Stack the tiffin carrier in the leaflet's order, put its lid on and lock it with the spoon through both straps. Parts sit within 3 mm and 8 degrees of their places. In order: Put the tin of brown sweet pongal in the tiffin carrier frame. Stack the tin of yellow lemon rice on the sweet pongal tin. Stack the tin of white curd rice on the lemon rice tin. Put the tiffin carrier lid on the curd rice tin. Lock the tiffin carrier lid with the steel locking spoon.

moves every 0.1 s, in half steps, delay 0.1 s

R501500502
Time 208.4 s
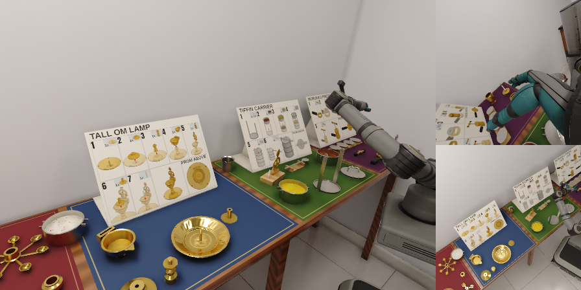C523 R653565528525526593595510471081t513490603i518589604m503590605e647583426

Rt500499500i500502500
Rt500493497i500508496m500505498
Rt500486493i500516491m500512493
Rt499483489i500517488m500514490
Rt500486489i500516488m500513490
Rt500491492i500507493m500511492
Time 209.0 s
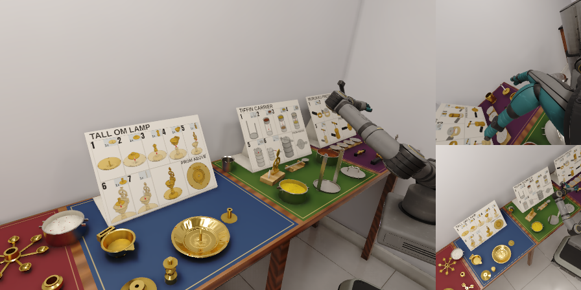C523 R653565528525526593595510472081t512475596i518603597m503601598e647583426

Rt500496495i500505495m500508494
hold
Rt500500499i500499500m500499500
R502500504496492502500t501504504i500495504m500495504
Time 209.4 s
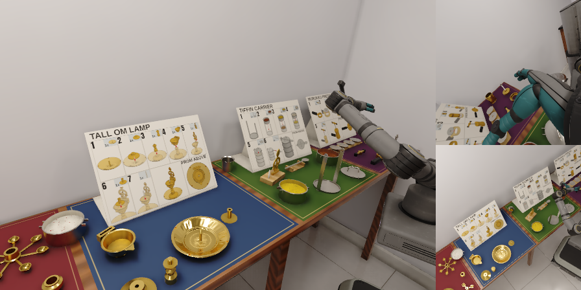C523 R653565528525526593595510472081t512469589i518609590m503611591e647583426

R502500504491480504500
R504500505485470507500t500504504m500496504
R504502505484462507500i500497502m500496503
R503504507483460506500t500502502i500498502
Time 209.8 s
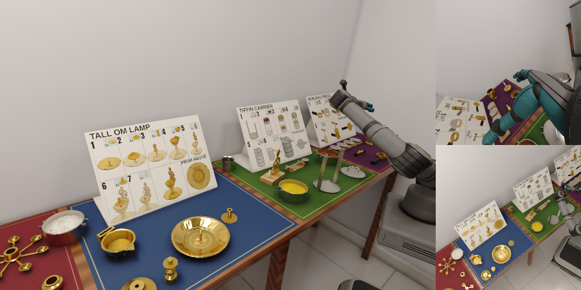C523 R653565528513531594598511483081t513473593i518604594m503605595e652579421

R503504507482458504500t500502501
R501504508479460503500t500501500
R502506510479460503500t500505503i500494503m500497502
R500508511480460500500t500500501i500498500m501500500
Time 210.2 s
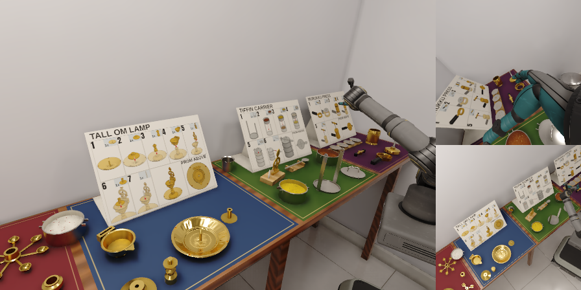C523 R653566529488542590599514506081t513475594i518603596m503603597e662571416

R501508513482458499500t500503502i500496502m500498501
R500508511481458497500t500499499i500503498m500502499
R501510513480460496500i500503499
R499510513480460494500
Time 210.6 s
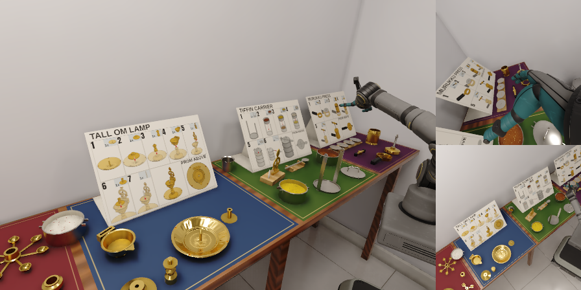C523 R652568530467552579594515530081t513478596i518600597m504602598e673563415

R499512513481460493500
R499512513483458492500
R498512514483458492500
R498512514484460490500
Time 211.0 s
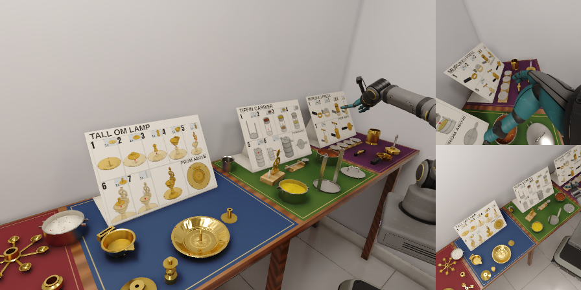C523 R651571532452562562585516551081t512477596i518603596m503603597e683555418

R498514514483460488500
R497514512487460486500
R495514513487458486500
R495516513489458485500
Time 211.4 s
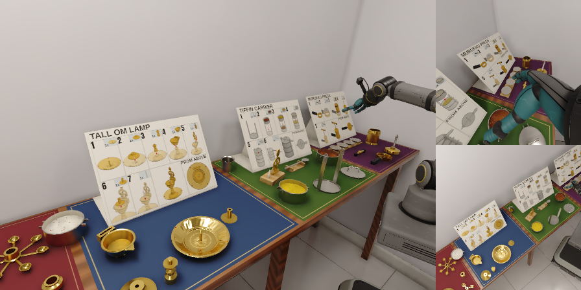C523 R651573533444571542571515569081t512477596i518603596m503603597e692550424

R494516516489460485500
R496516515491460484500
R493516514493460484500
R494518511492458482500
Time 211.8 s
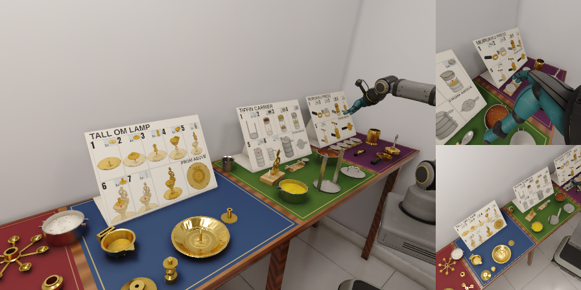C523 R650576535443579523553514584081t512477596i518603596m503603597e697546431

R492520512494458481500
R493520514496458482500
R493520514498460481500
R492522512499460483500
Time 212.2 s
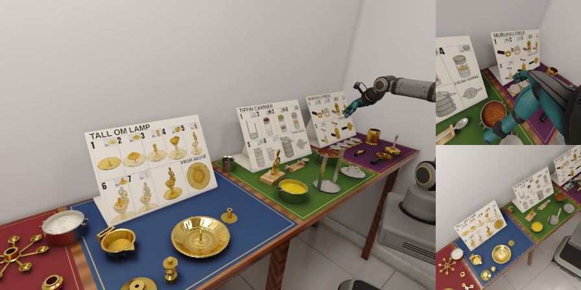C523 R649580536449586506531513594081t512477596i518603596m503603597e700544438

R492522510498460481500
R493524510501458482500
R493526510503458481500
R493526510505460482500
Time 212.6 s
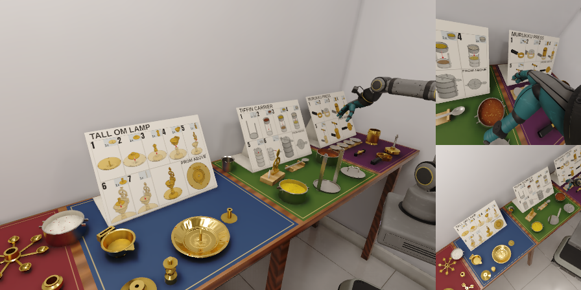C523 R648584538459591493508511599081t512477596i518603596m503603597e701543444

R492528510505460482500
R492528510505460482500
R493530510506458484500
R493532508508458483500
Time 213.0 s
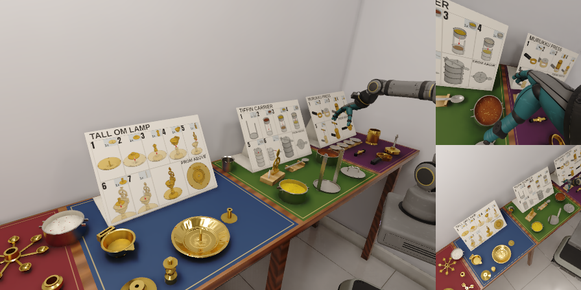C523 R647590539472595488484508598081t512477596i518603596m503603597e701542449

R493534508510458484500
R493538508510460484500
R494540505511460486500
R494544505512460488500
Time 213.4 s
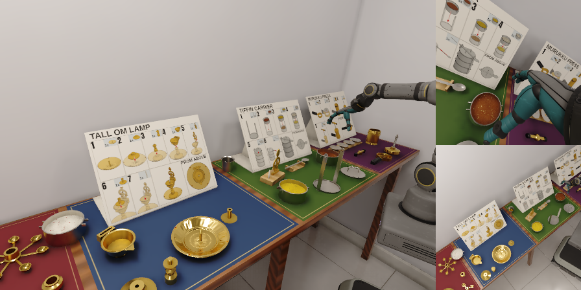C523 R646596540485598488460505591081t512477596i518603596m503603597e700542453

R494546505514458487500
R495552504515458489500
R497558503515458489500
R496558502514464492500
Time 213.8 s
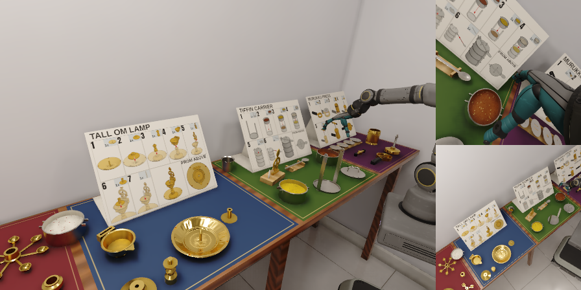C523 R646605541495600494438502578081t512477596i518603596m503603597e699542456

R496552502512470492500
R498536501509480496500
hold
R500506500502496499500
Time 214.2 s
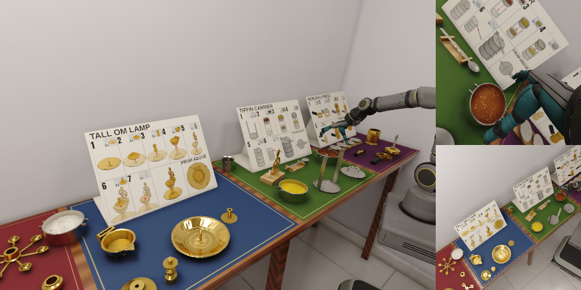C523 R646613541500600500425500567081t512477596i518603596m503603597e699542459

hold
hold
R499502503
R499514503
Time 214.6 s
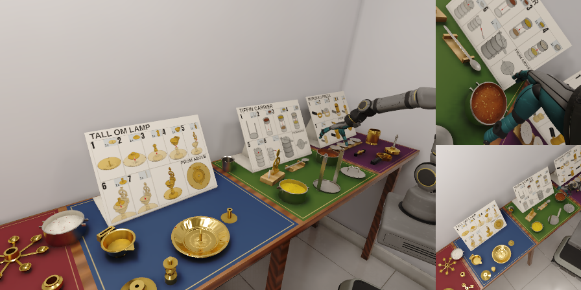C523 R646614541500600500425500566081t512477596i518603596m503603597e699542459

R499530503
R498546501
R498554501
R498554501
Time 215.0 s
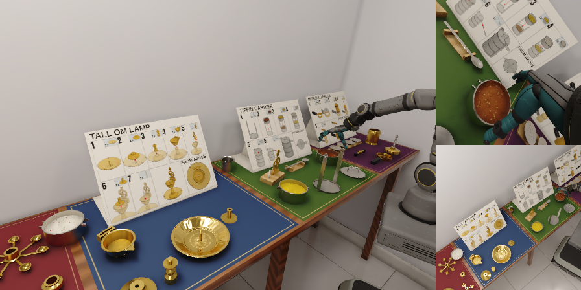C523 R645620541500600500425500566081t512477596i518603596m503603597e698543461

R500552500
R500542500
R500534500
R500520500
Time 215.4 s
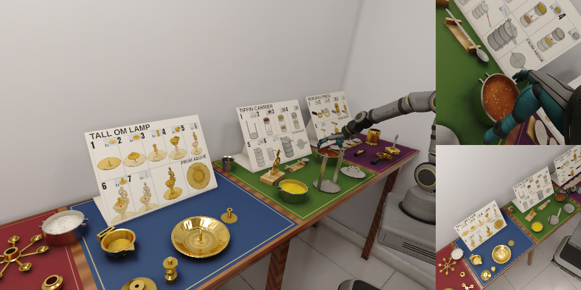C523 R645629541500600500425500566081t512477596i518603596m503603597e697543465

hold
Rm500499501
Ri500498501m500498501
hold
Rt501501501i500497502
Rt500505503i500494503m500496501
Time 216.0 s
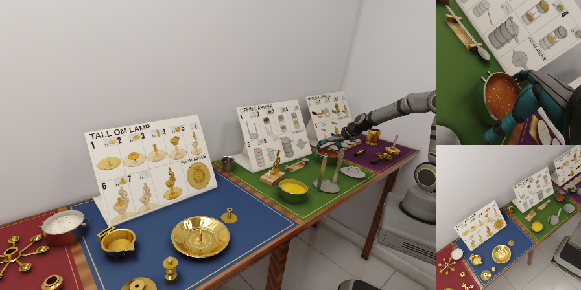C523 R645630541500600501425499566081t513476595i518604595m503605596e697543465

Rt500505503
Rm500497501
hold
Rt500502501i500497502
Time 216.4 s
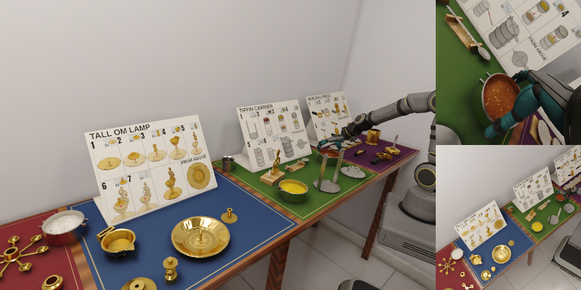C523 R645630541500600500425500566081t513482598i518600597m503601597e697544465

Rt500503501i500496502m500499501
Rt500504502i500495503m500497502
Rt500505502i500494503
Rt500506503i500493503m500496502
Rt500507502i499492503
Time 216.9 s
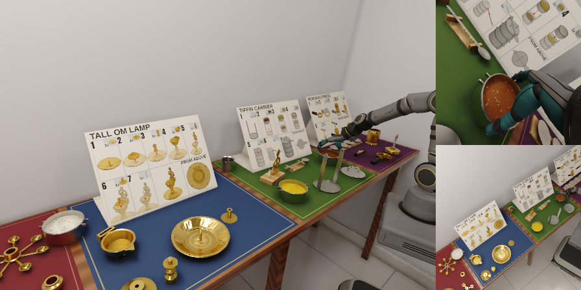C523 R645630541500600500425500566081t512485600i518598599m503598599e697544465

Rt500508503i499491504m500496502
Rt501510503i499491504
Rt501511503i500490504m500495501
Rt501513503i500488504m500494501
Rt500514504i499487505m500494502
Rt500515504i499487505
Rt500517504i499486505m500494502
hold
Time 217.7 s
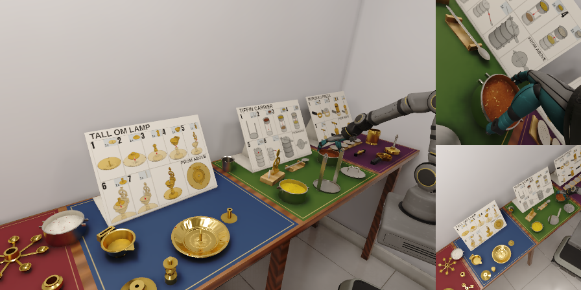C523 R645629541500600501425499566081t513485601i518597599m503597601e697543465

Rt500519504i499485505m501493502
Rt500509503i500492503m500497501
Rt500499500i500499500m500499500
Rt500499499i500501499m500501499
Rt499499499i500502499m500502499
Rt500498499i500502499m500502498
Rt501497499i500502499m500503498
Rt499497498i500502498
Rm500501500
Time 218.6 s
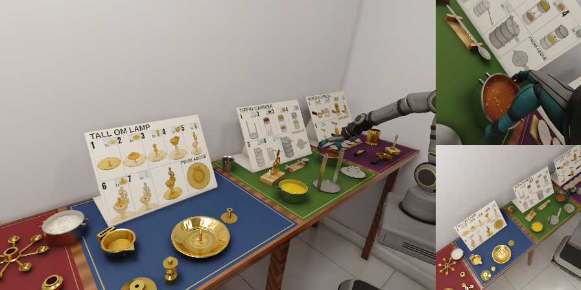C523 R645630541500600500425500566081t513482599i518601598m503601598e697544465

Rt498498498
Rt501497498
R499502503
R496508502t501498499m500501499
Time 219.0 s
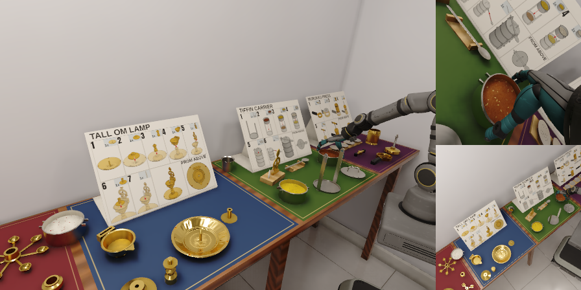C523 R645630541500600500425500566081t513479597i518602596m503601599e696544465

R495510502i500499501
hold
R498502501
hold
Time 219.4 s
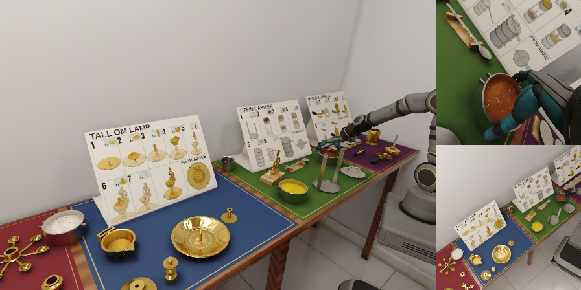C523 R645631541500600500425500566081t513478596i518601597m503602598e696544466

Rt500501501i500498501
Rt500505503i499496502m500498501
Rt500503502i500497502m500496503
Rt500507503i500496502m500498501
Rt501516505i500490503m500495501
Rt501523507i499485505m500493501
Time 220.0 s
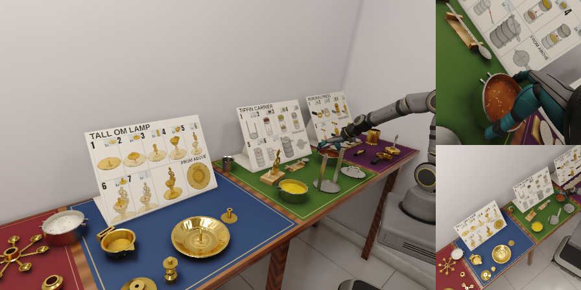C523 R645631541500600500425500566081t513482599i518597599m503598599e696544466

Rt501527507i499482505m500492502
Rt501527506i499482505
Rt501529505i499480505m500492502
hold
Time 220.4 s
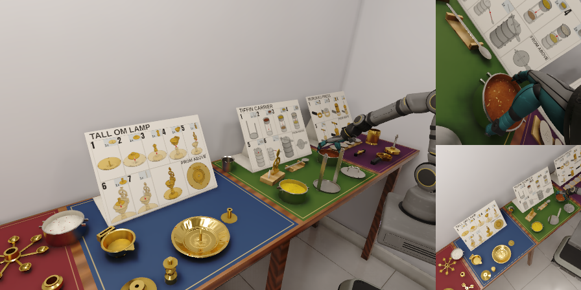C523 R645631541500600500425500566081t513485600i518596599m503596600e696544466

Rt501528505i499479505
Rm501492502
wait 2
R498482501
R498462501
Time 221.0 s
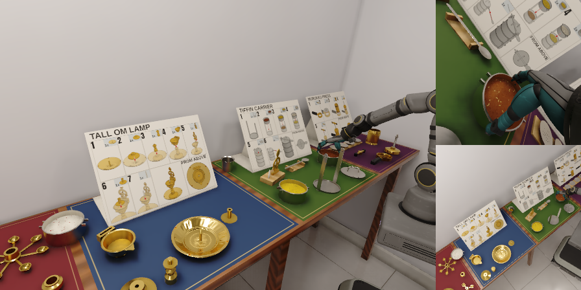C523 R645631541500600500425500566081t513485600i518596599m503596600e696544466

R498440501
R497424499
R493406499498498501500
R486390498
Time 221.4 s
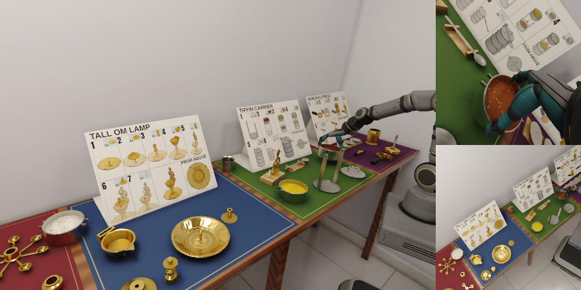C523 R644618541500600500425500566081t513486601i518595600m503596600e698543461

R478384495
R470384492t500525504m500491502
R457386487500498500500t500524504i498481505
R444392484t500522504i498482505m501492502
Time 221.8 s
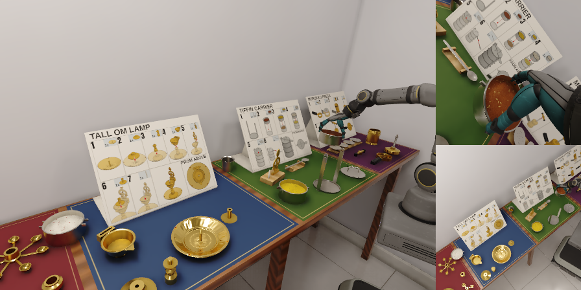C523 R639598540500600500424500565081t513486601i518595600m503596600e699542457

R431404479t499521504i499483505
R421416476500498500500t499519504
R421434476500496500500t499518504i499484505m501493502
R427452478t499516503i499485504m500493501
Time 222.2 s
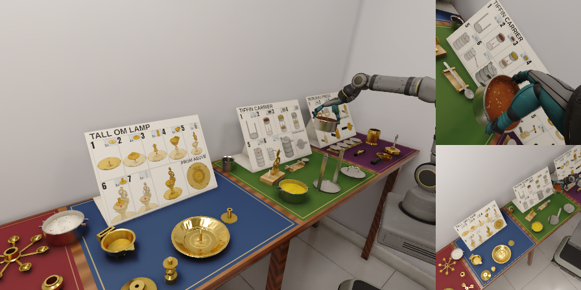C523 R626583536500600500423501564081t513485601i518595600m504596601e696543460

R440470483t499516504i499486504m500495501
R457482487t500515504i499488504
R475490494
R490494498t500517504i499488504
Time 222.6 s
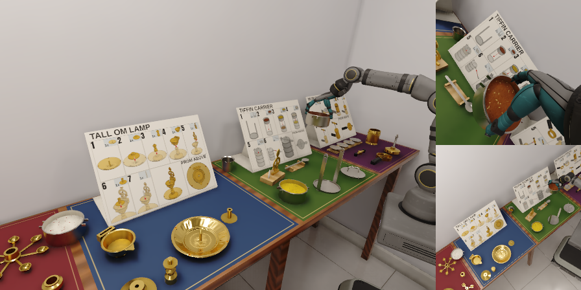C523 R618579533500600500423501563081t512484600i518594601m503595601e693544463

Rt500519504i499484504m501492502
hold
hold
hold
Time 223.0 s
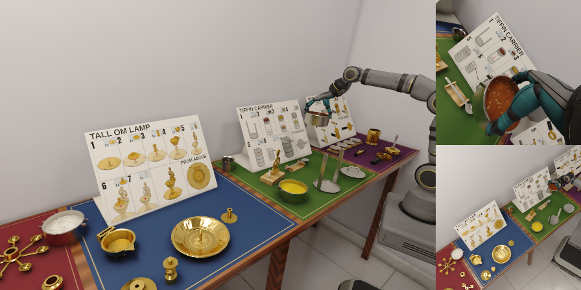C523 R617579533500600500423500563081t512484600i518594601m504595601e693544463

B496505497
B490513491
Rt501518504i498485504m500493502 B483524484
B476534478
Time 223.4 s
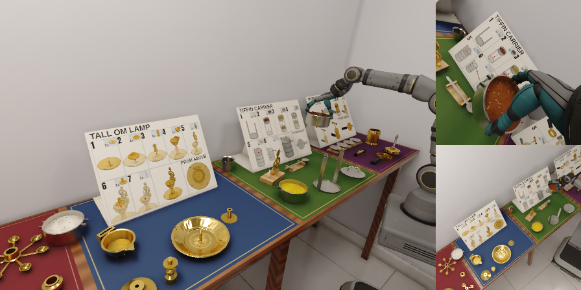C523 R620579530500600499424500565081t513484600i518594601m504595601e694544458

B470542472
B466549468
B463554465
R499498498t499517504i499486504m501494501 B460558463
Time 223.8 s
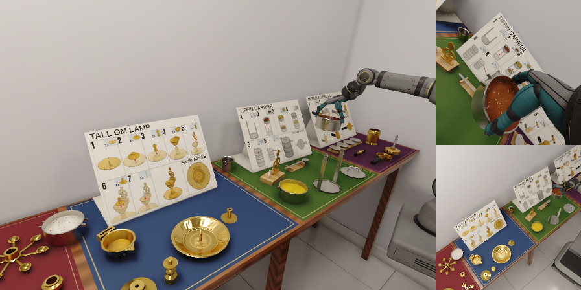C523 R627579514500600500430500571081t514484600i518594601m503595602e695544437

Rt499516504 B459559461
B460558462
B463554464
B466549467
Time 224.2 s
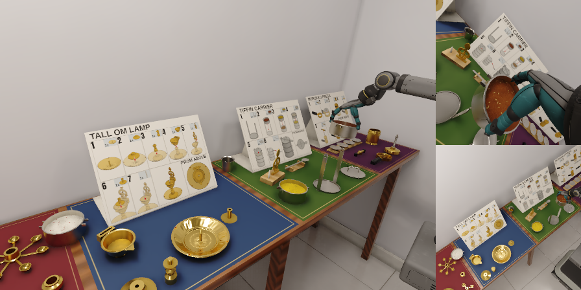C523 R634578495500600500438500578081t513484600i518594601m503595602e694544411

B470543471
B475535477
Rt499515504i499487504 B482526483
B489515490
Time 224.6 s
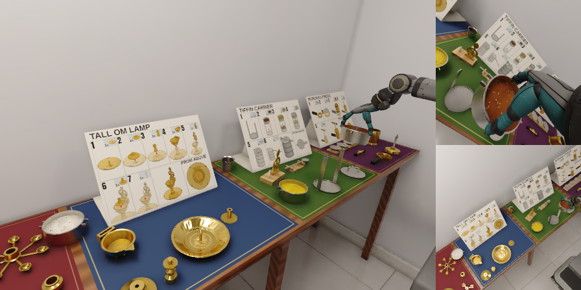C523 R638578482500600500443500582081t513484600i518594601m503595602e691544394

hold
Rt499514504i499488504m501495501
hold
hold
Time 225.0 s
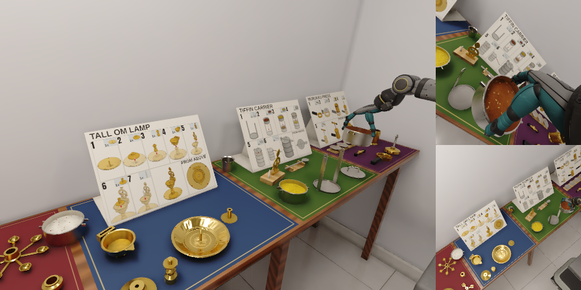C523 R638579481500600500444500583081t513484600i518594601m503595602e691544393

Rt499513503i499489503m501496501
Rt499512503
Rt499511503i499490503
Rt499511503i499489504m500495501
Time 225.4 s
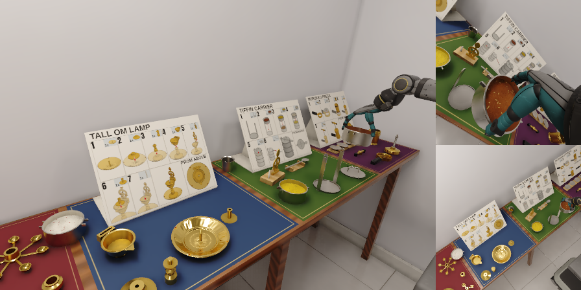C523 R638579481500600500444500583081t513484600i518594601m504595602e691544393

Rt499512503i499488504
hold
hold
R482498499503500497500
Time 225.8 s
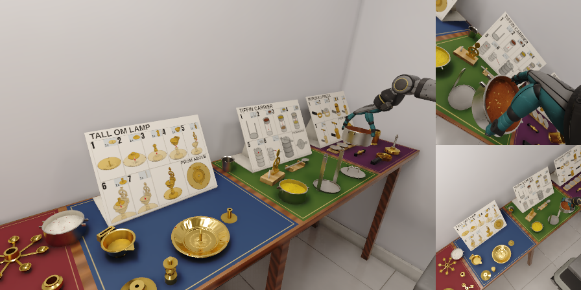C523 R638579481500600500444500583081t512484600i518595601m503595602e691544393

R460500498504502494500
R435506497507502490500t500511503i499489503
R424510497507502490500
R427518498507502490500
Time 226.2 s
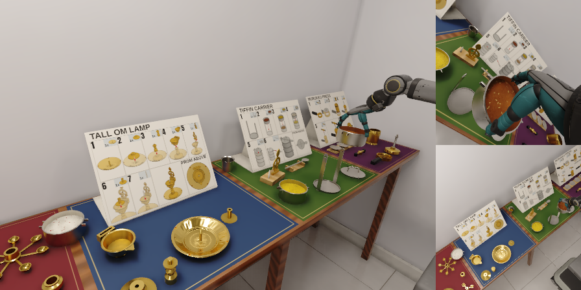C523 R629580481505600503445501583081t513484600i518594601m503595602e688545396

R437524498507502490500
R458528499t500513503i499488504
R476526500505500496500
R491516500
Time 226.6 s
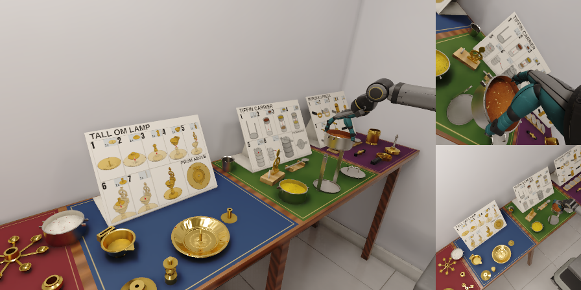C523 R620585481510599506445501584081t513485600i518595601m503595602e684546400

Rt499514503i499486504m501494501
hold
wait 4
R501496502
hold
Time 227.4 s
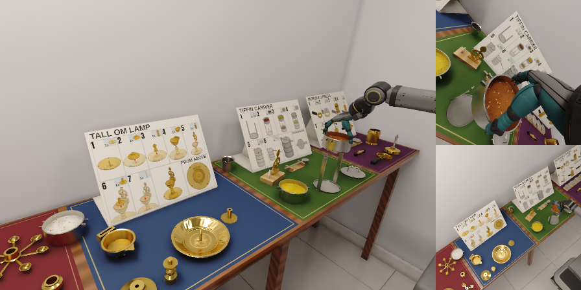C523 R620586480510599506445500584081t513485600i518595601m504595602e684546399

hold
hold
R503512501499500498500t498514503i500485504
R503526501501498497500
R502544499
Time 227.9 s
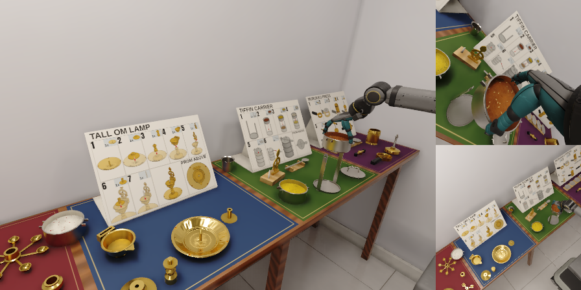C523 R620588481511599506445501584081t513485600i519594601m504595602e684546400

R500554500
R500562500t499515504i498485504m500493501
R500566500t499516504
R502570499
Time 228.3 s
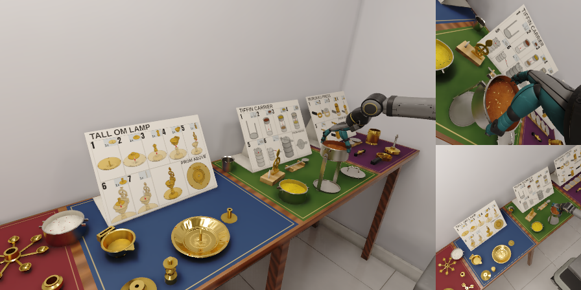C523 R620598481511599507445501583081t512484600i518594601m504595602e684546399

R502576499t500517504
R501582502
R501586502
R500584500
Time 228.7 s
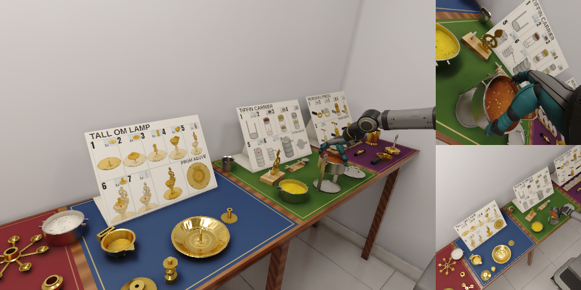C523 R620613481511599507445501583081t513484600i518594601m504595602e683547401

R502580499t500516504i499486504m500494501
R502566499
R501548502
R501532502
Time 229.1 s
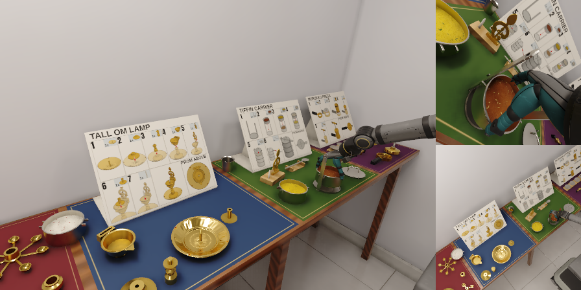C523 R620626481511599507445501583081t513484600i518594601m503595602e681549404

R500522500t499515504i499487504
R502514499
hold
hold
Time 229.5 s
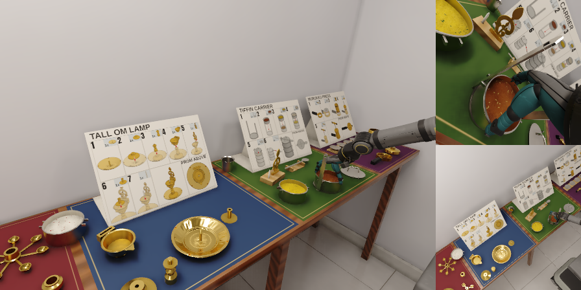C523 R620629481511599507445501583081t513483600i518594601m503595602e680549405

Rt499514504m500495501
Ri499488504
Rt500513504
hold
R500500500t500509503i499491503m500497501
Rt500503501i500497501m500499500
Rt500500499i500501500m500501500
Rt500499499i500501499m500502499
Rt499498499i500502499m500502499
Rt499497499i500502498m500503498
Rt500495497i500506496m500506496
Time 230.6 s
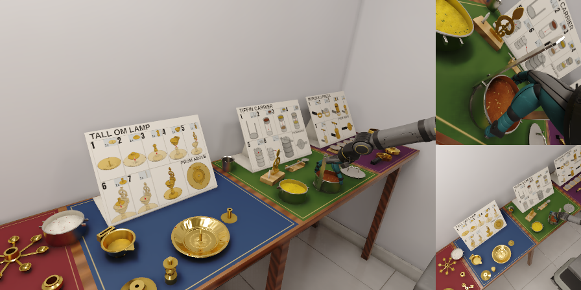C523 R620629480511599507445500583081t513481599i518597600m503597601e680549405

Rt503494496i500506496m500506496
Rt501495496
Ri500503498
R501496502m500501499
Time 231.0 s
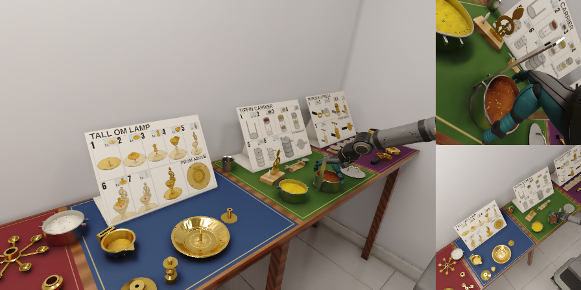C523 R620629480511599507445501583081t514475595i518603596m503603597e680549405

R501480502t499500500
R501458502
R501430502
R501410502
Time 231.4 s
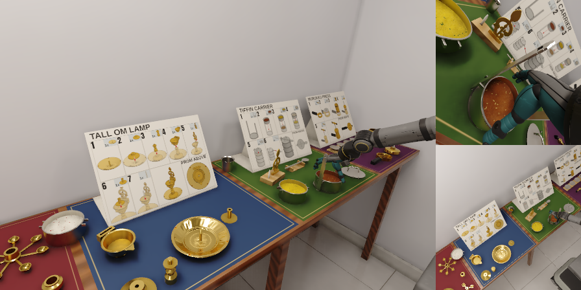C523 R620625481511599507445500583081t513475595i518604595m503604596e681548403

R500390500
R500384500t500501501i500499501
R499386498500502500500t500503502i500497502m500499501
R492400497500504500500t500501501i500499501
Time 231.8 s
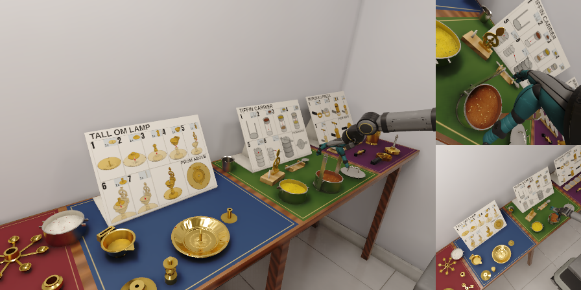C523 R620606481511599507445500583081t513475595i518604595m503604596e684546399

R468440484497510503500
R437480467496516506500
R411512455494522507500
R399524447496522506500
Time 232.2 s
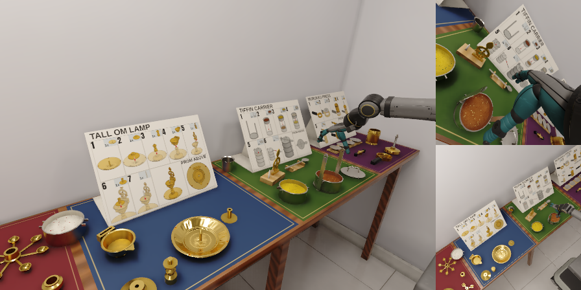C523 R613596477509599505451500587081t512476596i518603596m503603597e680547400

R396530446497522508500
R398534445497520508500
R401542446497520508500
R405548451499520507500
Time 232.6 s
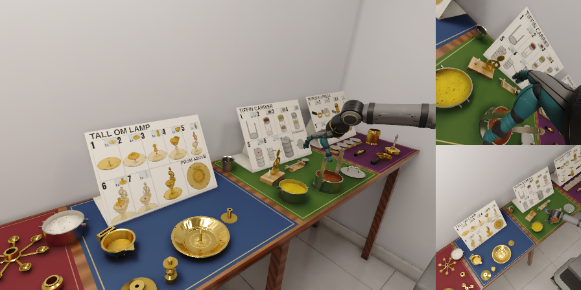C523 R594601467505600501463501593081t512476596i518603596m503603597e670552402

R419554458499518507500
R439554468499516507500
R463548482499512507500
R481538491
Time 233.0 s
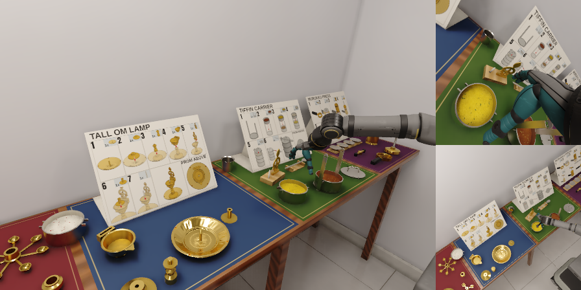C523 R580611460502600500473500596081t512476596i518603596m503603597e660558403

R494522496
R499510498
hold
hold
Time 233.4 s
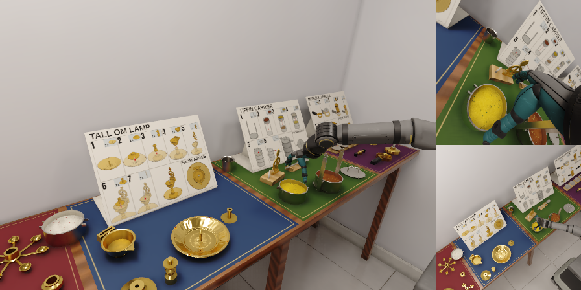C523 R579615459500600500475500597081t512476596i518603596m503603597e659558403

hold
R501514502e500504509
R501530502
R501548502
R501552502
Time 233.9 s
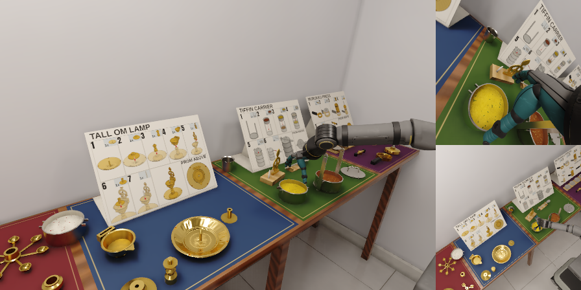C523 R579618459500600500475500597081t512476596i518603596m503603597e659559404

R500554500
R500552500
R501542502
R501532502
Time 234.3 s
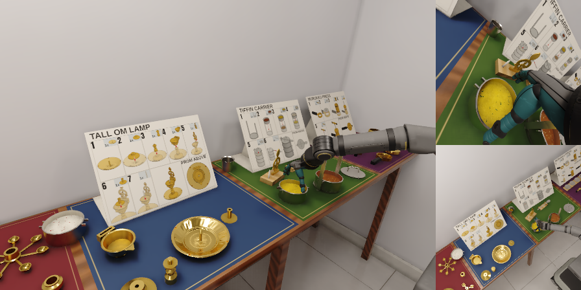C523 R578628459500600500475500597081t512476596i518603596m503603597e657561404

R501518502
hold
hold
hold
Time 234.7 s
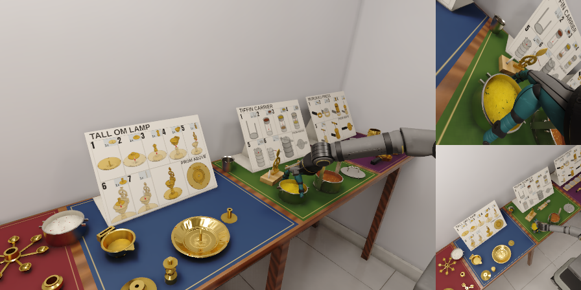C523 R578631459500600500475500597081t512476596i518603596m503603597e657561405

Rt500502501i500497501
Rt500504502i500494503m500498501
Rt500501500i500498501
Rt500502501i500498501
Rt500504502i500498501
Rt500506503i500497502m500498501
Rt500506503i500496502m500497501
Rt500506502
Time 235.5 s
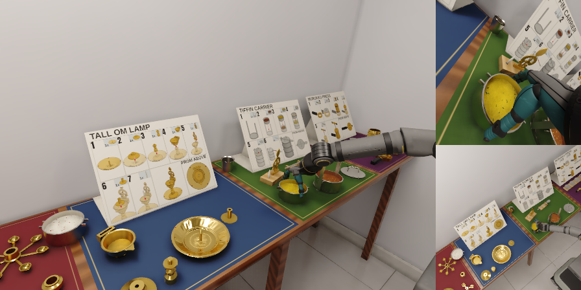C523 R578631459500600500475500597081t512481598i518597599m503600599e657561404

Rt500507503i499495502m500497501
Rt500507503
Rt500508503i499494502m500498501
Rt501509503i500493503m500498501
Rt501510503i500492503m500497501
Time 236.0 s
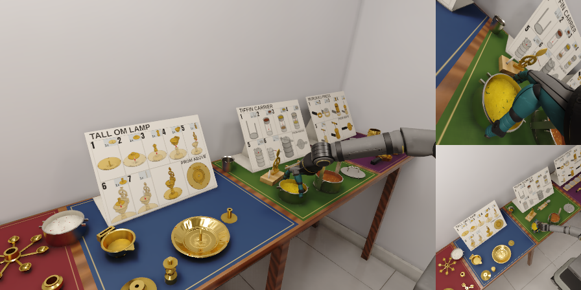C523 R578631459500600500475500597081t513484599i518596600m503596600e657561404

Rt500511504i500491504
Rt500512504i499490504m500496502
Rt500513504i499489504
Rt500515504i499487504m500495502
Rt500517505
R501492502t500517505i499486505m500494502
R501474502t500519505i499485505
R503452501
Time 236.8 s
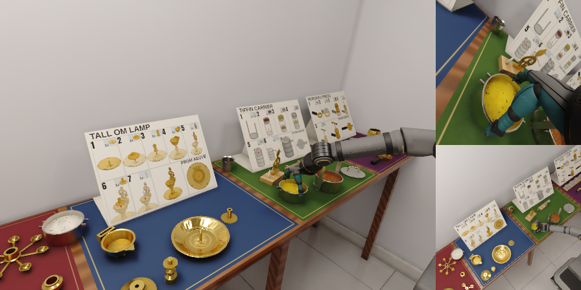C523 R578630459500600500475500597081t512483600i518595601m503595602e657561404

R503432501t501522505i499484504
R505412502500498500500m501494501
R509396505500496500500t501523505i499483505m501493501
R514382507500494500500t500522505
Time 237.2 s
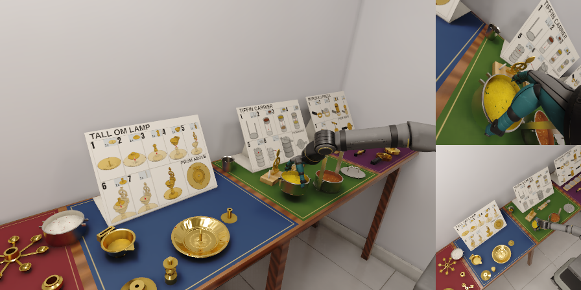C523 R579616459500600500474500597081t513484600i518595600m503595602e660558403

R518378511500494500500
R524378515500492500500t500520505i499483505m500494501
R533382520500492500500i499484505
R544386524500490500500t500519505
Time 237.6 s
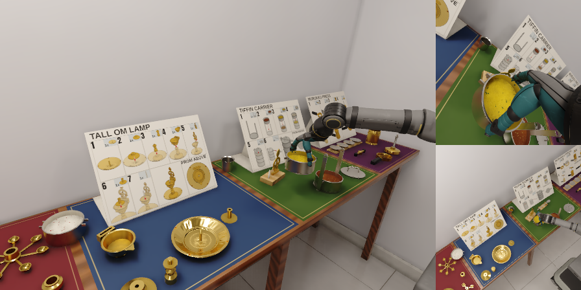C523 R583595461500600500470500595081t513484600i518595601m503595602e664556403

R554392528500488500500t500518504i499486504m500495501
R566402534500484500500t500516504i499487504
R578414541500482500500t500515504i499488504m500496501
R588430550500482500500t500516504i499486504
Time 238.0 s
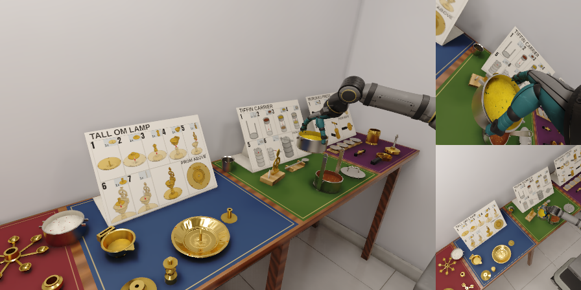C523 R593577467500600500461500592081t513484600i518596600m503595602e670552403

R597452555500480500500m501495501
R602482555500478500500
R600514556500478500500
R587544546500480500500t499518505i499485505m500494501
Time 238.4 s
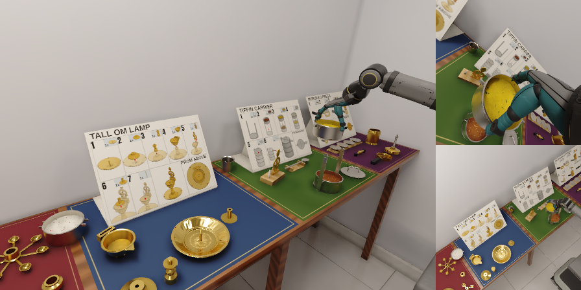C523 R611573476500600500449500586081t513484600i518596600m504595602e681548402

R565564537500484500500i499484505
R540566521500488500500
R521554512500492500500
R509536505t501517505i499487504m500496501
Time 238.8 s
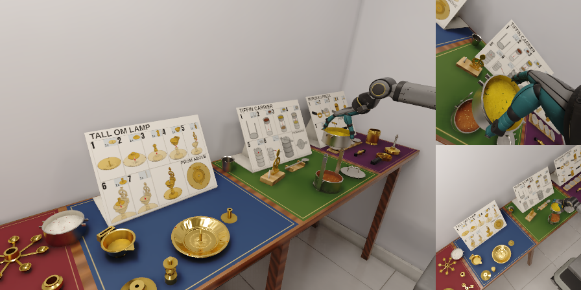C523 R620584481499600500442499582081t512483600i518595601m503595602e686546400

R503516503t501516504i499488503
R503504501t501515504m500497500
Rt501514504i499489503
Rt500517504i499486504m500495500
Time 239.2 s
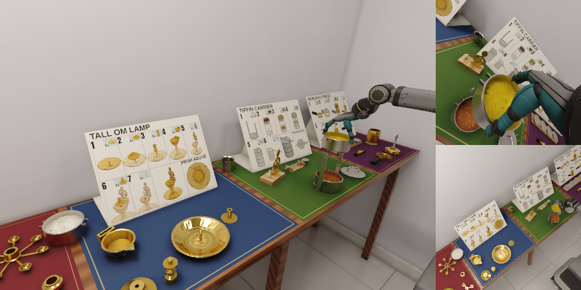C523 R620587481500600500442499581081t513484600i518595600m503595601e686546400

Rt500521505i499483505m500494501
R499504498t500523505i499482505m501493502
R501516497501500497500t500523505i499481505
R502532495503500497500
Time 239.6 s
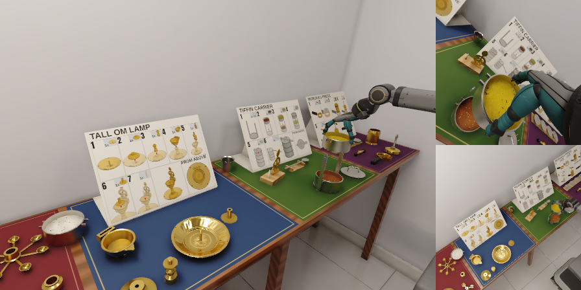C523 R620588481500600500442500581081t512484600i518595600m503595602e686546400

R503544497i499482505m500493501
R502554499t500522505
R501558502
R501562502t501521505i499483505m500494501
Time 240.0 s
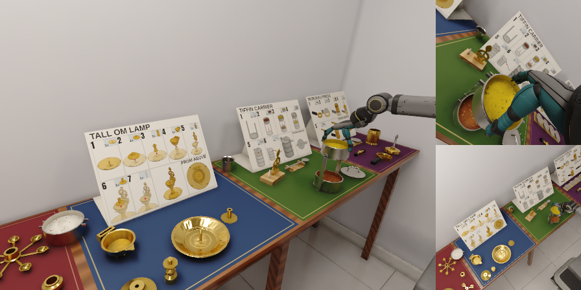C523 R621597481501600502442499581081t512484600i518595601m503595601e686546399

R500566500
R500570500t501519504i499484504
R500572500t500518504i499485504m500495501
R501562502t500516504i499486504
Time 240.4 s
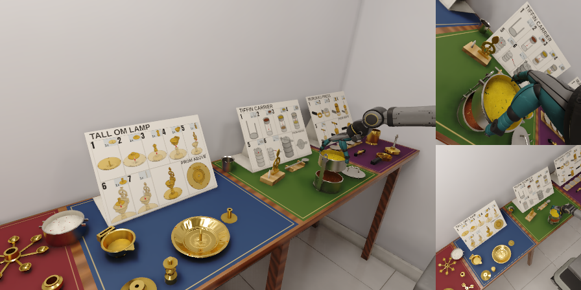C523 R621609481501600502442499581081t513484600i518595600m503595601e686546401

R500548500t500518504i499484505
R500532500t500519504i499483505m501494501
R502524499
R503516501
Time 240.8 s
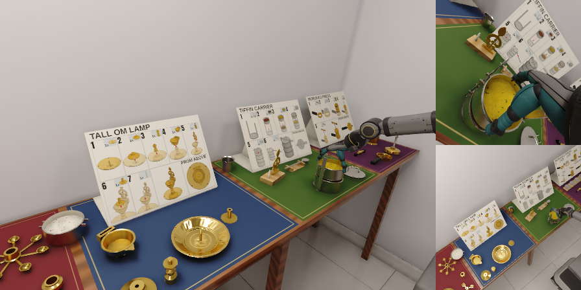C523 R620617481501600502442499581081t513485600i518596600m504595601e685547402

Rt499518504
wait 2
R500498500t499513504i499487504m500495501
Rt500504502i500496502m500498501
Rt500499500i500501500m500501500
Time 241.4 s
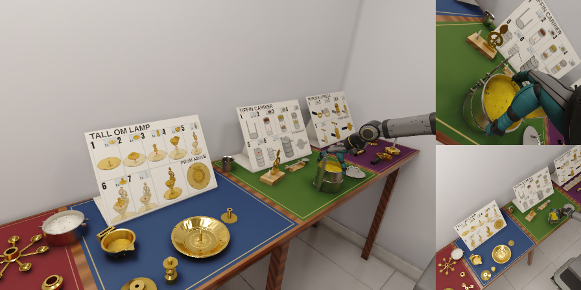C523 R621618481501600502442499581081t513482600i519597600m504596602e685547403

Ri500502499m500502499
Rt500500499i500502498m500502498
Rt501498499i500502498m500503498
Rt502495496i500505496m500506496
Rt500492495
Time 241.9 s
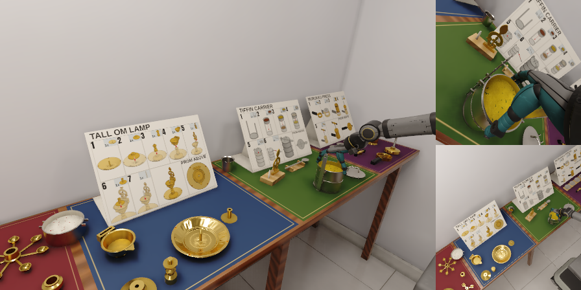C523 R621618481501600502442499581081t514480598i519600598m504600599e685547402

Rt499495496i499504497m500504497
Ri499502499
R501498502m500501499
R501482502
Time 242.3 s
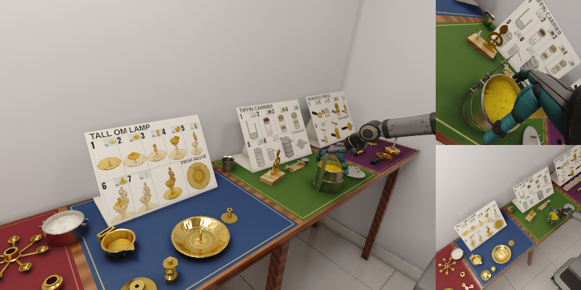C523 R621618481501600502442499581081t513475594i518604595m503603596e685547402

R501462502
R500438500
R500422500
R500414500
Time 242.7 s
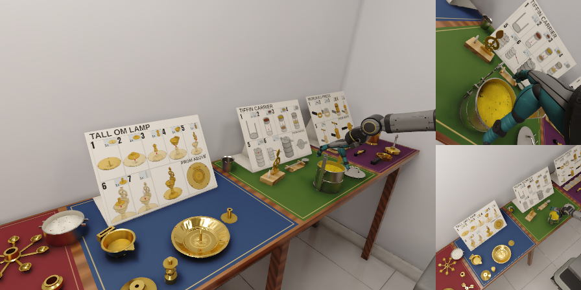C523 R621609481501600502442499581081t513475594i518604595m503604596e686546400

R501418502
R501434502
R501452502
R500474500
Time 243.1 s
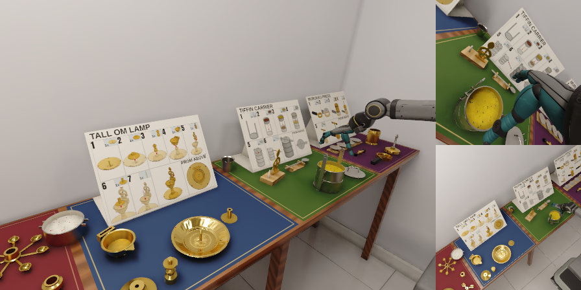C523 R621597481501600502442499581081t513475594i518604595m503604596e686546399

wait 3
R501500502
hold
B500501500
B501505500
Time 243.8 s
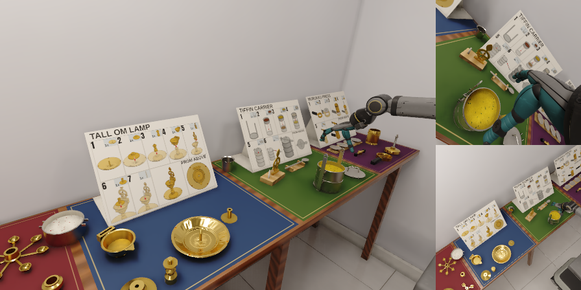C523 R621595481501600502442499581081t513475594i518604595m503604596e686546399

B502510500
B504517500
B505522500
B506528500
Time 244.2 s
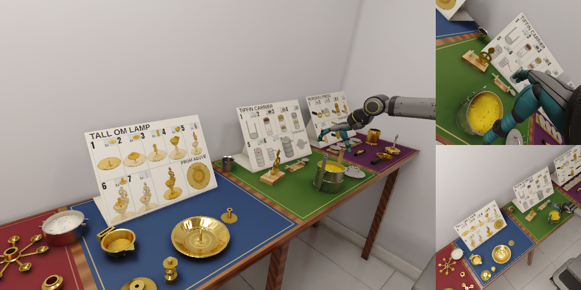C523 R615595478501600502442499581081t513475594i518604595m503604596e681546396

B507533500
B508539500
B509544500
B510549500
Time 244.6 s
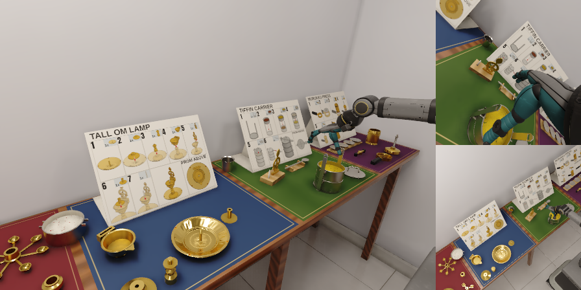C523 R602595471501600502442499581081t513475594i518604595m503604596e667546389

B511553500
B512558500
B513562500
B514565500
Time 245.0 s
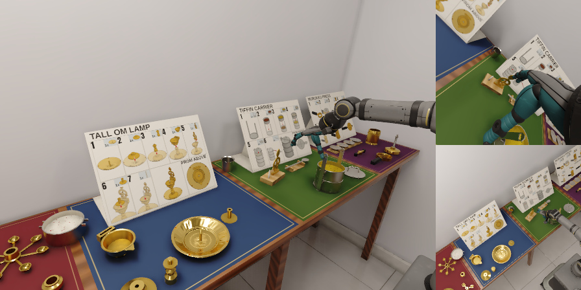C523 R581595461501600502442499581081t513475594i518604595m503604596e646546379

B515568500
B515571500
B515574500
B516575501
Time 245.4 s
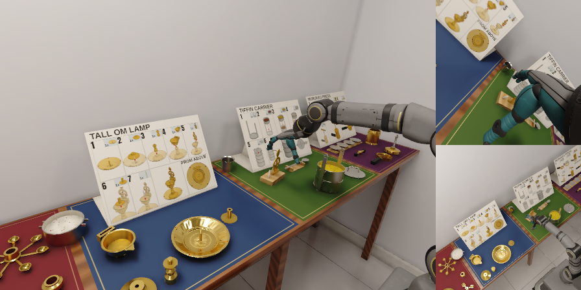C523 R555595448501600502442499581081t513475594i518604595m503604596e621546366

B516577501
B517578500
B517579500
B517579500
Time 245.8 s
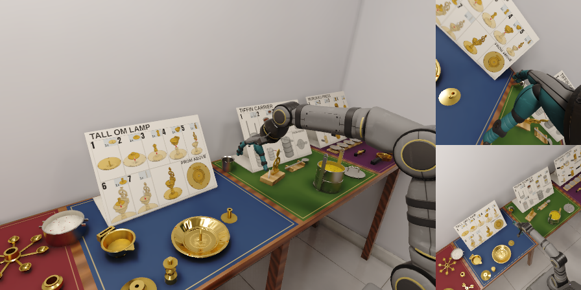C523 R526595433501600502442499581081t513475594i518604595m503604596e592546351

B516579500
B516578500
B516577500
B516575500
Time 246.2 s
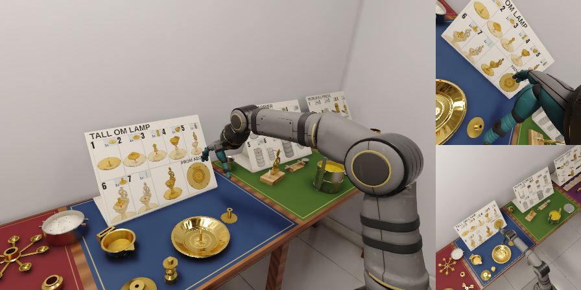C523 R498595418501600502442499581081t513475594i518604595m503604596e564546337

B516573500
B515571500
B514569500
B514565500
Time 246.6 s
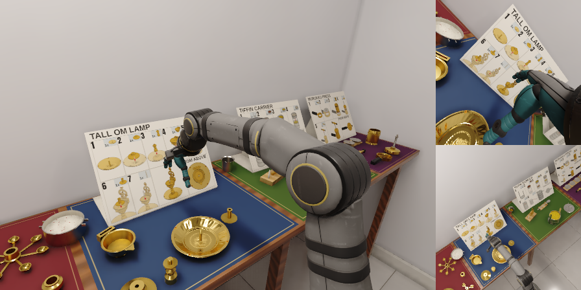C523 R472595405501600502442499581081t513475594i518604595m503604596e537546323

B513561500
B512557500
B511554500
B511549500
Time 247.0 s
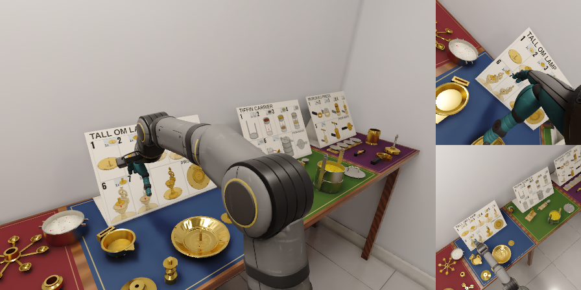C523 R450595394501600502442499581081t513475594i518604595m503604596e516546312

B510544500
B508539500
B507534500
B506528500
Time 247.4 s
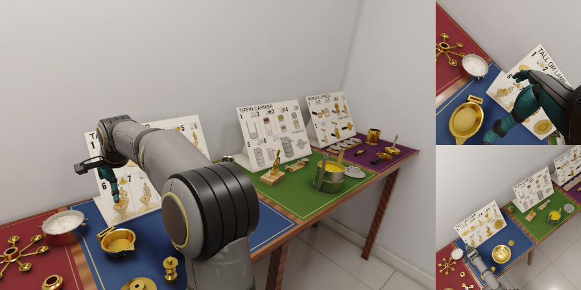C523 R435595386501600502442499581081t513475594i518604595m503604596e501546305

B505522501
B503516500
B502511500
hold
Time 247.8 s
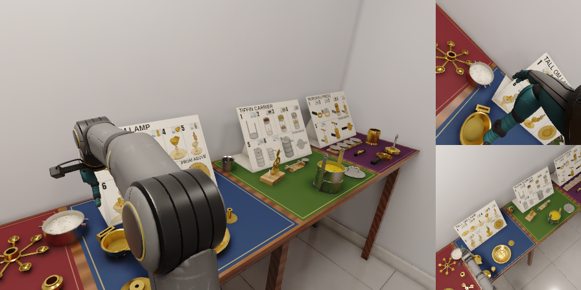C523 R429595383501600502442499581081t513475594i518604595m503604596e494546302

hold
hold
hold
hold
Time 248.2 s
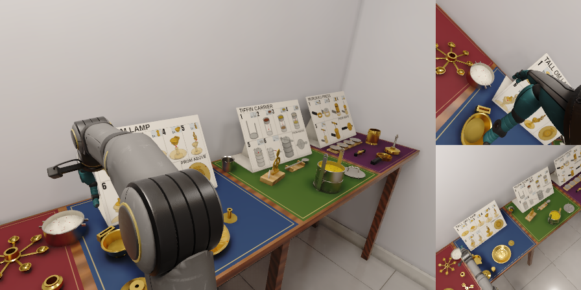C523 R428595383501600502442499581081t513475594i518604595m503604596e494546301

R476506511500512500500i500499501m500499501
R453512521498524501500i500498501m500500501
R419524534498536501500t500505503i500495503m500498501
R403532542498540501500t500500501i500499501m500501500
R391546545501542502500t500503502i500497501m500498500
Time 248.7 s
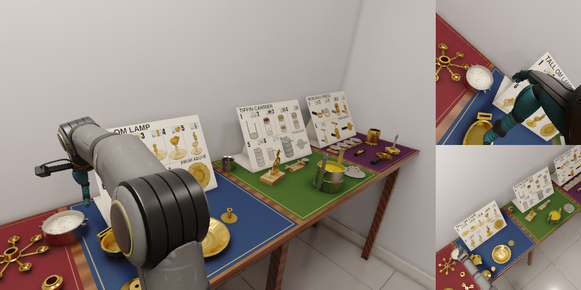C523 R419598387501600500454500589081t513477596i518601597m503603597e485551310

R393556544501540502500t500499499i500502498m500500501
R411564536503536501500
R434564528503528501500i500503499m500501500
R460556518503520501500i500501500
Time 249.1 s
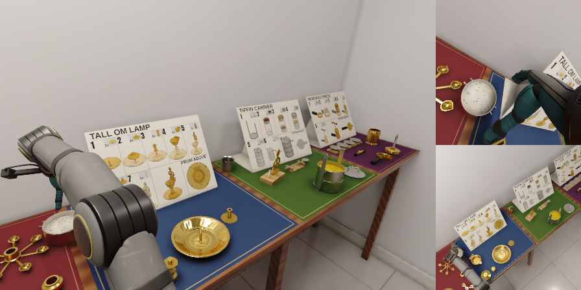C523 R402608394501600499477501597081t512477596i518602596m503603598e468567319

R478542510501512502500
R491524504
R498510501
hold
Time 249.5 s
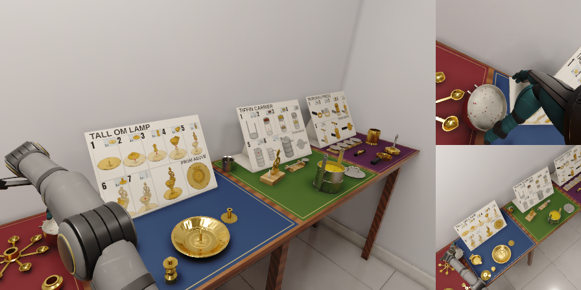C523 R397615396500600500484500599081t512477596i518602596m503603597e464571320

hold
R501514502
R501530502500502500500
R499548503
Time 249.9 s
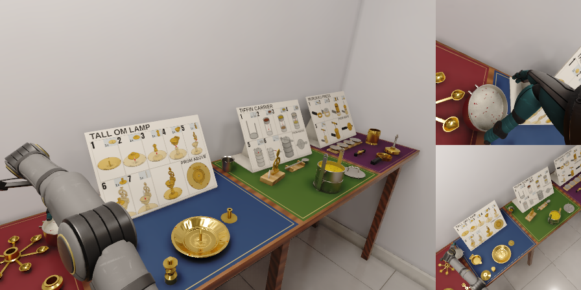C523 R397616396500600500484500599081t512477596i518602596m503603597e464571320

R498552501
R500554500
R500552500
R501542502
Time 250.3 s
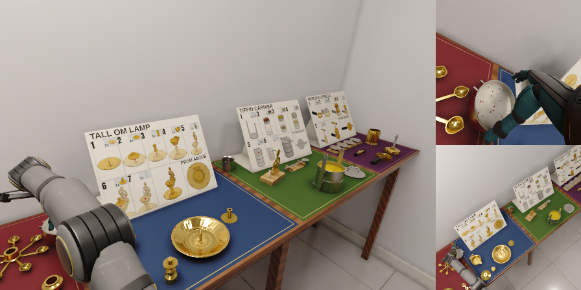C523 R397626396500600500485500599081t512477596i518602596m503603597e463572320

R501534502
R503518501
R502508499
hold
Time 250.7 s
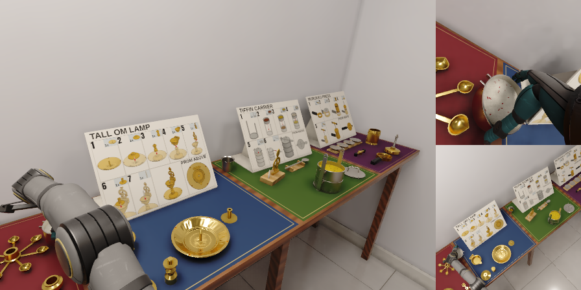C523 R397631396500600500484500599081t512477596i518602596m503603597e463573320

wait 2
Rt501501501i500499501m500499501
Rt501506503i500495502m500497501
Rt501502501i500498500m500499500
Rt500505503i500497502m500498501
hold
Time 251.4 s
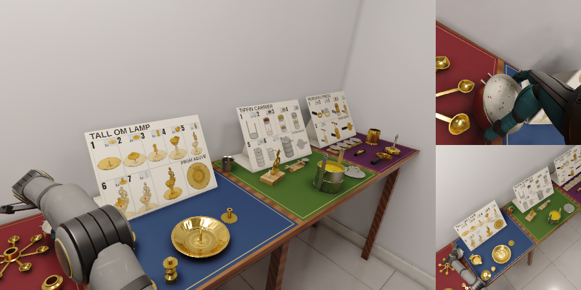C523 R397631396500600500485500599081t513479597i518599597m503601598e463573320

hold
Rt500504502i500497501m500498501
R501500502t500505502i500496501m500497501
Rt500506502
Rt500507503i500496502m500498501
Rt501507503m500498501
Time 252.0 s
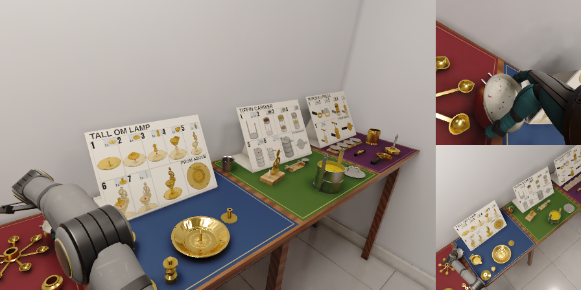C523 R397631396500600500485500599081t512483599i518597599m504598600e463573320

Rt501508503i500495503
Rt501509503i500493503m500497501
Rt500511503i499492503m500497501
Rt500512504i499491504m500496502
Rt500513504i499490504
Rt500514504i500489504m500495501
Rt501516504i500488504m500494501
Rt501517504i499487504
R500490500t500518505m500494502
R501472502t500519505i499486505
R503446501500498500500
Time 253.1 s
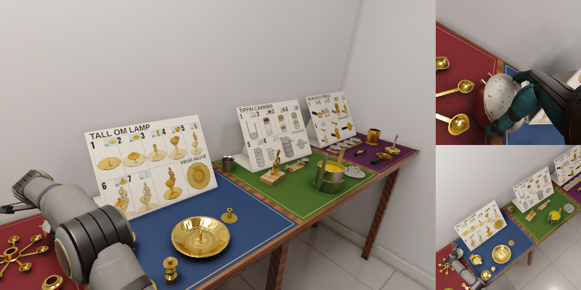C523 R397631396500600500485500599081t513485600i518596600m503596601e463573320

R507424501t500521505i499485505m500493502
R519406503500496500500t500523505i499484505
R531390506500494500500t501524505i499483505
R549382506500490500500m501492501
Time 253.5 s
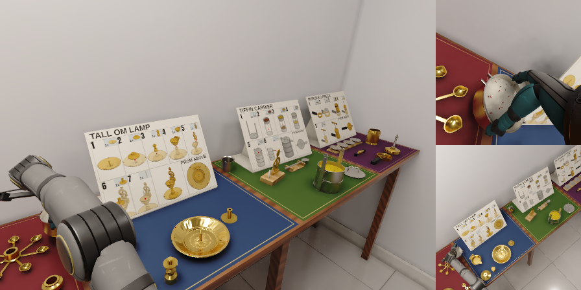C523 R399618397500600500483500599081t512485600i518596600m503596602e466569319

R564384506500490500500t501523505i499484505m501493501
R581396509500488500500t500521505
R595408512500488500500i499485504
R604420512500488500500t500520504
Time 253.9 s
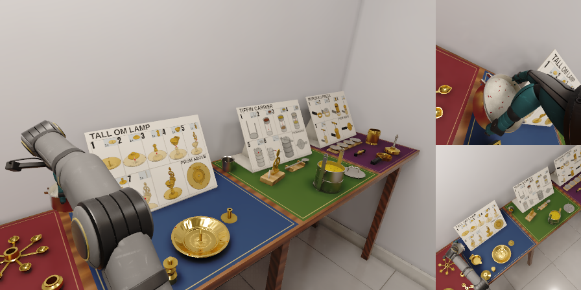C523 R410598398500600500476500597081t513485600i518596600m504596602e476560317

R613430512500488500500m500494501
R618440513499488498500
R620448514499488498500t500521505i499485505m500493501
R623456515500488500500
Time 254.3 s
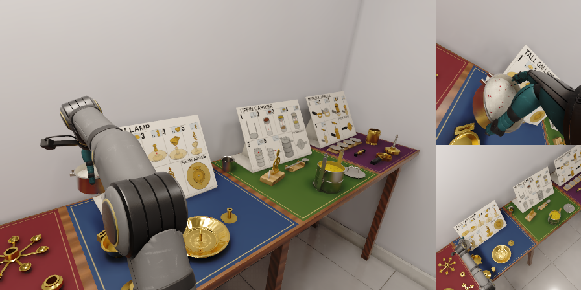C523 R430587400500600501469499595081t513485600i518596600m503596601e488552312

R625462514498486501500t500522505i499483505
R623470515498488501500
R613476512500488500500
R593482511500490500500i499485504
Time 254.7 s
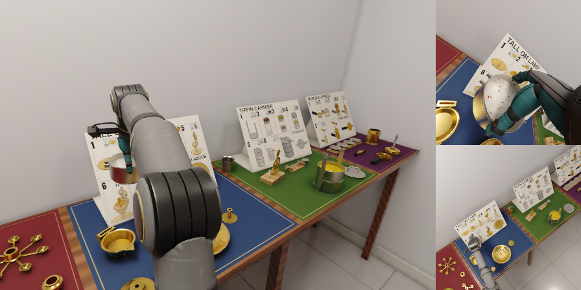C523 R452580402499600500461500592081t512484600i518596600m503596601e497548308

R570488508
R545492506499496498500
hold
Rt500523505i499484505
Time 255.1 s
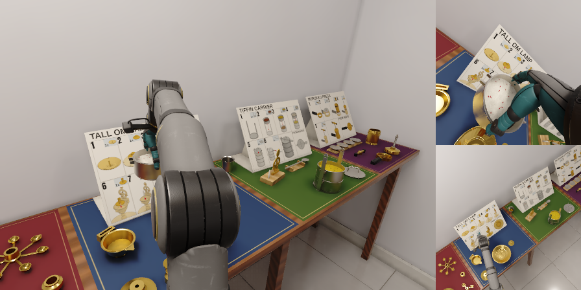C523 R464579403500600500457500590081t512485600i518595600m503596601e500547307

hold
hold
hold
hold
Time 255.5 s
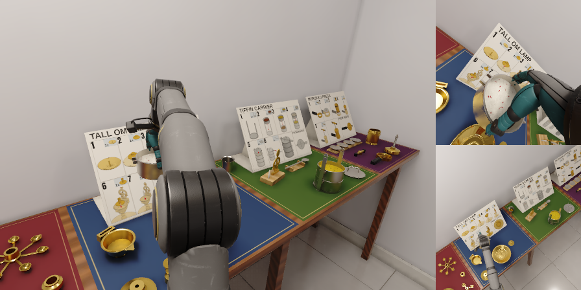C523 R464579403500600500457500590081t512485600i518596600m503596601e500547307

hold
R497498499
Rt500522504m501493501
hold
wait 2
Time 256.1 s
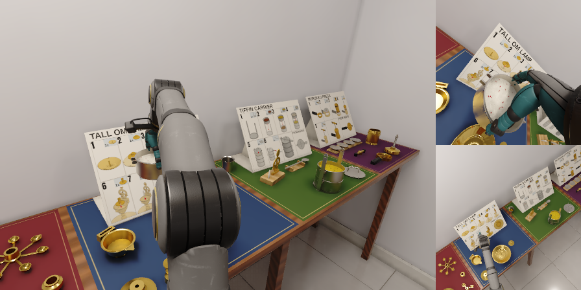C523 R464579403500600500457500590081t513485600i518596600m504596601e500547307

Rt500520505 B500498500
B499493500
R503498501 B498485500
B498476500
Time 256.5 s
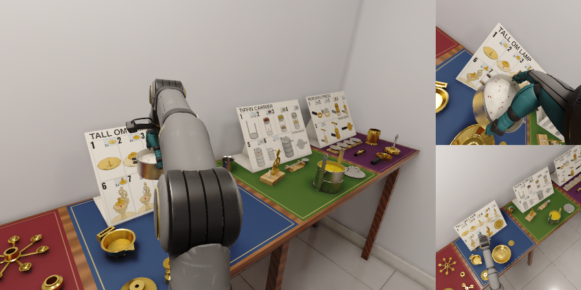C523 R466579404500600500457500590081t512484600i518596600m504596601e502547308

B497467500
B496460499
B495453499
B494446500
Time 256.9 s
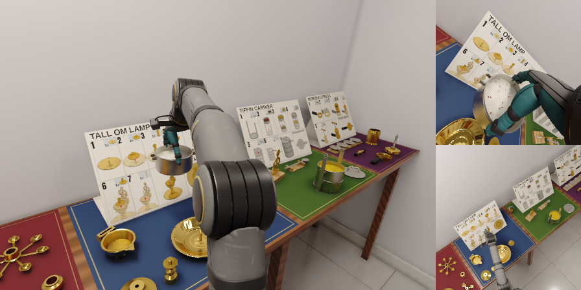C523 R479579413500600500458500591081t512484600i518596600m504596601e515547317

B494439500
B493434499
B493431499
B493428500
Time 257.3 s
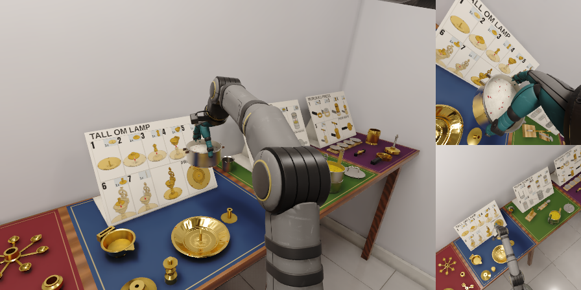C523 R501579427500600500458500591081t512484600i518596600m504596601e537547331

B493425500
B492423499
B492423499
B492424499
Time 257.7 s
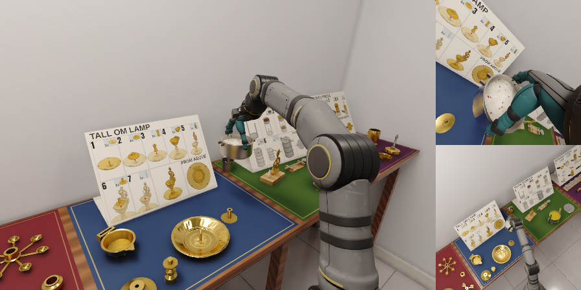C523 R527579444500600500458500591081t512484600i518596600m504596601e562547347

B492425500
B492428500
R500498500 B493432500
B494436499
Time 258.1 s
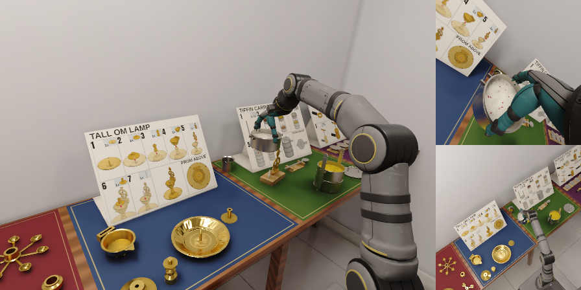C523 R552579460500600500458500591081t512484600i518596600m504596601e587547363

B494441499
B495448499
B495455500
B496462500
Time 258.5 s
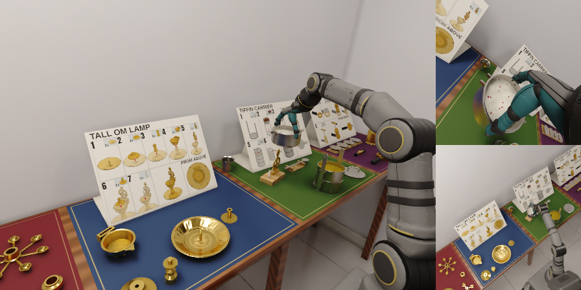C523 R570579472500600500458500591081t512484600i518596600m504596601e605547375

B497469500
B498478500
B499487500
hold
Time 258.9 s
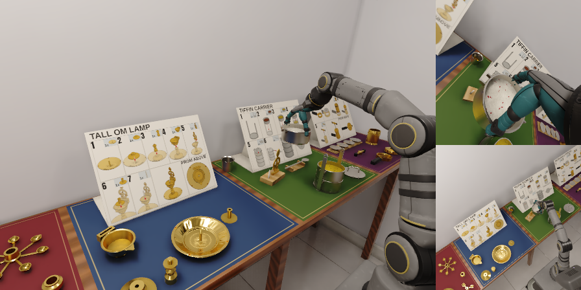C523 R579579477500600500458500591081t512484600i518596600m504596601e614547380

hold
hold
hold
hold
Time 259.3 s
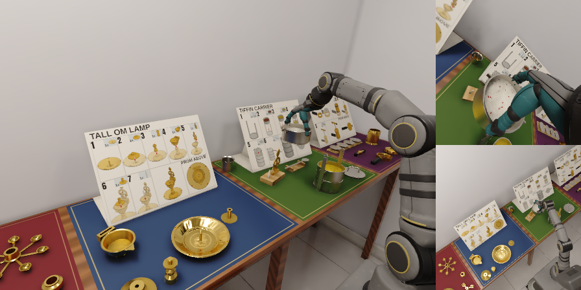C523 R579579477500600500458500591081t512484600i518596600m504596601e614547381

R526498504500496500500
R555498506500492500500
R592500509500488500500
R611502511500486500500
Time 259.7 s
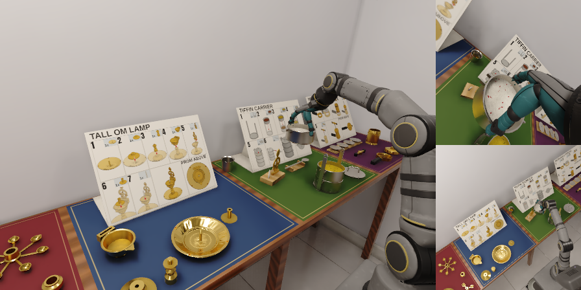C523 R586579478500600500455500589081t512484600i518596600m504595601e616547380

R624508512500486500500t501521505
R627512513500486500500
R621518511500488500500
R608522510500488500500
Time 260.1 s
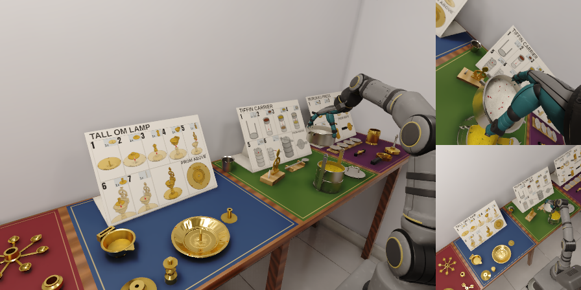C523 R608581480500600501447499585081t513484600i518595600m504595601e621547382

R580528508500490500500
R555530506499492498500
R528522503
hold
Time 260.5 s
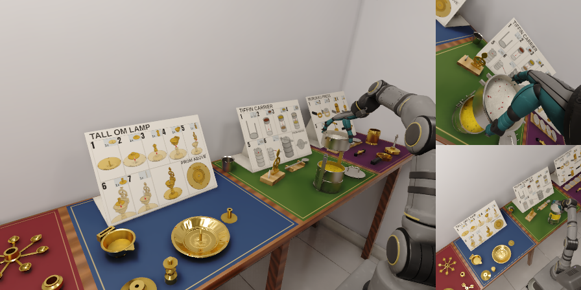C523 R620586481500600500442500582081t513484600i518595600m504595601e625549384

hold
hold
R497510499502498499500
R497524499
R497542499503498501500
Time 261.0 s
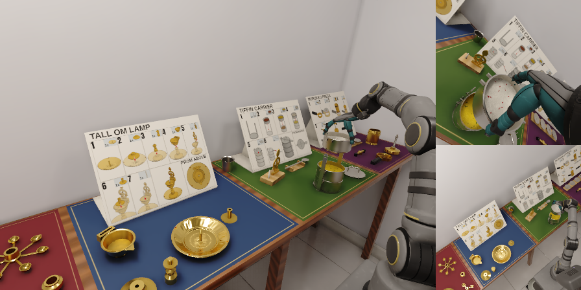C523 R620588480501600501442500581081t513484600i518595600m504595601e625549384

R498552501
R498558501
R500558500
R499548498
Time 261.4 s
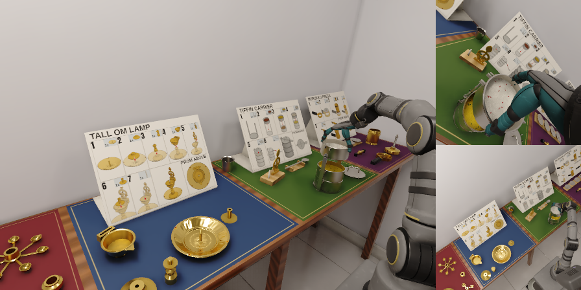C523 R620597481500600502442499581081t513484600i518595600m504595601e625548383

R499536498
R498526501
R500522500
R500520500
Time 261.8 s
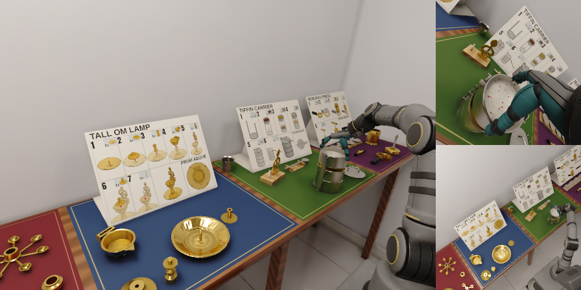C523 R620604480500600502442499581081t513484600i518595600m504595601e625549384

R500516500
R500510500
hold
R500500500
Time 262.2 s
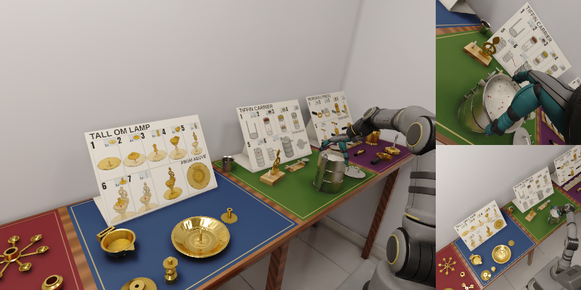C523 R620607480500600502442499581081t513484600i518595600m504595601e626549384

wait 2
R498500501t500510503i499492503m500496501
Rt500499500i500500501m500500501
Ri500501499m500501499
R500498500t498499499i500501499m500502498
Rt500499499i500501498m500502498
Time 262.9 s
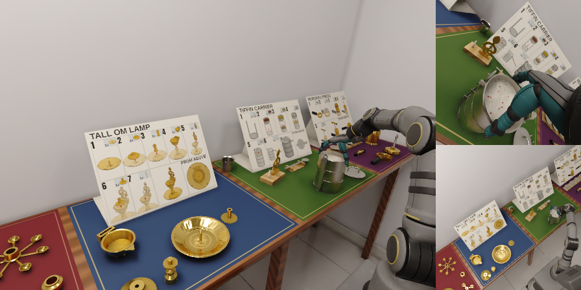C523 R620608480500600502442499581081t512482599i518598599m504597600e626549384

Rt501498498i500502498m500503498
Rt501493495i500506496m500506496
Rt499494496i500505497m500505497
Rt499496497m500504498
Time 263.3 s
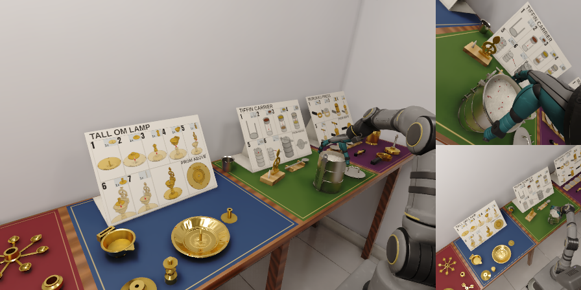C523 R620607480500600502442499581081t513476596i518602596m504602597e626549384

Rt500499499
R500488500
R500470500
R501446502500502500500t500504503i500494504m500495504
R502430504499506503500t500511506i500489507m500489507
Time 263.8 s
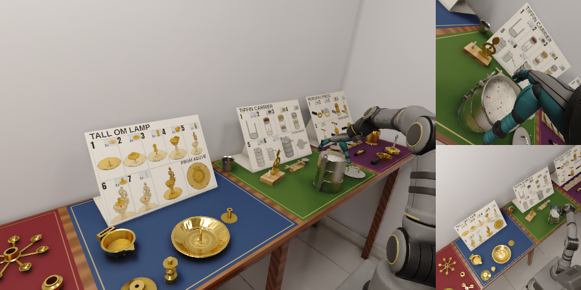C523 R620604480500600502442499581081t513475595i518603595m504604596e625549383

R510430508494514507500t500511507i500488508m500488508
R523446516491522513500t500509505i499488506m500487505
R536468526487530519500i499487504m500487503
R545484532488536523500t500505502i500488502m500488501
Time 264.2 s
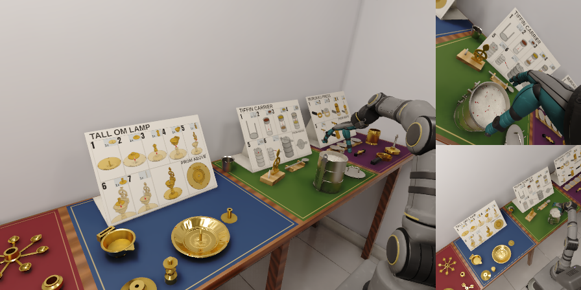C523 R623593482495600498449499586081t513486602i518589604m504590605e626550386

R552494538489538525500t500508503i500491501m500489501
R556498541491536524500t500511502i500490500m500488500
R558504542492536526500i500488500m500488500
R561510543494536525500t500508500i500489500m500488500
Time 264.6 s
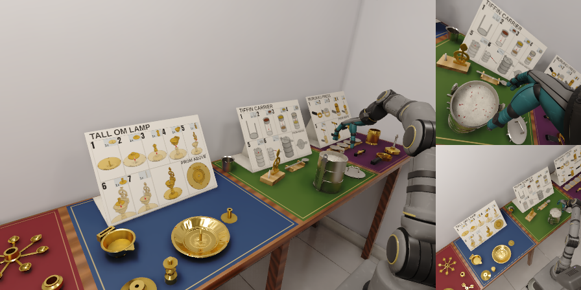C523 R631592488479598494470499595067t513496605i518576605m504575605e631555393

R563514542496538526500t500509500i500488500m500488500
R565518543496538526500t500511500i500495500m500495500
R563522542498536525500t500511500i500495500m500495500
R563526542498536525500t500511500i500497500
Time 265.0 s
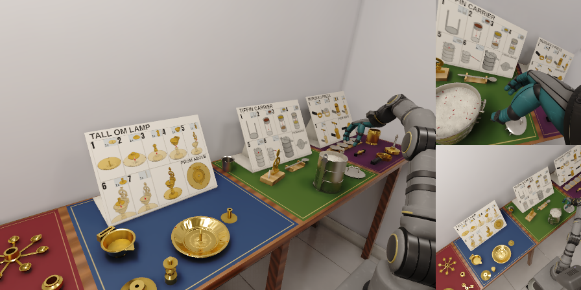C523 R642594496463593498493500600044t513507605i518564605m504563606e636562399

R563532542501536526500t500501500
R563534542503536527500t501511498i500490498m500495498
R560542541505536526500t500503500i500499500m499500500
R558546540504538524500t500506499i500497499m500499499
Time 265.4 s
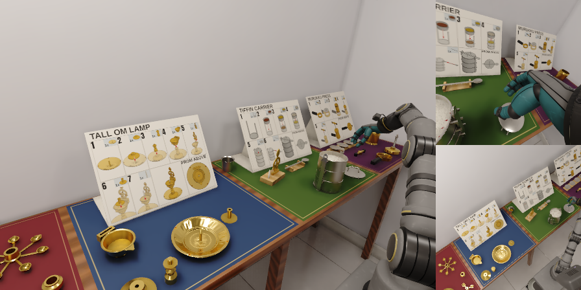C523 R653600503449586508515500599030t513516604i518557605m504559605e642569404

R556556536506538524500t500500501i500505501m500502501
R553564535509538525500
R546574530511536524500
R537580523510532522500i500501500m500501500
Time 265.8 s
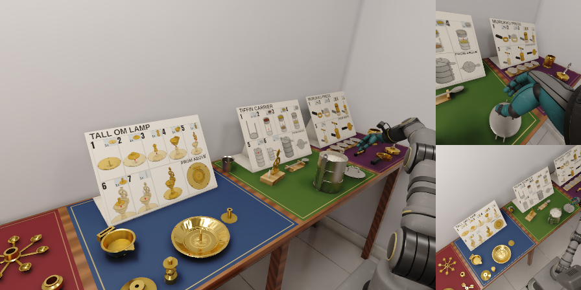C523 R663610510440576524537500593031t513517605i518561605m504561605e646574405

R524576515507526516500
R515562509505520511500
R506542504502512505500
R501520502
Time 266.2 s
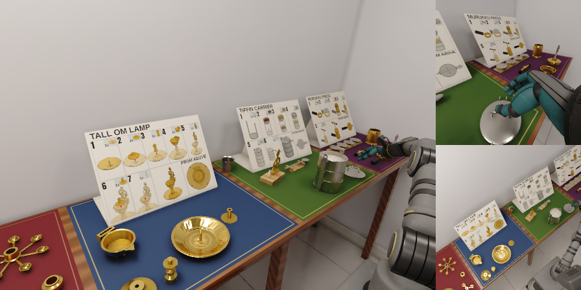C523 R668622513437569537551500586032t513517605i518561605m504561605e649576405

hold
hold
hold
hold
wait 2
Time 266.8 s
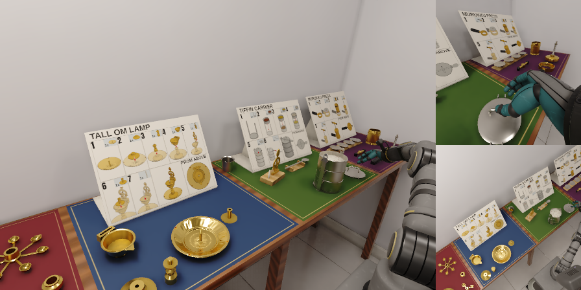C523 R668624513438569538552500585032t513517605i518561605m504561605e649576405

R498498501
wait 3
R494512501
R490524502t500505500i500497500m500497500
R486534502i500495500m500495500
R486536502t500503499i500499500m500499500
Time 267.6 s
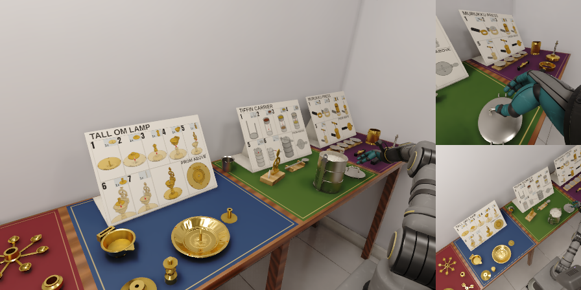C523 R667626514438569538552500585028t513519605i518560605m504560605e649577405

R487534501t500506499i500497500m500499500
R490532502t500501500m500498500
R492528501t500503499i500497499
R494524501t500503499i500498499
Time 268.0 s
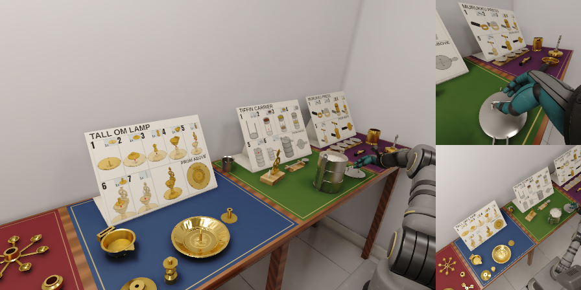C523 R665632514438569538552500585021t513523604i518556605m504557605e650579406

Rt500499500i500500501
R498506501i500501501
hold
Rt500501501i500496500m500497500
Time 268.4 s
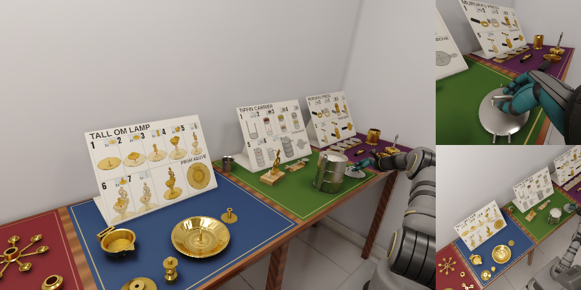C523 R664635514438569538552500585020t513523604i518556606m504556605e650579406

Rt500504500i500494500m500495500
Rt500505500i500494500m500495500
Rt500505500i500493500m500495500
Rt500504500i500493500m500495500
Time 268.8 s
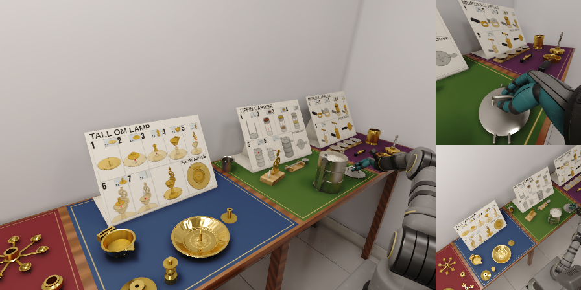C523 R664635514438569538552500585010t513527605i518550606m504551605e650579406

Rt500504500i500493500m500495500
Rt500505500i500494499m500495500
Rt499505500m500495500
Rt500505500m500495500
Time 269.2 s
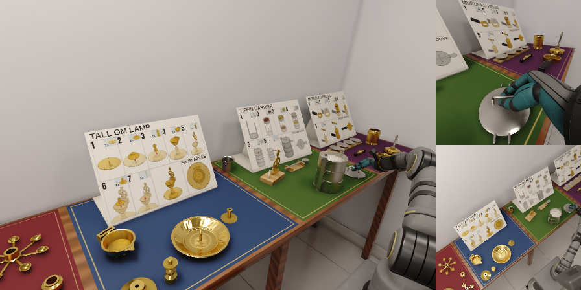C523 R664635514438569538552500585000t513532605i518543606m504545606e650579406

Rt500503499i500497499m500500499
Rt501503498i500496499m500501499
Rt501505498i500494498m500499499
hold
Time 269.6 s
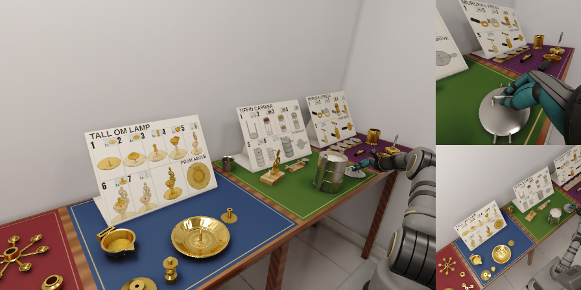C523 R664635514438569538552500585000t512533604i518542605m504544605e650579406

Ri499495498
hold
hold
hold
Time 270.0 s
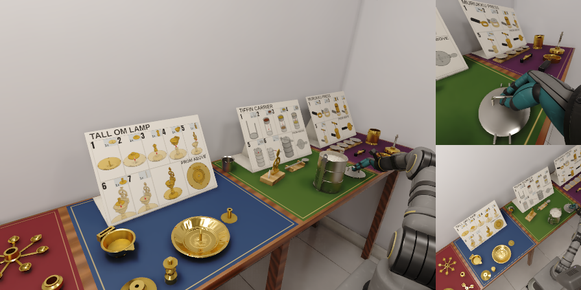C523 R664635514438569538552500585000t512533604i518541605m504542604e650579406

hold
R500484500
R500468500
R497450499503502501500
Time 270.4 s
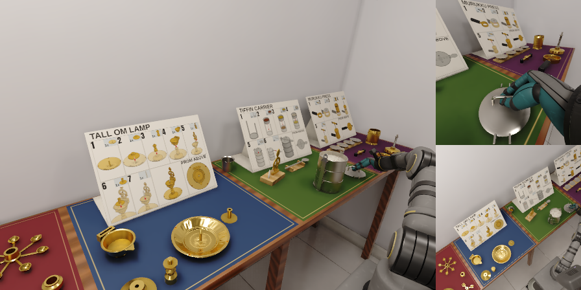C523 R664633514438569538552500585000t512533604i518541605m504542604e649579406

R495442498
R491424495500506500500
R487408491498510501500t503505499
R479392483500514500500
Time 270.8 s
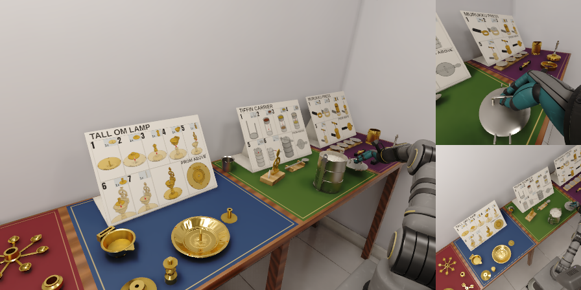C523 R663620514439568540555500584000t512533604i518541605m504542604e646572403

R469386475500518500500
R456388465499522498500
R443394458499526498500
R432408447500530500500
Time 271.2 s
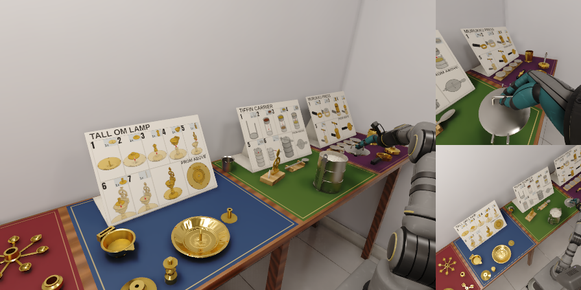C523 R657601508445568548565500576000t513533605i518541605m504542604e636557394

R423420441498534501500
R415436433497536499500
R411448430497536499500
R415466433498534501500
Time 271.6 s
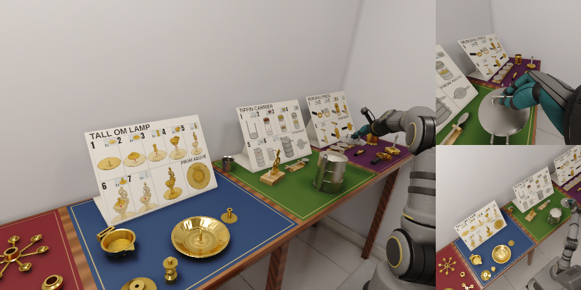C523 R643588497456569558580500560000t513533605i518541605m504542604e621546379

R421480437498532501500
R423492442498532501500
R424504444497534499500
R428514447499536498500
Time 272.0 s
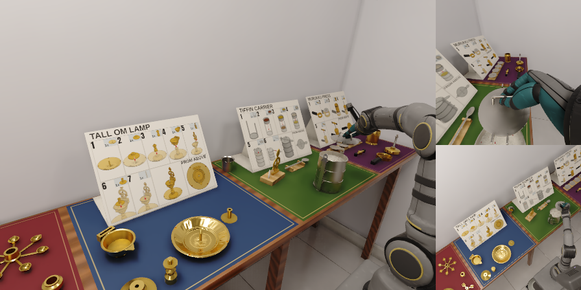C523 R629586486467569565590502543000t513533605i518541605m504542604e618543366

R444522459501534497500
R462524473501526497500
R482518489
R491510495499506498500
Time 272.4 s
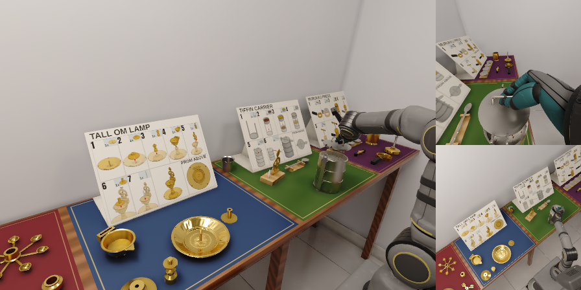C523 R621590481479568570596501528000t513533605i518541605m504542604e618543363

hold
hold
R499500503
R499502503500498500500
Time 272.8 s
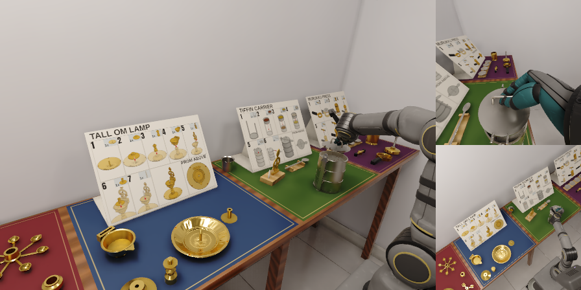C523 R621590481480569570596500527000t513533605i518541605m504542604e618543363

R501512502501494497500
R501522502502488495500
R500530500
R500534500
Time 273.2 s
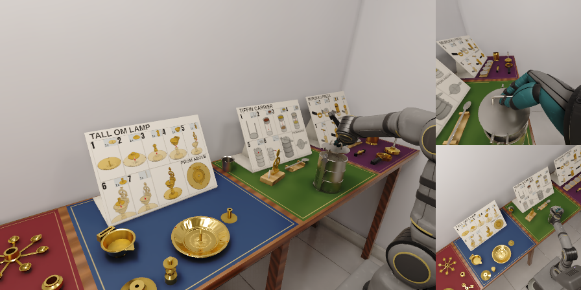C523 R621594481478568570595498532000t513533605i518541605m504542604e618543363

R500532500
R500528500
R500524500
R500520500
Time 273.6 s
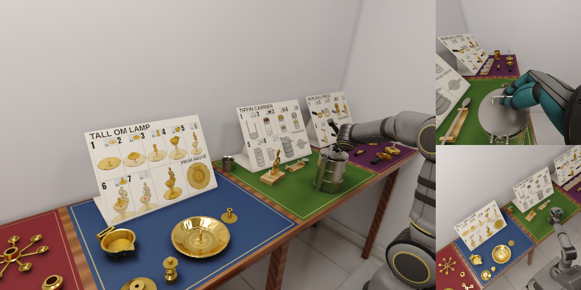C523 R621599480478568570595498532000t513533605i518541605m504542604e617543365

hold
hold
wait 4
R501502502
hold
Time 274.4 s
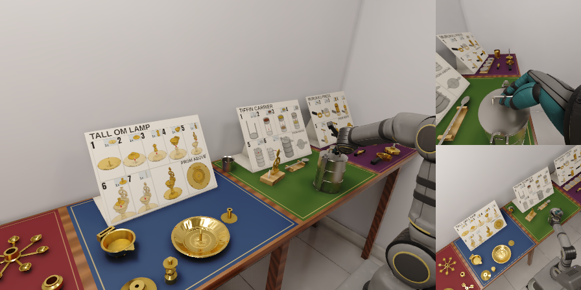C523 R621600481478568570595498532000t513533605i518541605m504542604e616543365

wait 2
Rt501503499i500497499
Rt500501500i500499500
Rt500499500i500501500m500501500
Rt500499500i500501500m500502500
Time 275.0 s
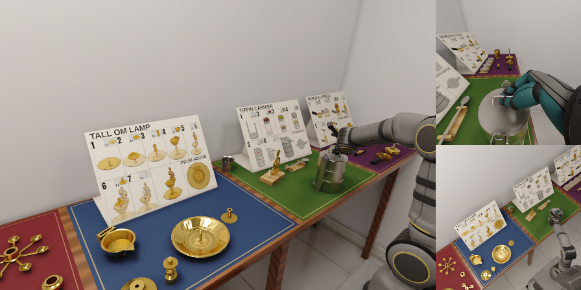C523 R621601481478568570595498532000t512533605i518543606m504542604e616543365

Rt500498500i500502500m500503500
Rt501498500i500506501m500503500
Rt501494499i500511499m500507500
Rt501488499i500515498m500512501
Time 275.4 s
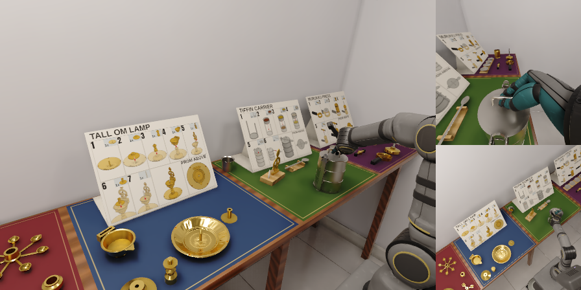C523 R621601481478568570595498532004t513529605i518545606m504546604e616543365

Rt500487500i500518500m500513501
Rt500491500i500513500m500512501
Rm500507500
Rt500499500i500501500
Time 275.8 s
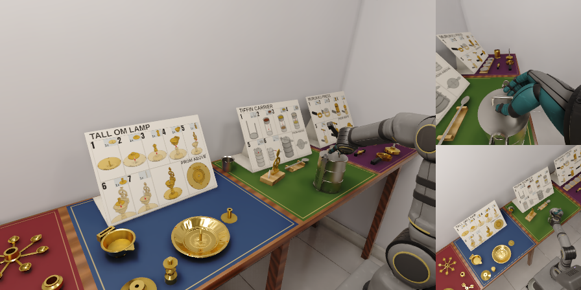C523 R621601481478568570595498532030t513518604i518561605m504560605e616543365

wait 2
R500496500
R502480499
R501462497t500504500i500496500m500497500
R500444496496502500500t500506500i500495500m500495500
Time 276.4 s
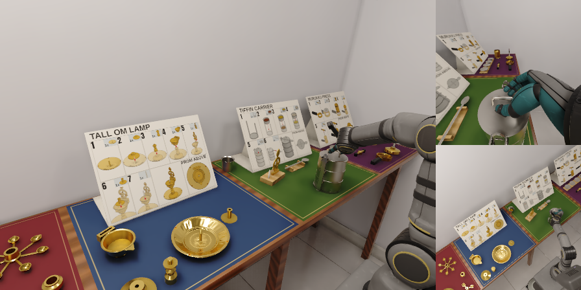C523 R622599480478568570595498532031t513517605i518561605m504561605e617543364

R497438499492504501500i500494500
R489442505480508505500t500502500i500498500m500498500
R479450512472512511500t500504499i500497499m500499500
R468464517467516515500t500502500i500499500m500498500
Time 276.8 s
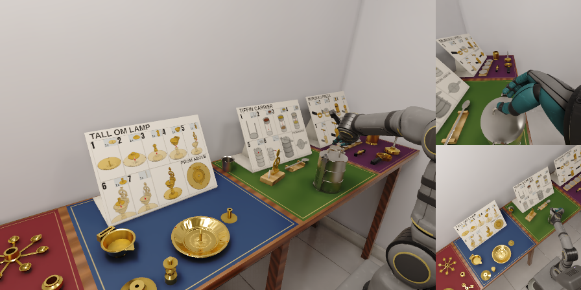C523 R621589480479573565596501529021t513523605i518556605m504557605e617543365

R463478519466516517500t500502500i500497500m500499500
R465490516472514515500t500502500i500497500
R473496512479510512500t500499500i500499500
R484500507488506508500t500499500i500501500m500499500
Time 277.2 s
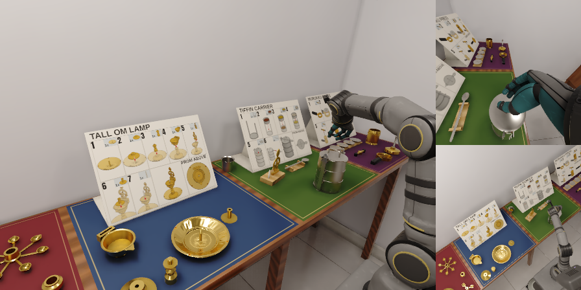C523 R615585483477582552597515518016t513525604i518552605m504555605e610545374

Ri500502500
hold
hold
B500499500
B503491500
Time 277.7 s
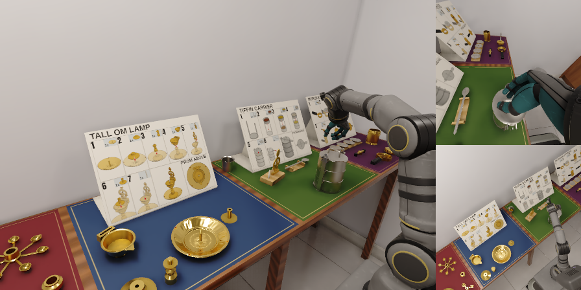C523 R613585483476583550597518516018t513524604i518554605m504555605e609546376

B507478500
B511464500
B514452500
B517443500
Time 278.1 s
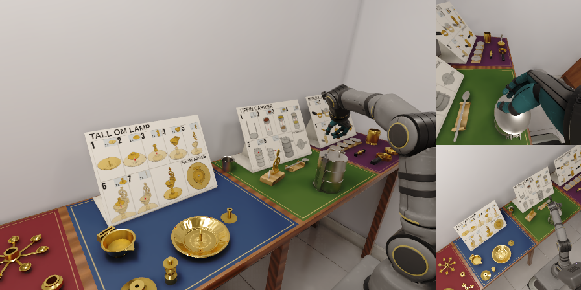C523 R619585491476583550597518516018t513524604i518554605m504555605e617546386

B518439500
B518440500
R500498500 B516445500
B514453500
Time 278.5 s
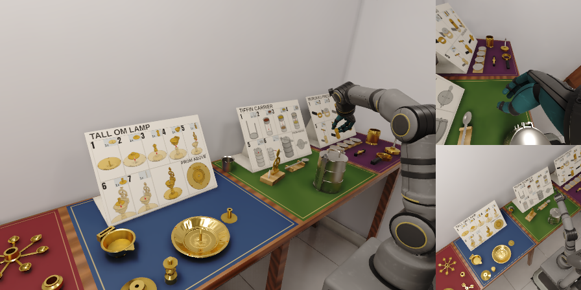C523 R634585512476583550597518516018t513524604i518554605m504555605e631546407

B510465500
B506480501
hold
hold
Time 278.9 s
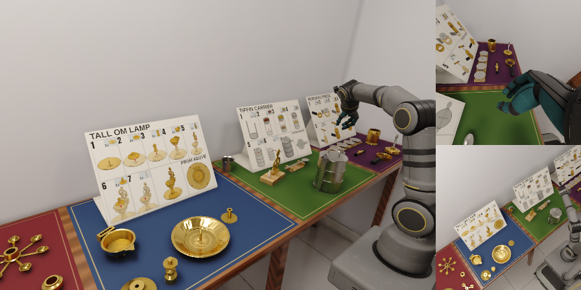C523 R641585523476583550597519516018t513524604i518554605m504555605e637546415

hold
hold
hold
hold
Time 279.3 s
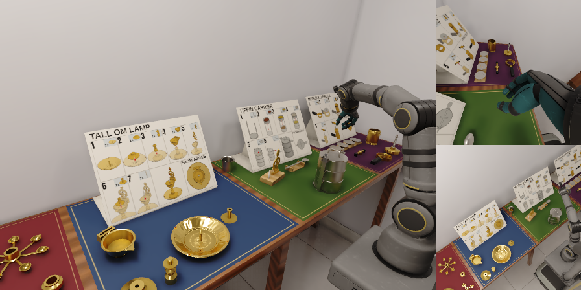C523 R641585522476583550597518516018t513524604i518554605m504555605e636546415

R494504505490506507500
R486508508482512515500
R475516513475518522500
R468520517475520527500
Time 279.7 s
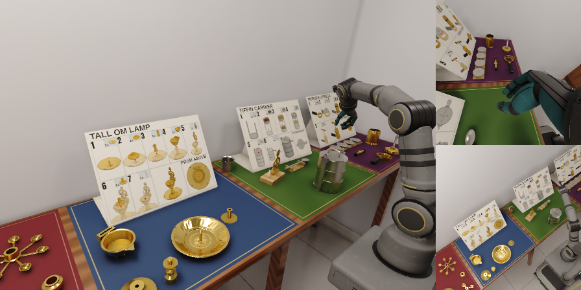C523 R639586523473585544596526508018t513524604i518554605m504555605e634548420

R463528519475522527500
R463532519477522528500
R462536517480522529500
R464538517481522531500
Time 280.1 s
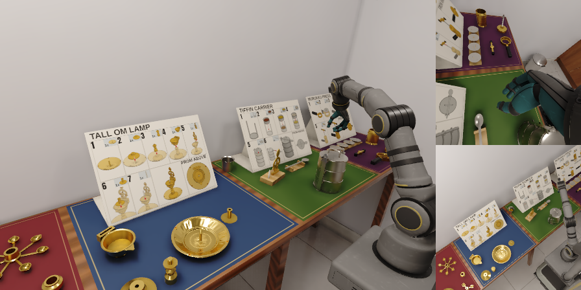C523 R632592526464586537590542490018t513524604i518554605m504554605e631555432

R462544517484524532500
R462548517484524532500
R464554517486526533500
R466558513488524532500
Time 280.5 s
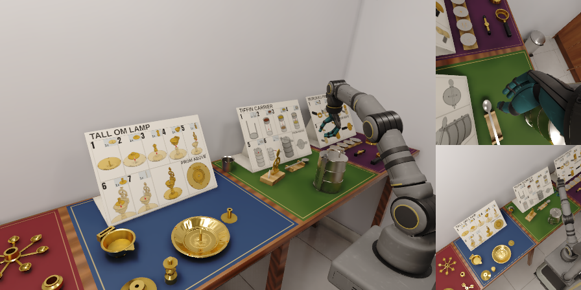C523 R624600529453581534578557473018t513524604i518554605m504554605e632563441

R468568512491526533500
R470576511491526533500
R478582510494524529500
R484582507494520525500
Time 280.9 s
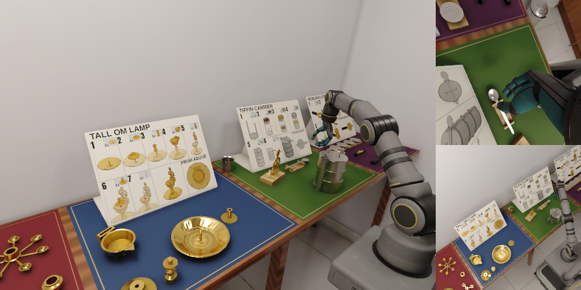C523 R619613531443573538560569458018t513524604i518554605m504554605e633566444

R491568504497516517500
R494550501499510512500
R497528499
R500512500499502503500
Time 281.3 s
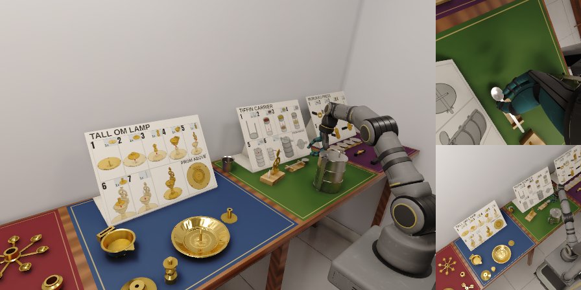C523 R617623532440568542550573453018t513524604i518554605m504554605e633566444

hold
hold
R500498500
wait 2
R500518500
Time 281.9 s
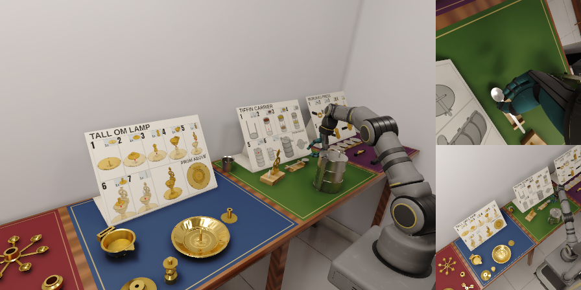C523 R617623532440568542550573452018t513524604i518554605m504554605e633566445

R500536500
R500548500
R500546500
R500542500
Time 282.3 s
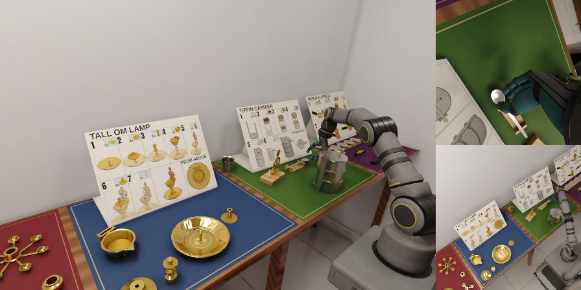C523 R617629532440568542550573452018t513524604i518554605m504554605e633567445

R498536501
R495524502
R490514507
R484506509
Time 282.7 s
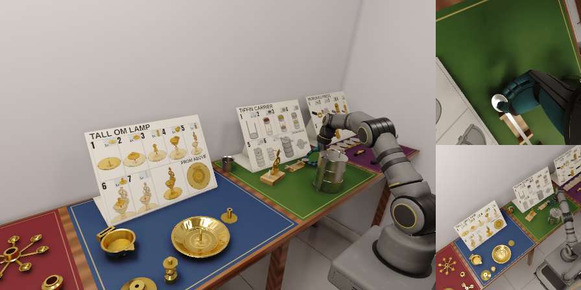C523 R617635532440568542550573452018t513524604i518554605m504554605e632569446

R483502512
hold
Rt500502500i500498500m500498500
R500496500t500505500i500495500m500496500
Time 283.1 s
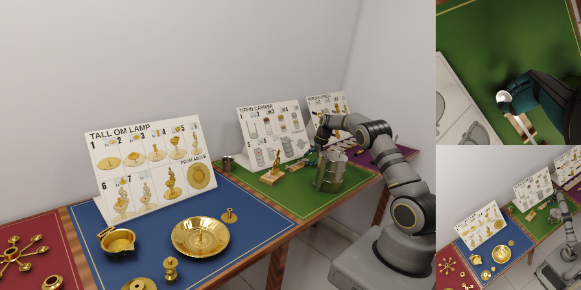C523 R614636534440568542550573452018t513524604i518554605m504554605e632571448

R500494500m500495500
R500494500t500504500i500495500m500495500
R500496500t500504500i500495500m500495500
Rt500504500i500495500m500495500
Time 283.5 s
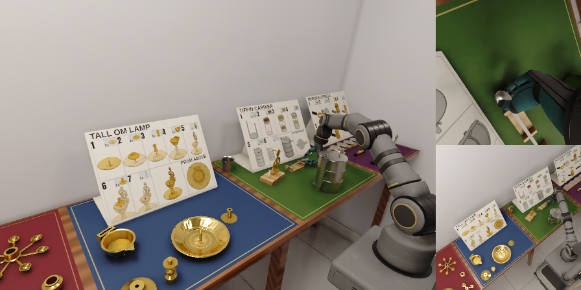C523 R614635534440568542550573452008t513529604i518549605m504549605e632571448

Rt499504500i500494500m500495500
Ri500495500m500495500
Rt500503499i500498499m500500499
Rt501505498i500498498m500500499
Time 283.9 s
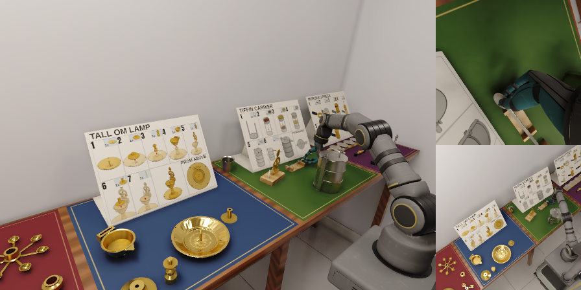C523 R614635534440568542550573452002t513530605i518545606m504545606e632570448

Ri500498498
Ri500500498
Ri500500499
hold
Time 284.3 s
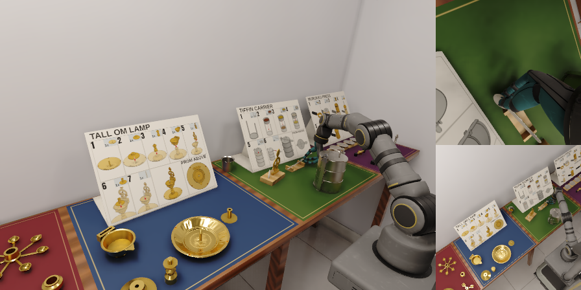C523 R614635534440568542550573452002t513531604i518544606m504546605e632570448

hold
hold
R502492499509498509500t501507498i499495498m500498499
R502484499517498519500t501510496i499493497m500497498
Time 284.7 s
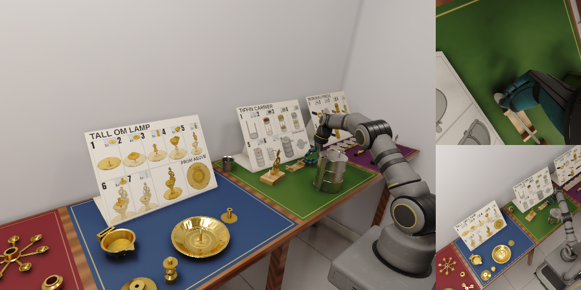C523 R614635534440568542550573453002t513531604i518546606m504546605e632570447

R503476497526498528500
R503474497527498531500t501510497
R503474497527498531500m500496499
R504474498527498531500t502510497
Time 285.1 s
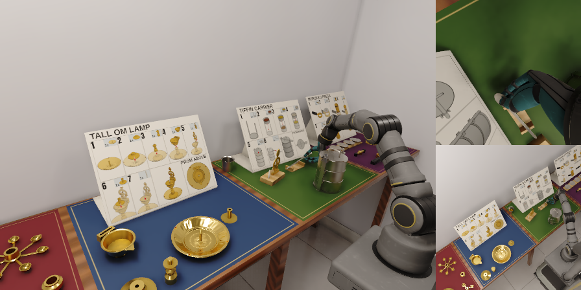C523 R614631534429551550537586465001t513532604i518545605m503546605e637562441

R502474499529498531500
R504474498530498532500
R501476497528498533500
R504476498527498531500
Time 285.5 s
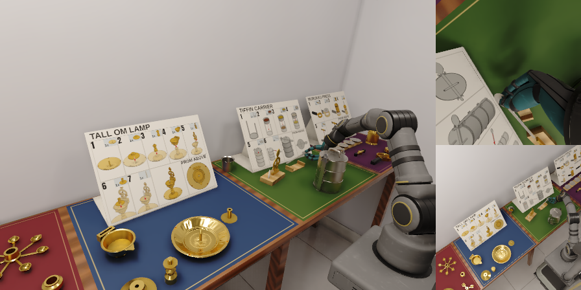C523 R614625534421526556520596482001t513532604i518545605m503546605e643557437

R502478499525498526500
R502482499521498521500
R500488500
R500494500505500506500
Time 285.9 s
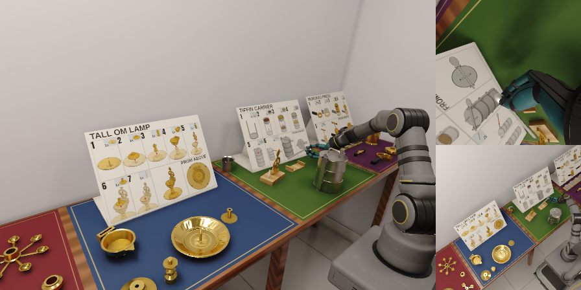C523 R615621534418506558505600497000t513532604i518545605m503546605e648556435

R500498500501500502500
hold
hold
hold
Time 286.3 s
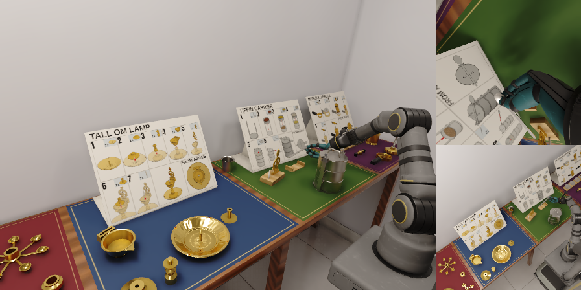C523 R615621533418504557503600498000t513532604i518545605m503546605e648556435

hold
hold
R497500499m500495498
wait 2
R500500500
hold
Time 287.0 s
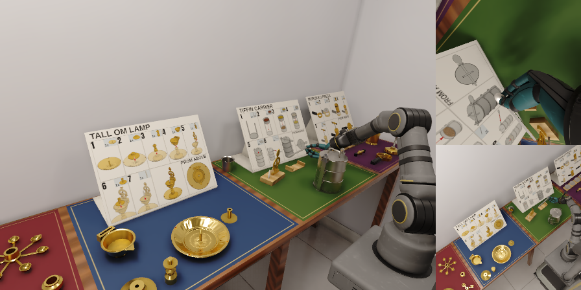C523 R614621533418504557503600498000t513532604i518545605m503545605e648556435

R503498501
R508482499
R519464498498502501500
R541450494497504499500
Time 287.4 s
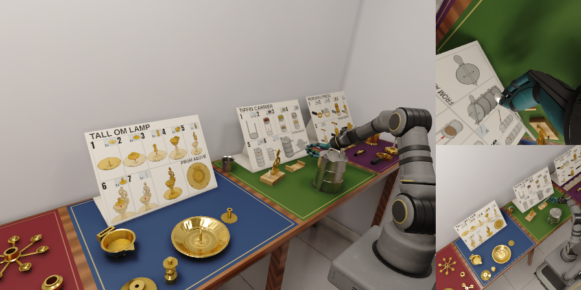C523 R616618533418504558503600498000t513532604i518545605m503545605e648555434

R562444492496504500500
R581448490497504499500
R591454487497504499500
R596464485497506499500
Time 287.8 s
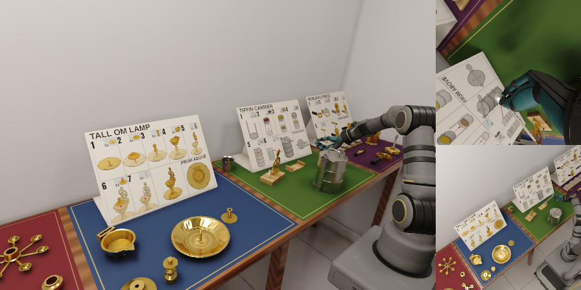C523 R629609531420505560503600496000t513532604i518545605m503545605e650552430

R600468483495506498500
R599474481
R599476481495504498500
R600482479497504499500m501495497
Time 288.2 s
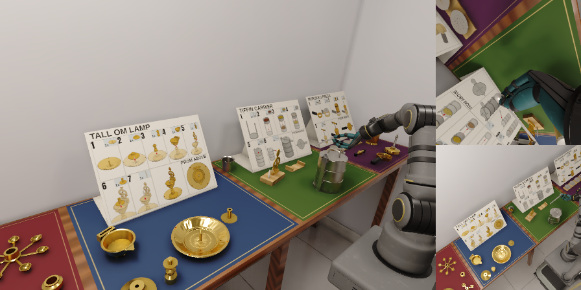C523 R646604528422508562504600493000t513532604i518545605m503545605e654551428

R599484477496506500500
R600488472496506500500
R595492468496506500500
R581502461495506498500
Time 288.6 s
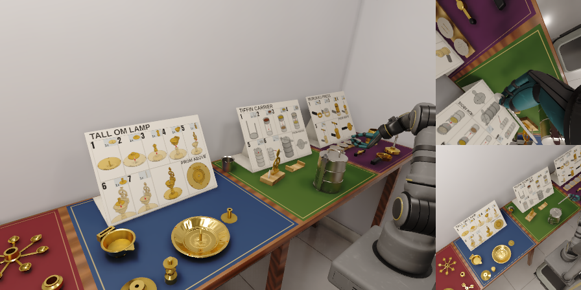C523 R664602523424510565504599490000t513532604i518545605m504545605e658552427

R561510455495506498500
R528512459
R500510465
R480506476500502500500
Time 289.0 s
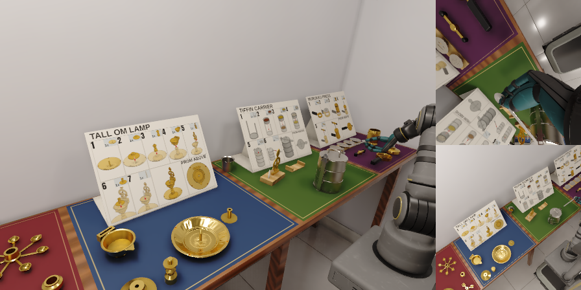C523 R672604515426512567505599488000t513532604i518545605m504545605e659550424

R477502482
R482498490
R491498495
hold
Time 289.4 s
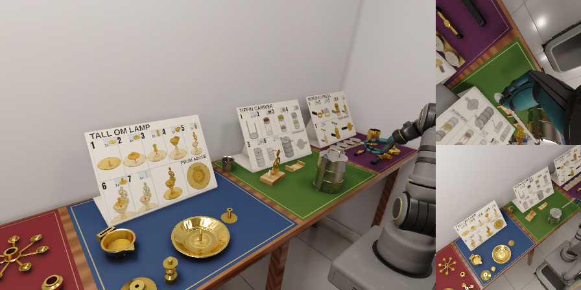C523 R669604513427511567505599488000t513532604i518545605m504545605e657548421

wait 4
R499500503
hold
R499498503
hold
hold
hold
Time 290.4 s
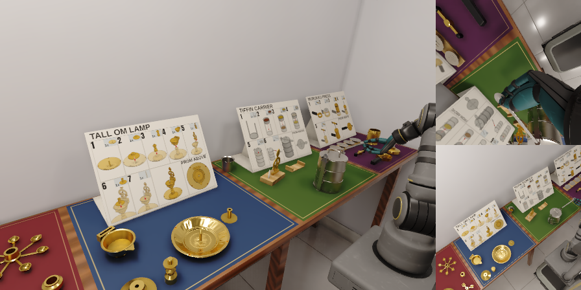C523 R669604513427512567505599488000t513532604i518545605m504545605e657549421

R494502496502502495500
R490504492505504491500
R488502492
R494500496503502497500
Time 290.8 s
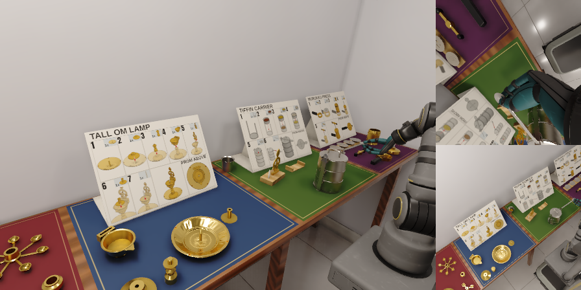C523 R667604512429513569508599490000t513532604i518545605m504545605e656547418

R498500501
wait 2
R496500500
R490502498
R487502495
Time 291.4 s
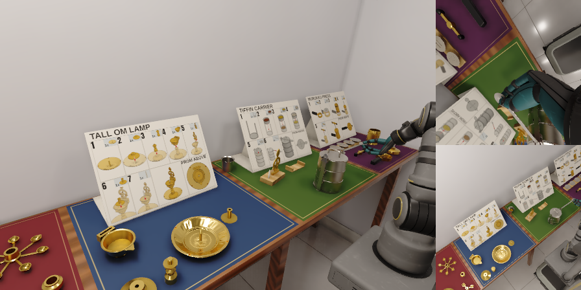C523 R667604512429513569508599490000t513532604i518545605m504545605e655547418

R489500494
hold
hold
R498500501
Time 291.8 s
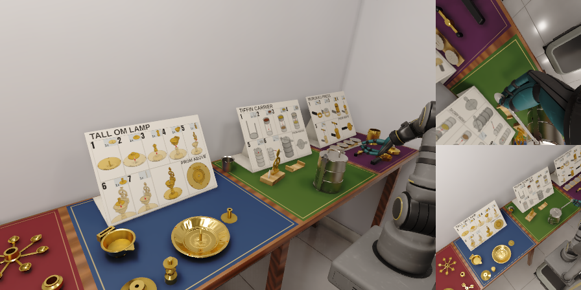C523 R665604511429513569508599490000t513532604i518545605m504545605e655546417

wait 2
R493500494
R486500489
R477498482
R471498480
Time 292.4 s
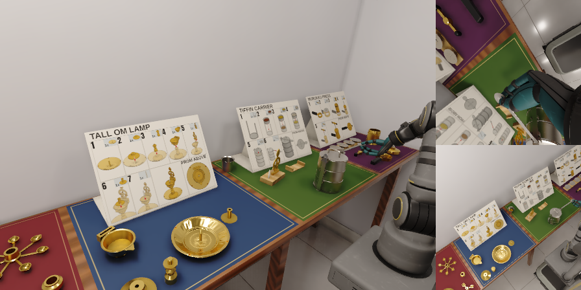C523 R664604509429513569508599490000t513532604i518545605m504545605e654546415

R469500479
R469500479
R469500479498500501500
R468500477
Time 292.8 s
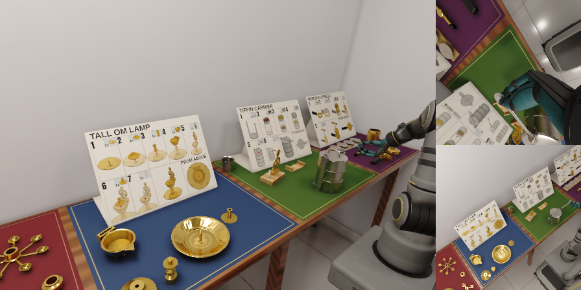C523 R658604505429513569508599490000t513532604i518545605m504545605e652544410

R468500477
R468498477500500500500
R469498479t501510496i500495498
R469500479
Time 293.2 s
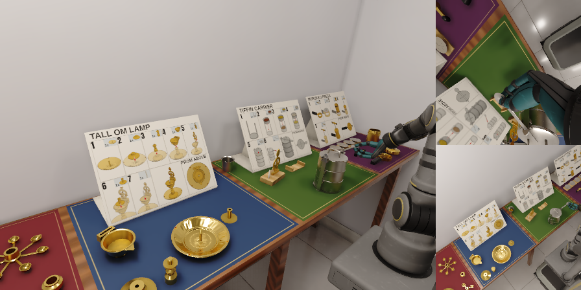C523 R652604501429513570508599490000t513532604i518545605m504545605e649543404

R469500479
R469500479
R470500478
R474500481
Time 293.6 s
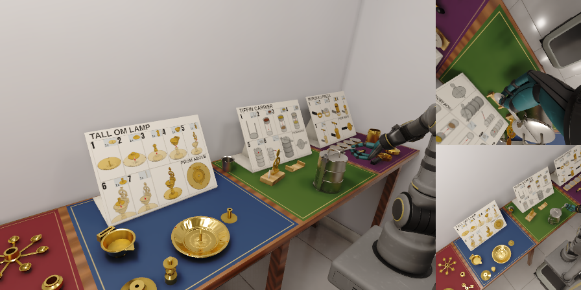C523 R647604497429513569508599490000t513532604i518545605m504545605e648542399

R482500489
hold
hold
hold
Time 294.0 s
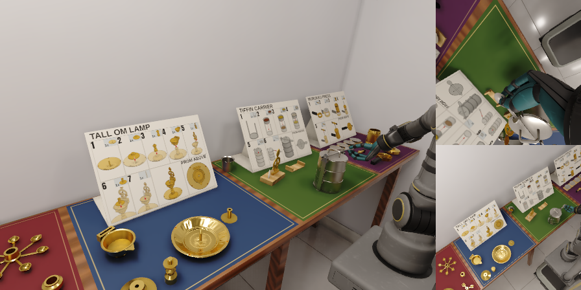C523 R645604496429513569508599490000t513532604i518545605m504545605e647542397

R497500497
R492500493
R490500492
R490500492
hold
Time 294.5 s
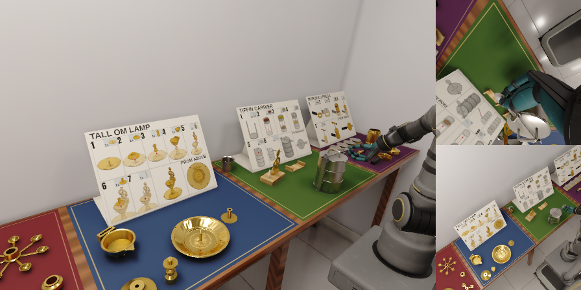C523 R643604494429513569508599490000t513532604i518545605m504545605e646542395

hold
R498500501
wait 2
R496500500
R492500497
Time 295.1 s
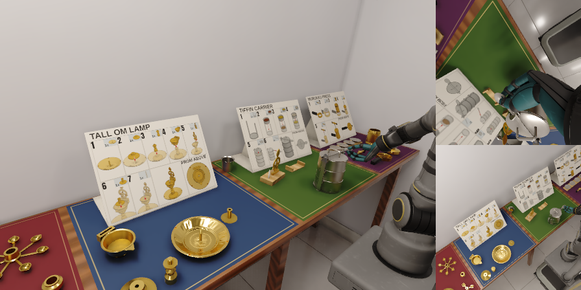C523 R642604494429513569508599490000t513532604i518545605m504545605e646542394

R487498495
R486498493
R486498493500498500500
R486500493
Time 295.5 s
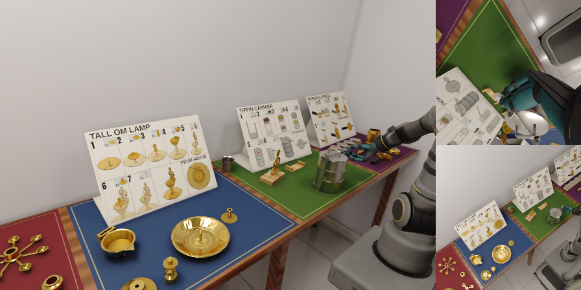C523 R640604493429513569508599490000t513532604i518545605m504545605e646542392

hold
R495500498
R498500501
hold
hold
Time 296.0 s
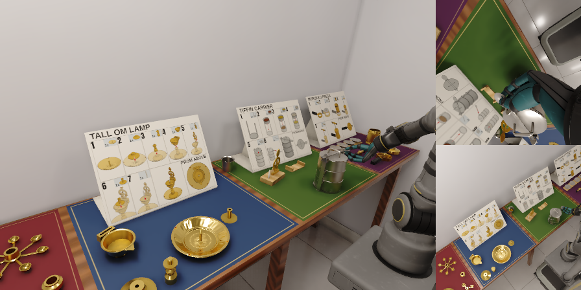C523 R639604492429513569508599490000t513532604i518545605m504545605e645542392

Rt500505498i499497499m500497498
Rt499500500i500499500m500499500
Rt500499500i500501500m500501500
Rt500499500i500502500m500502500
Rt500498500i500503500m500503500
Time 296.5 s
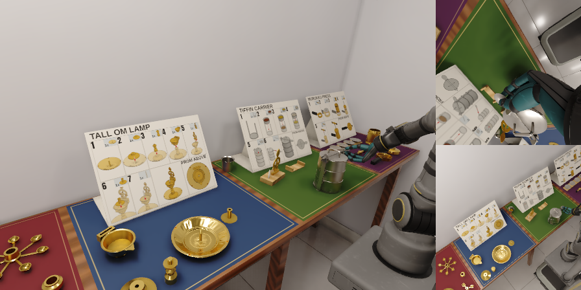C523 R639604492428513569508599490003t513530604i518546605m503546605e645542392

Rt500498500i500503500m500503500
Rt500497500i500504500m500504500
Ri500504500m500504500
Rm500504500
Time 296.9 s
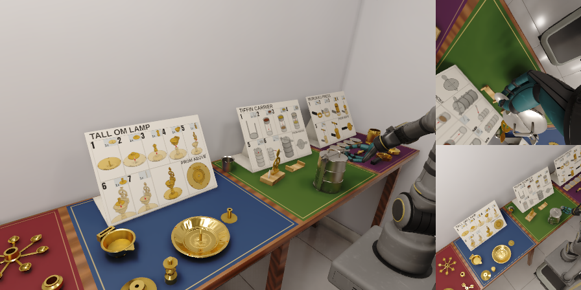C523 R639604492428513569508599490009t513528604i518549605m503549605e645542392

Rt500499500i500502500
hold
Ri500501500
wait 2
R505500496
R514500487
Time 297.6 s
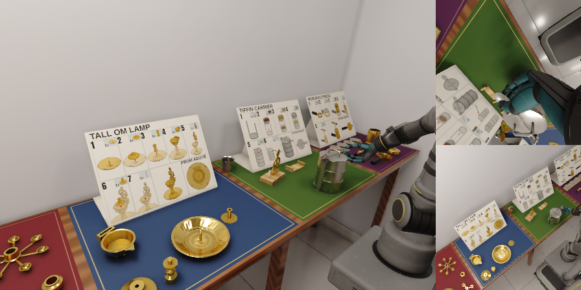C523 R639604492428513569508599490014t513527604i518553605m503553605e645542391

R523500479
R528500474
R530496473t500493500i500506500m500506500
R530488473t500488500i500512500m500512500
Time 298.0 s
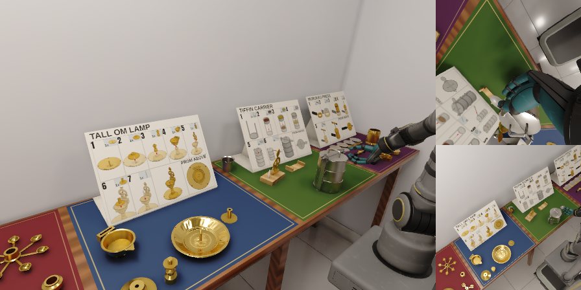C523 R643604488429512569508599490014t513526604i518553605m503553605e645543389

R534474469t500488500
R541460464
R541452464i500503500m500503500
R534456469e484504479
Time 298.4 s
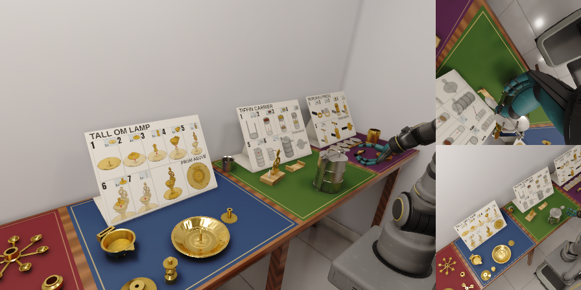C523 R649599482429512569508599490037t513514604i518564605m503564605e644543383

R523470479
hold
hold
hold
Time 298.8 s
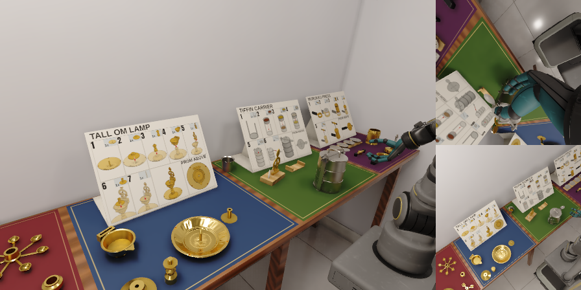C523 R653594478429513569508599490039t513514604i518565605m503565605e642544382

hold
hold
hold
hold
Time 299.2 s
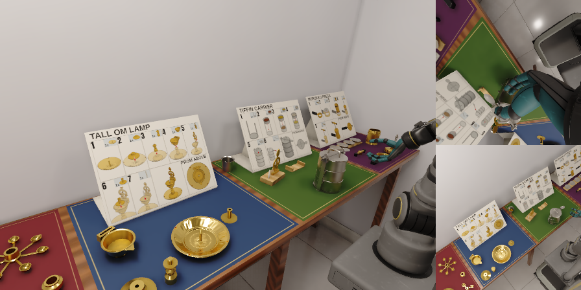C523 R653594478428513569508599490039t513514604i518565605m503565605e642544382

hold
hold
hold
hold
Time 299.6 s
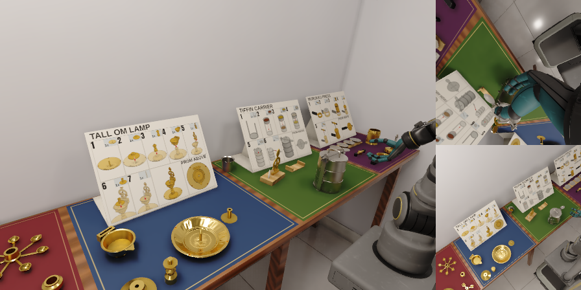C523 R653594478428513569508599490039t513514604i518565605m503565605e642544382

done
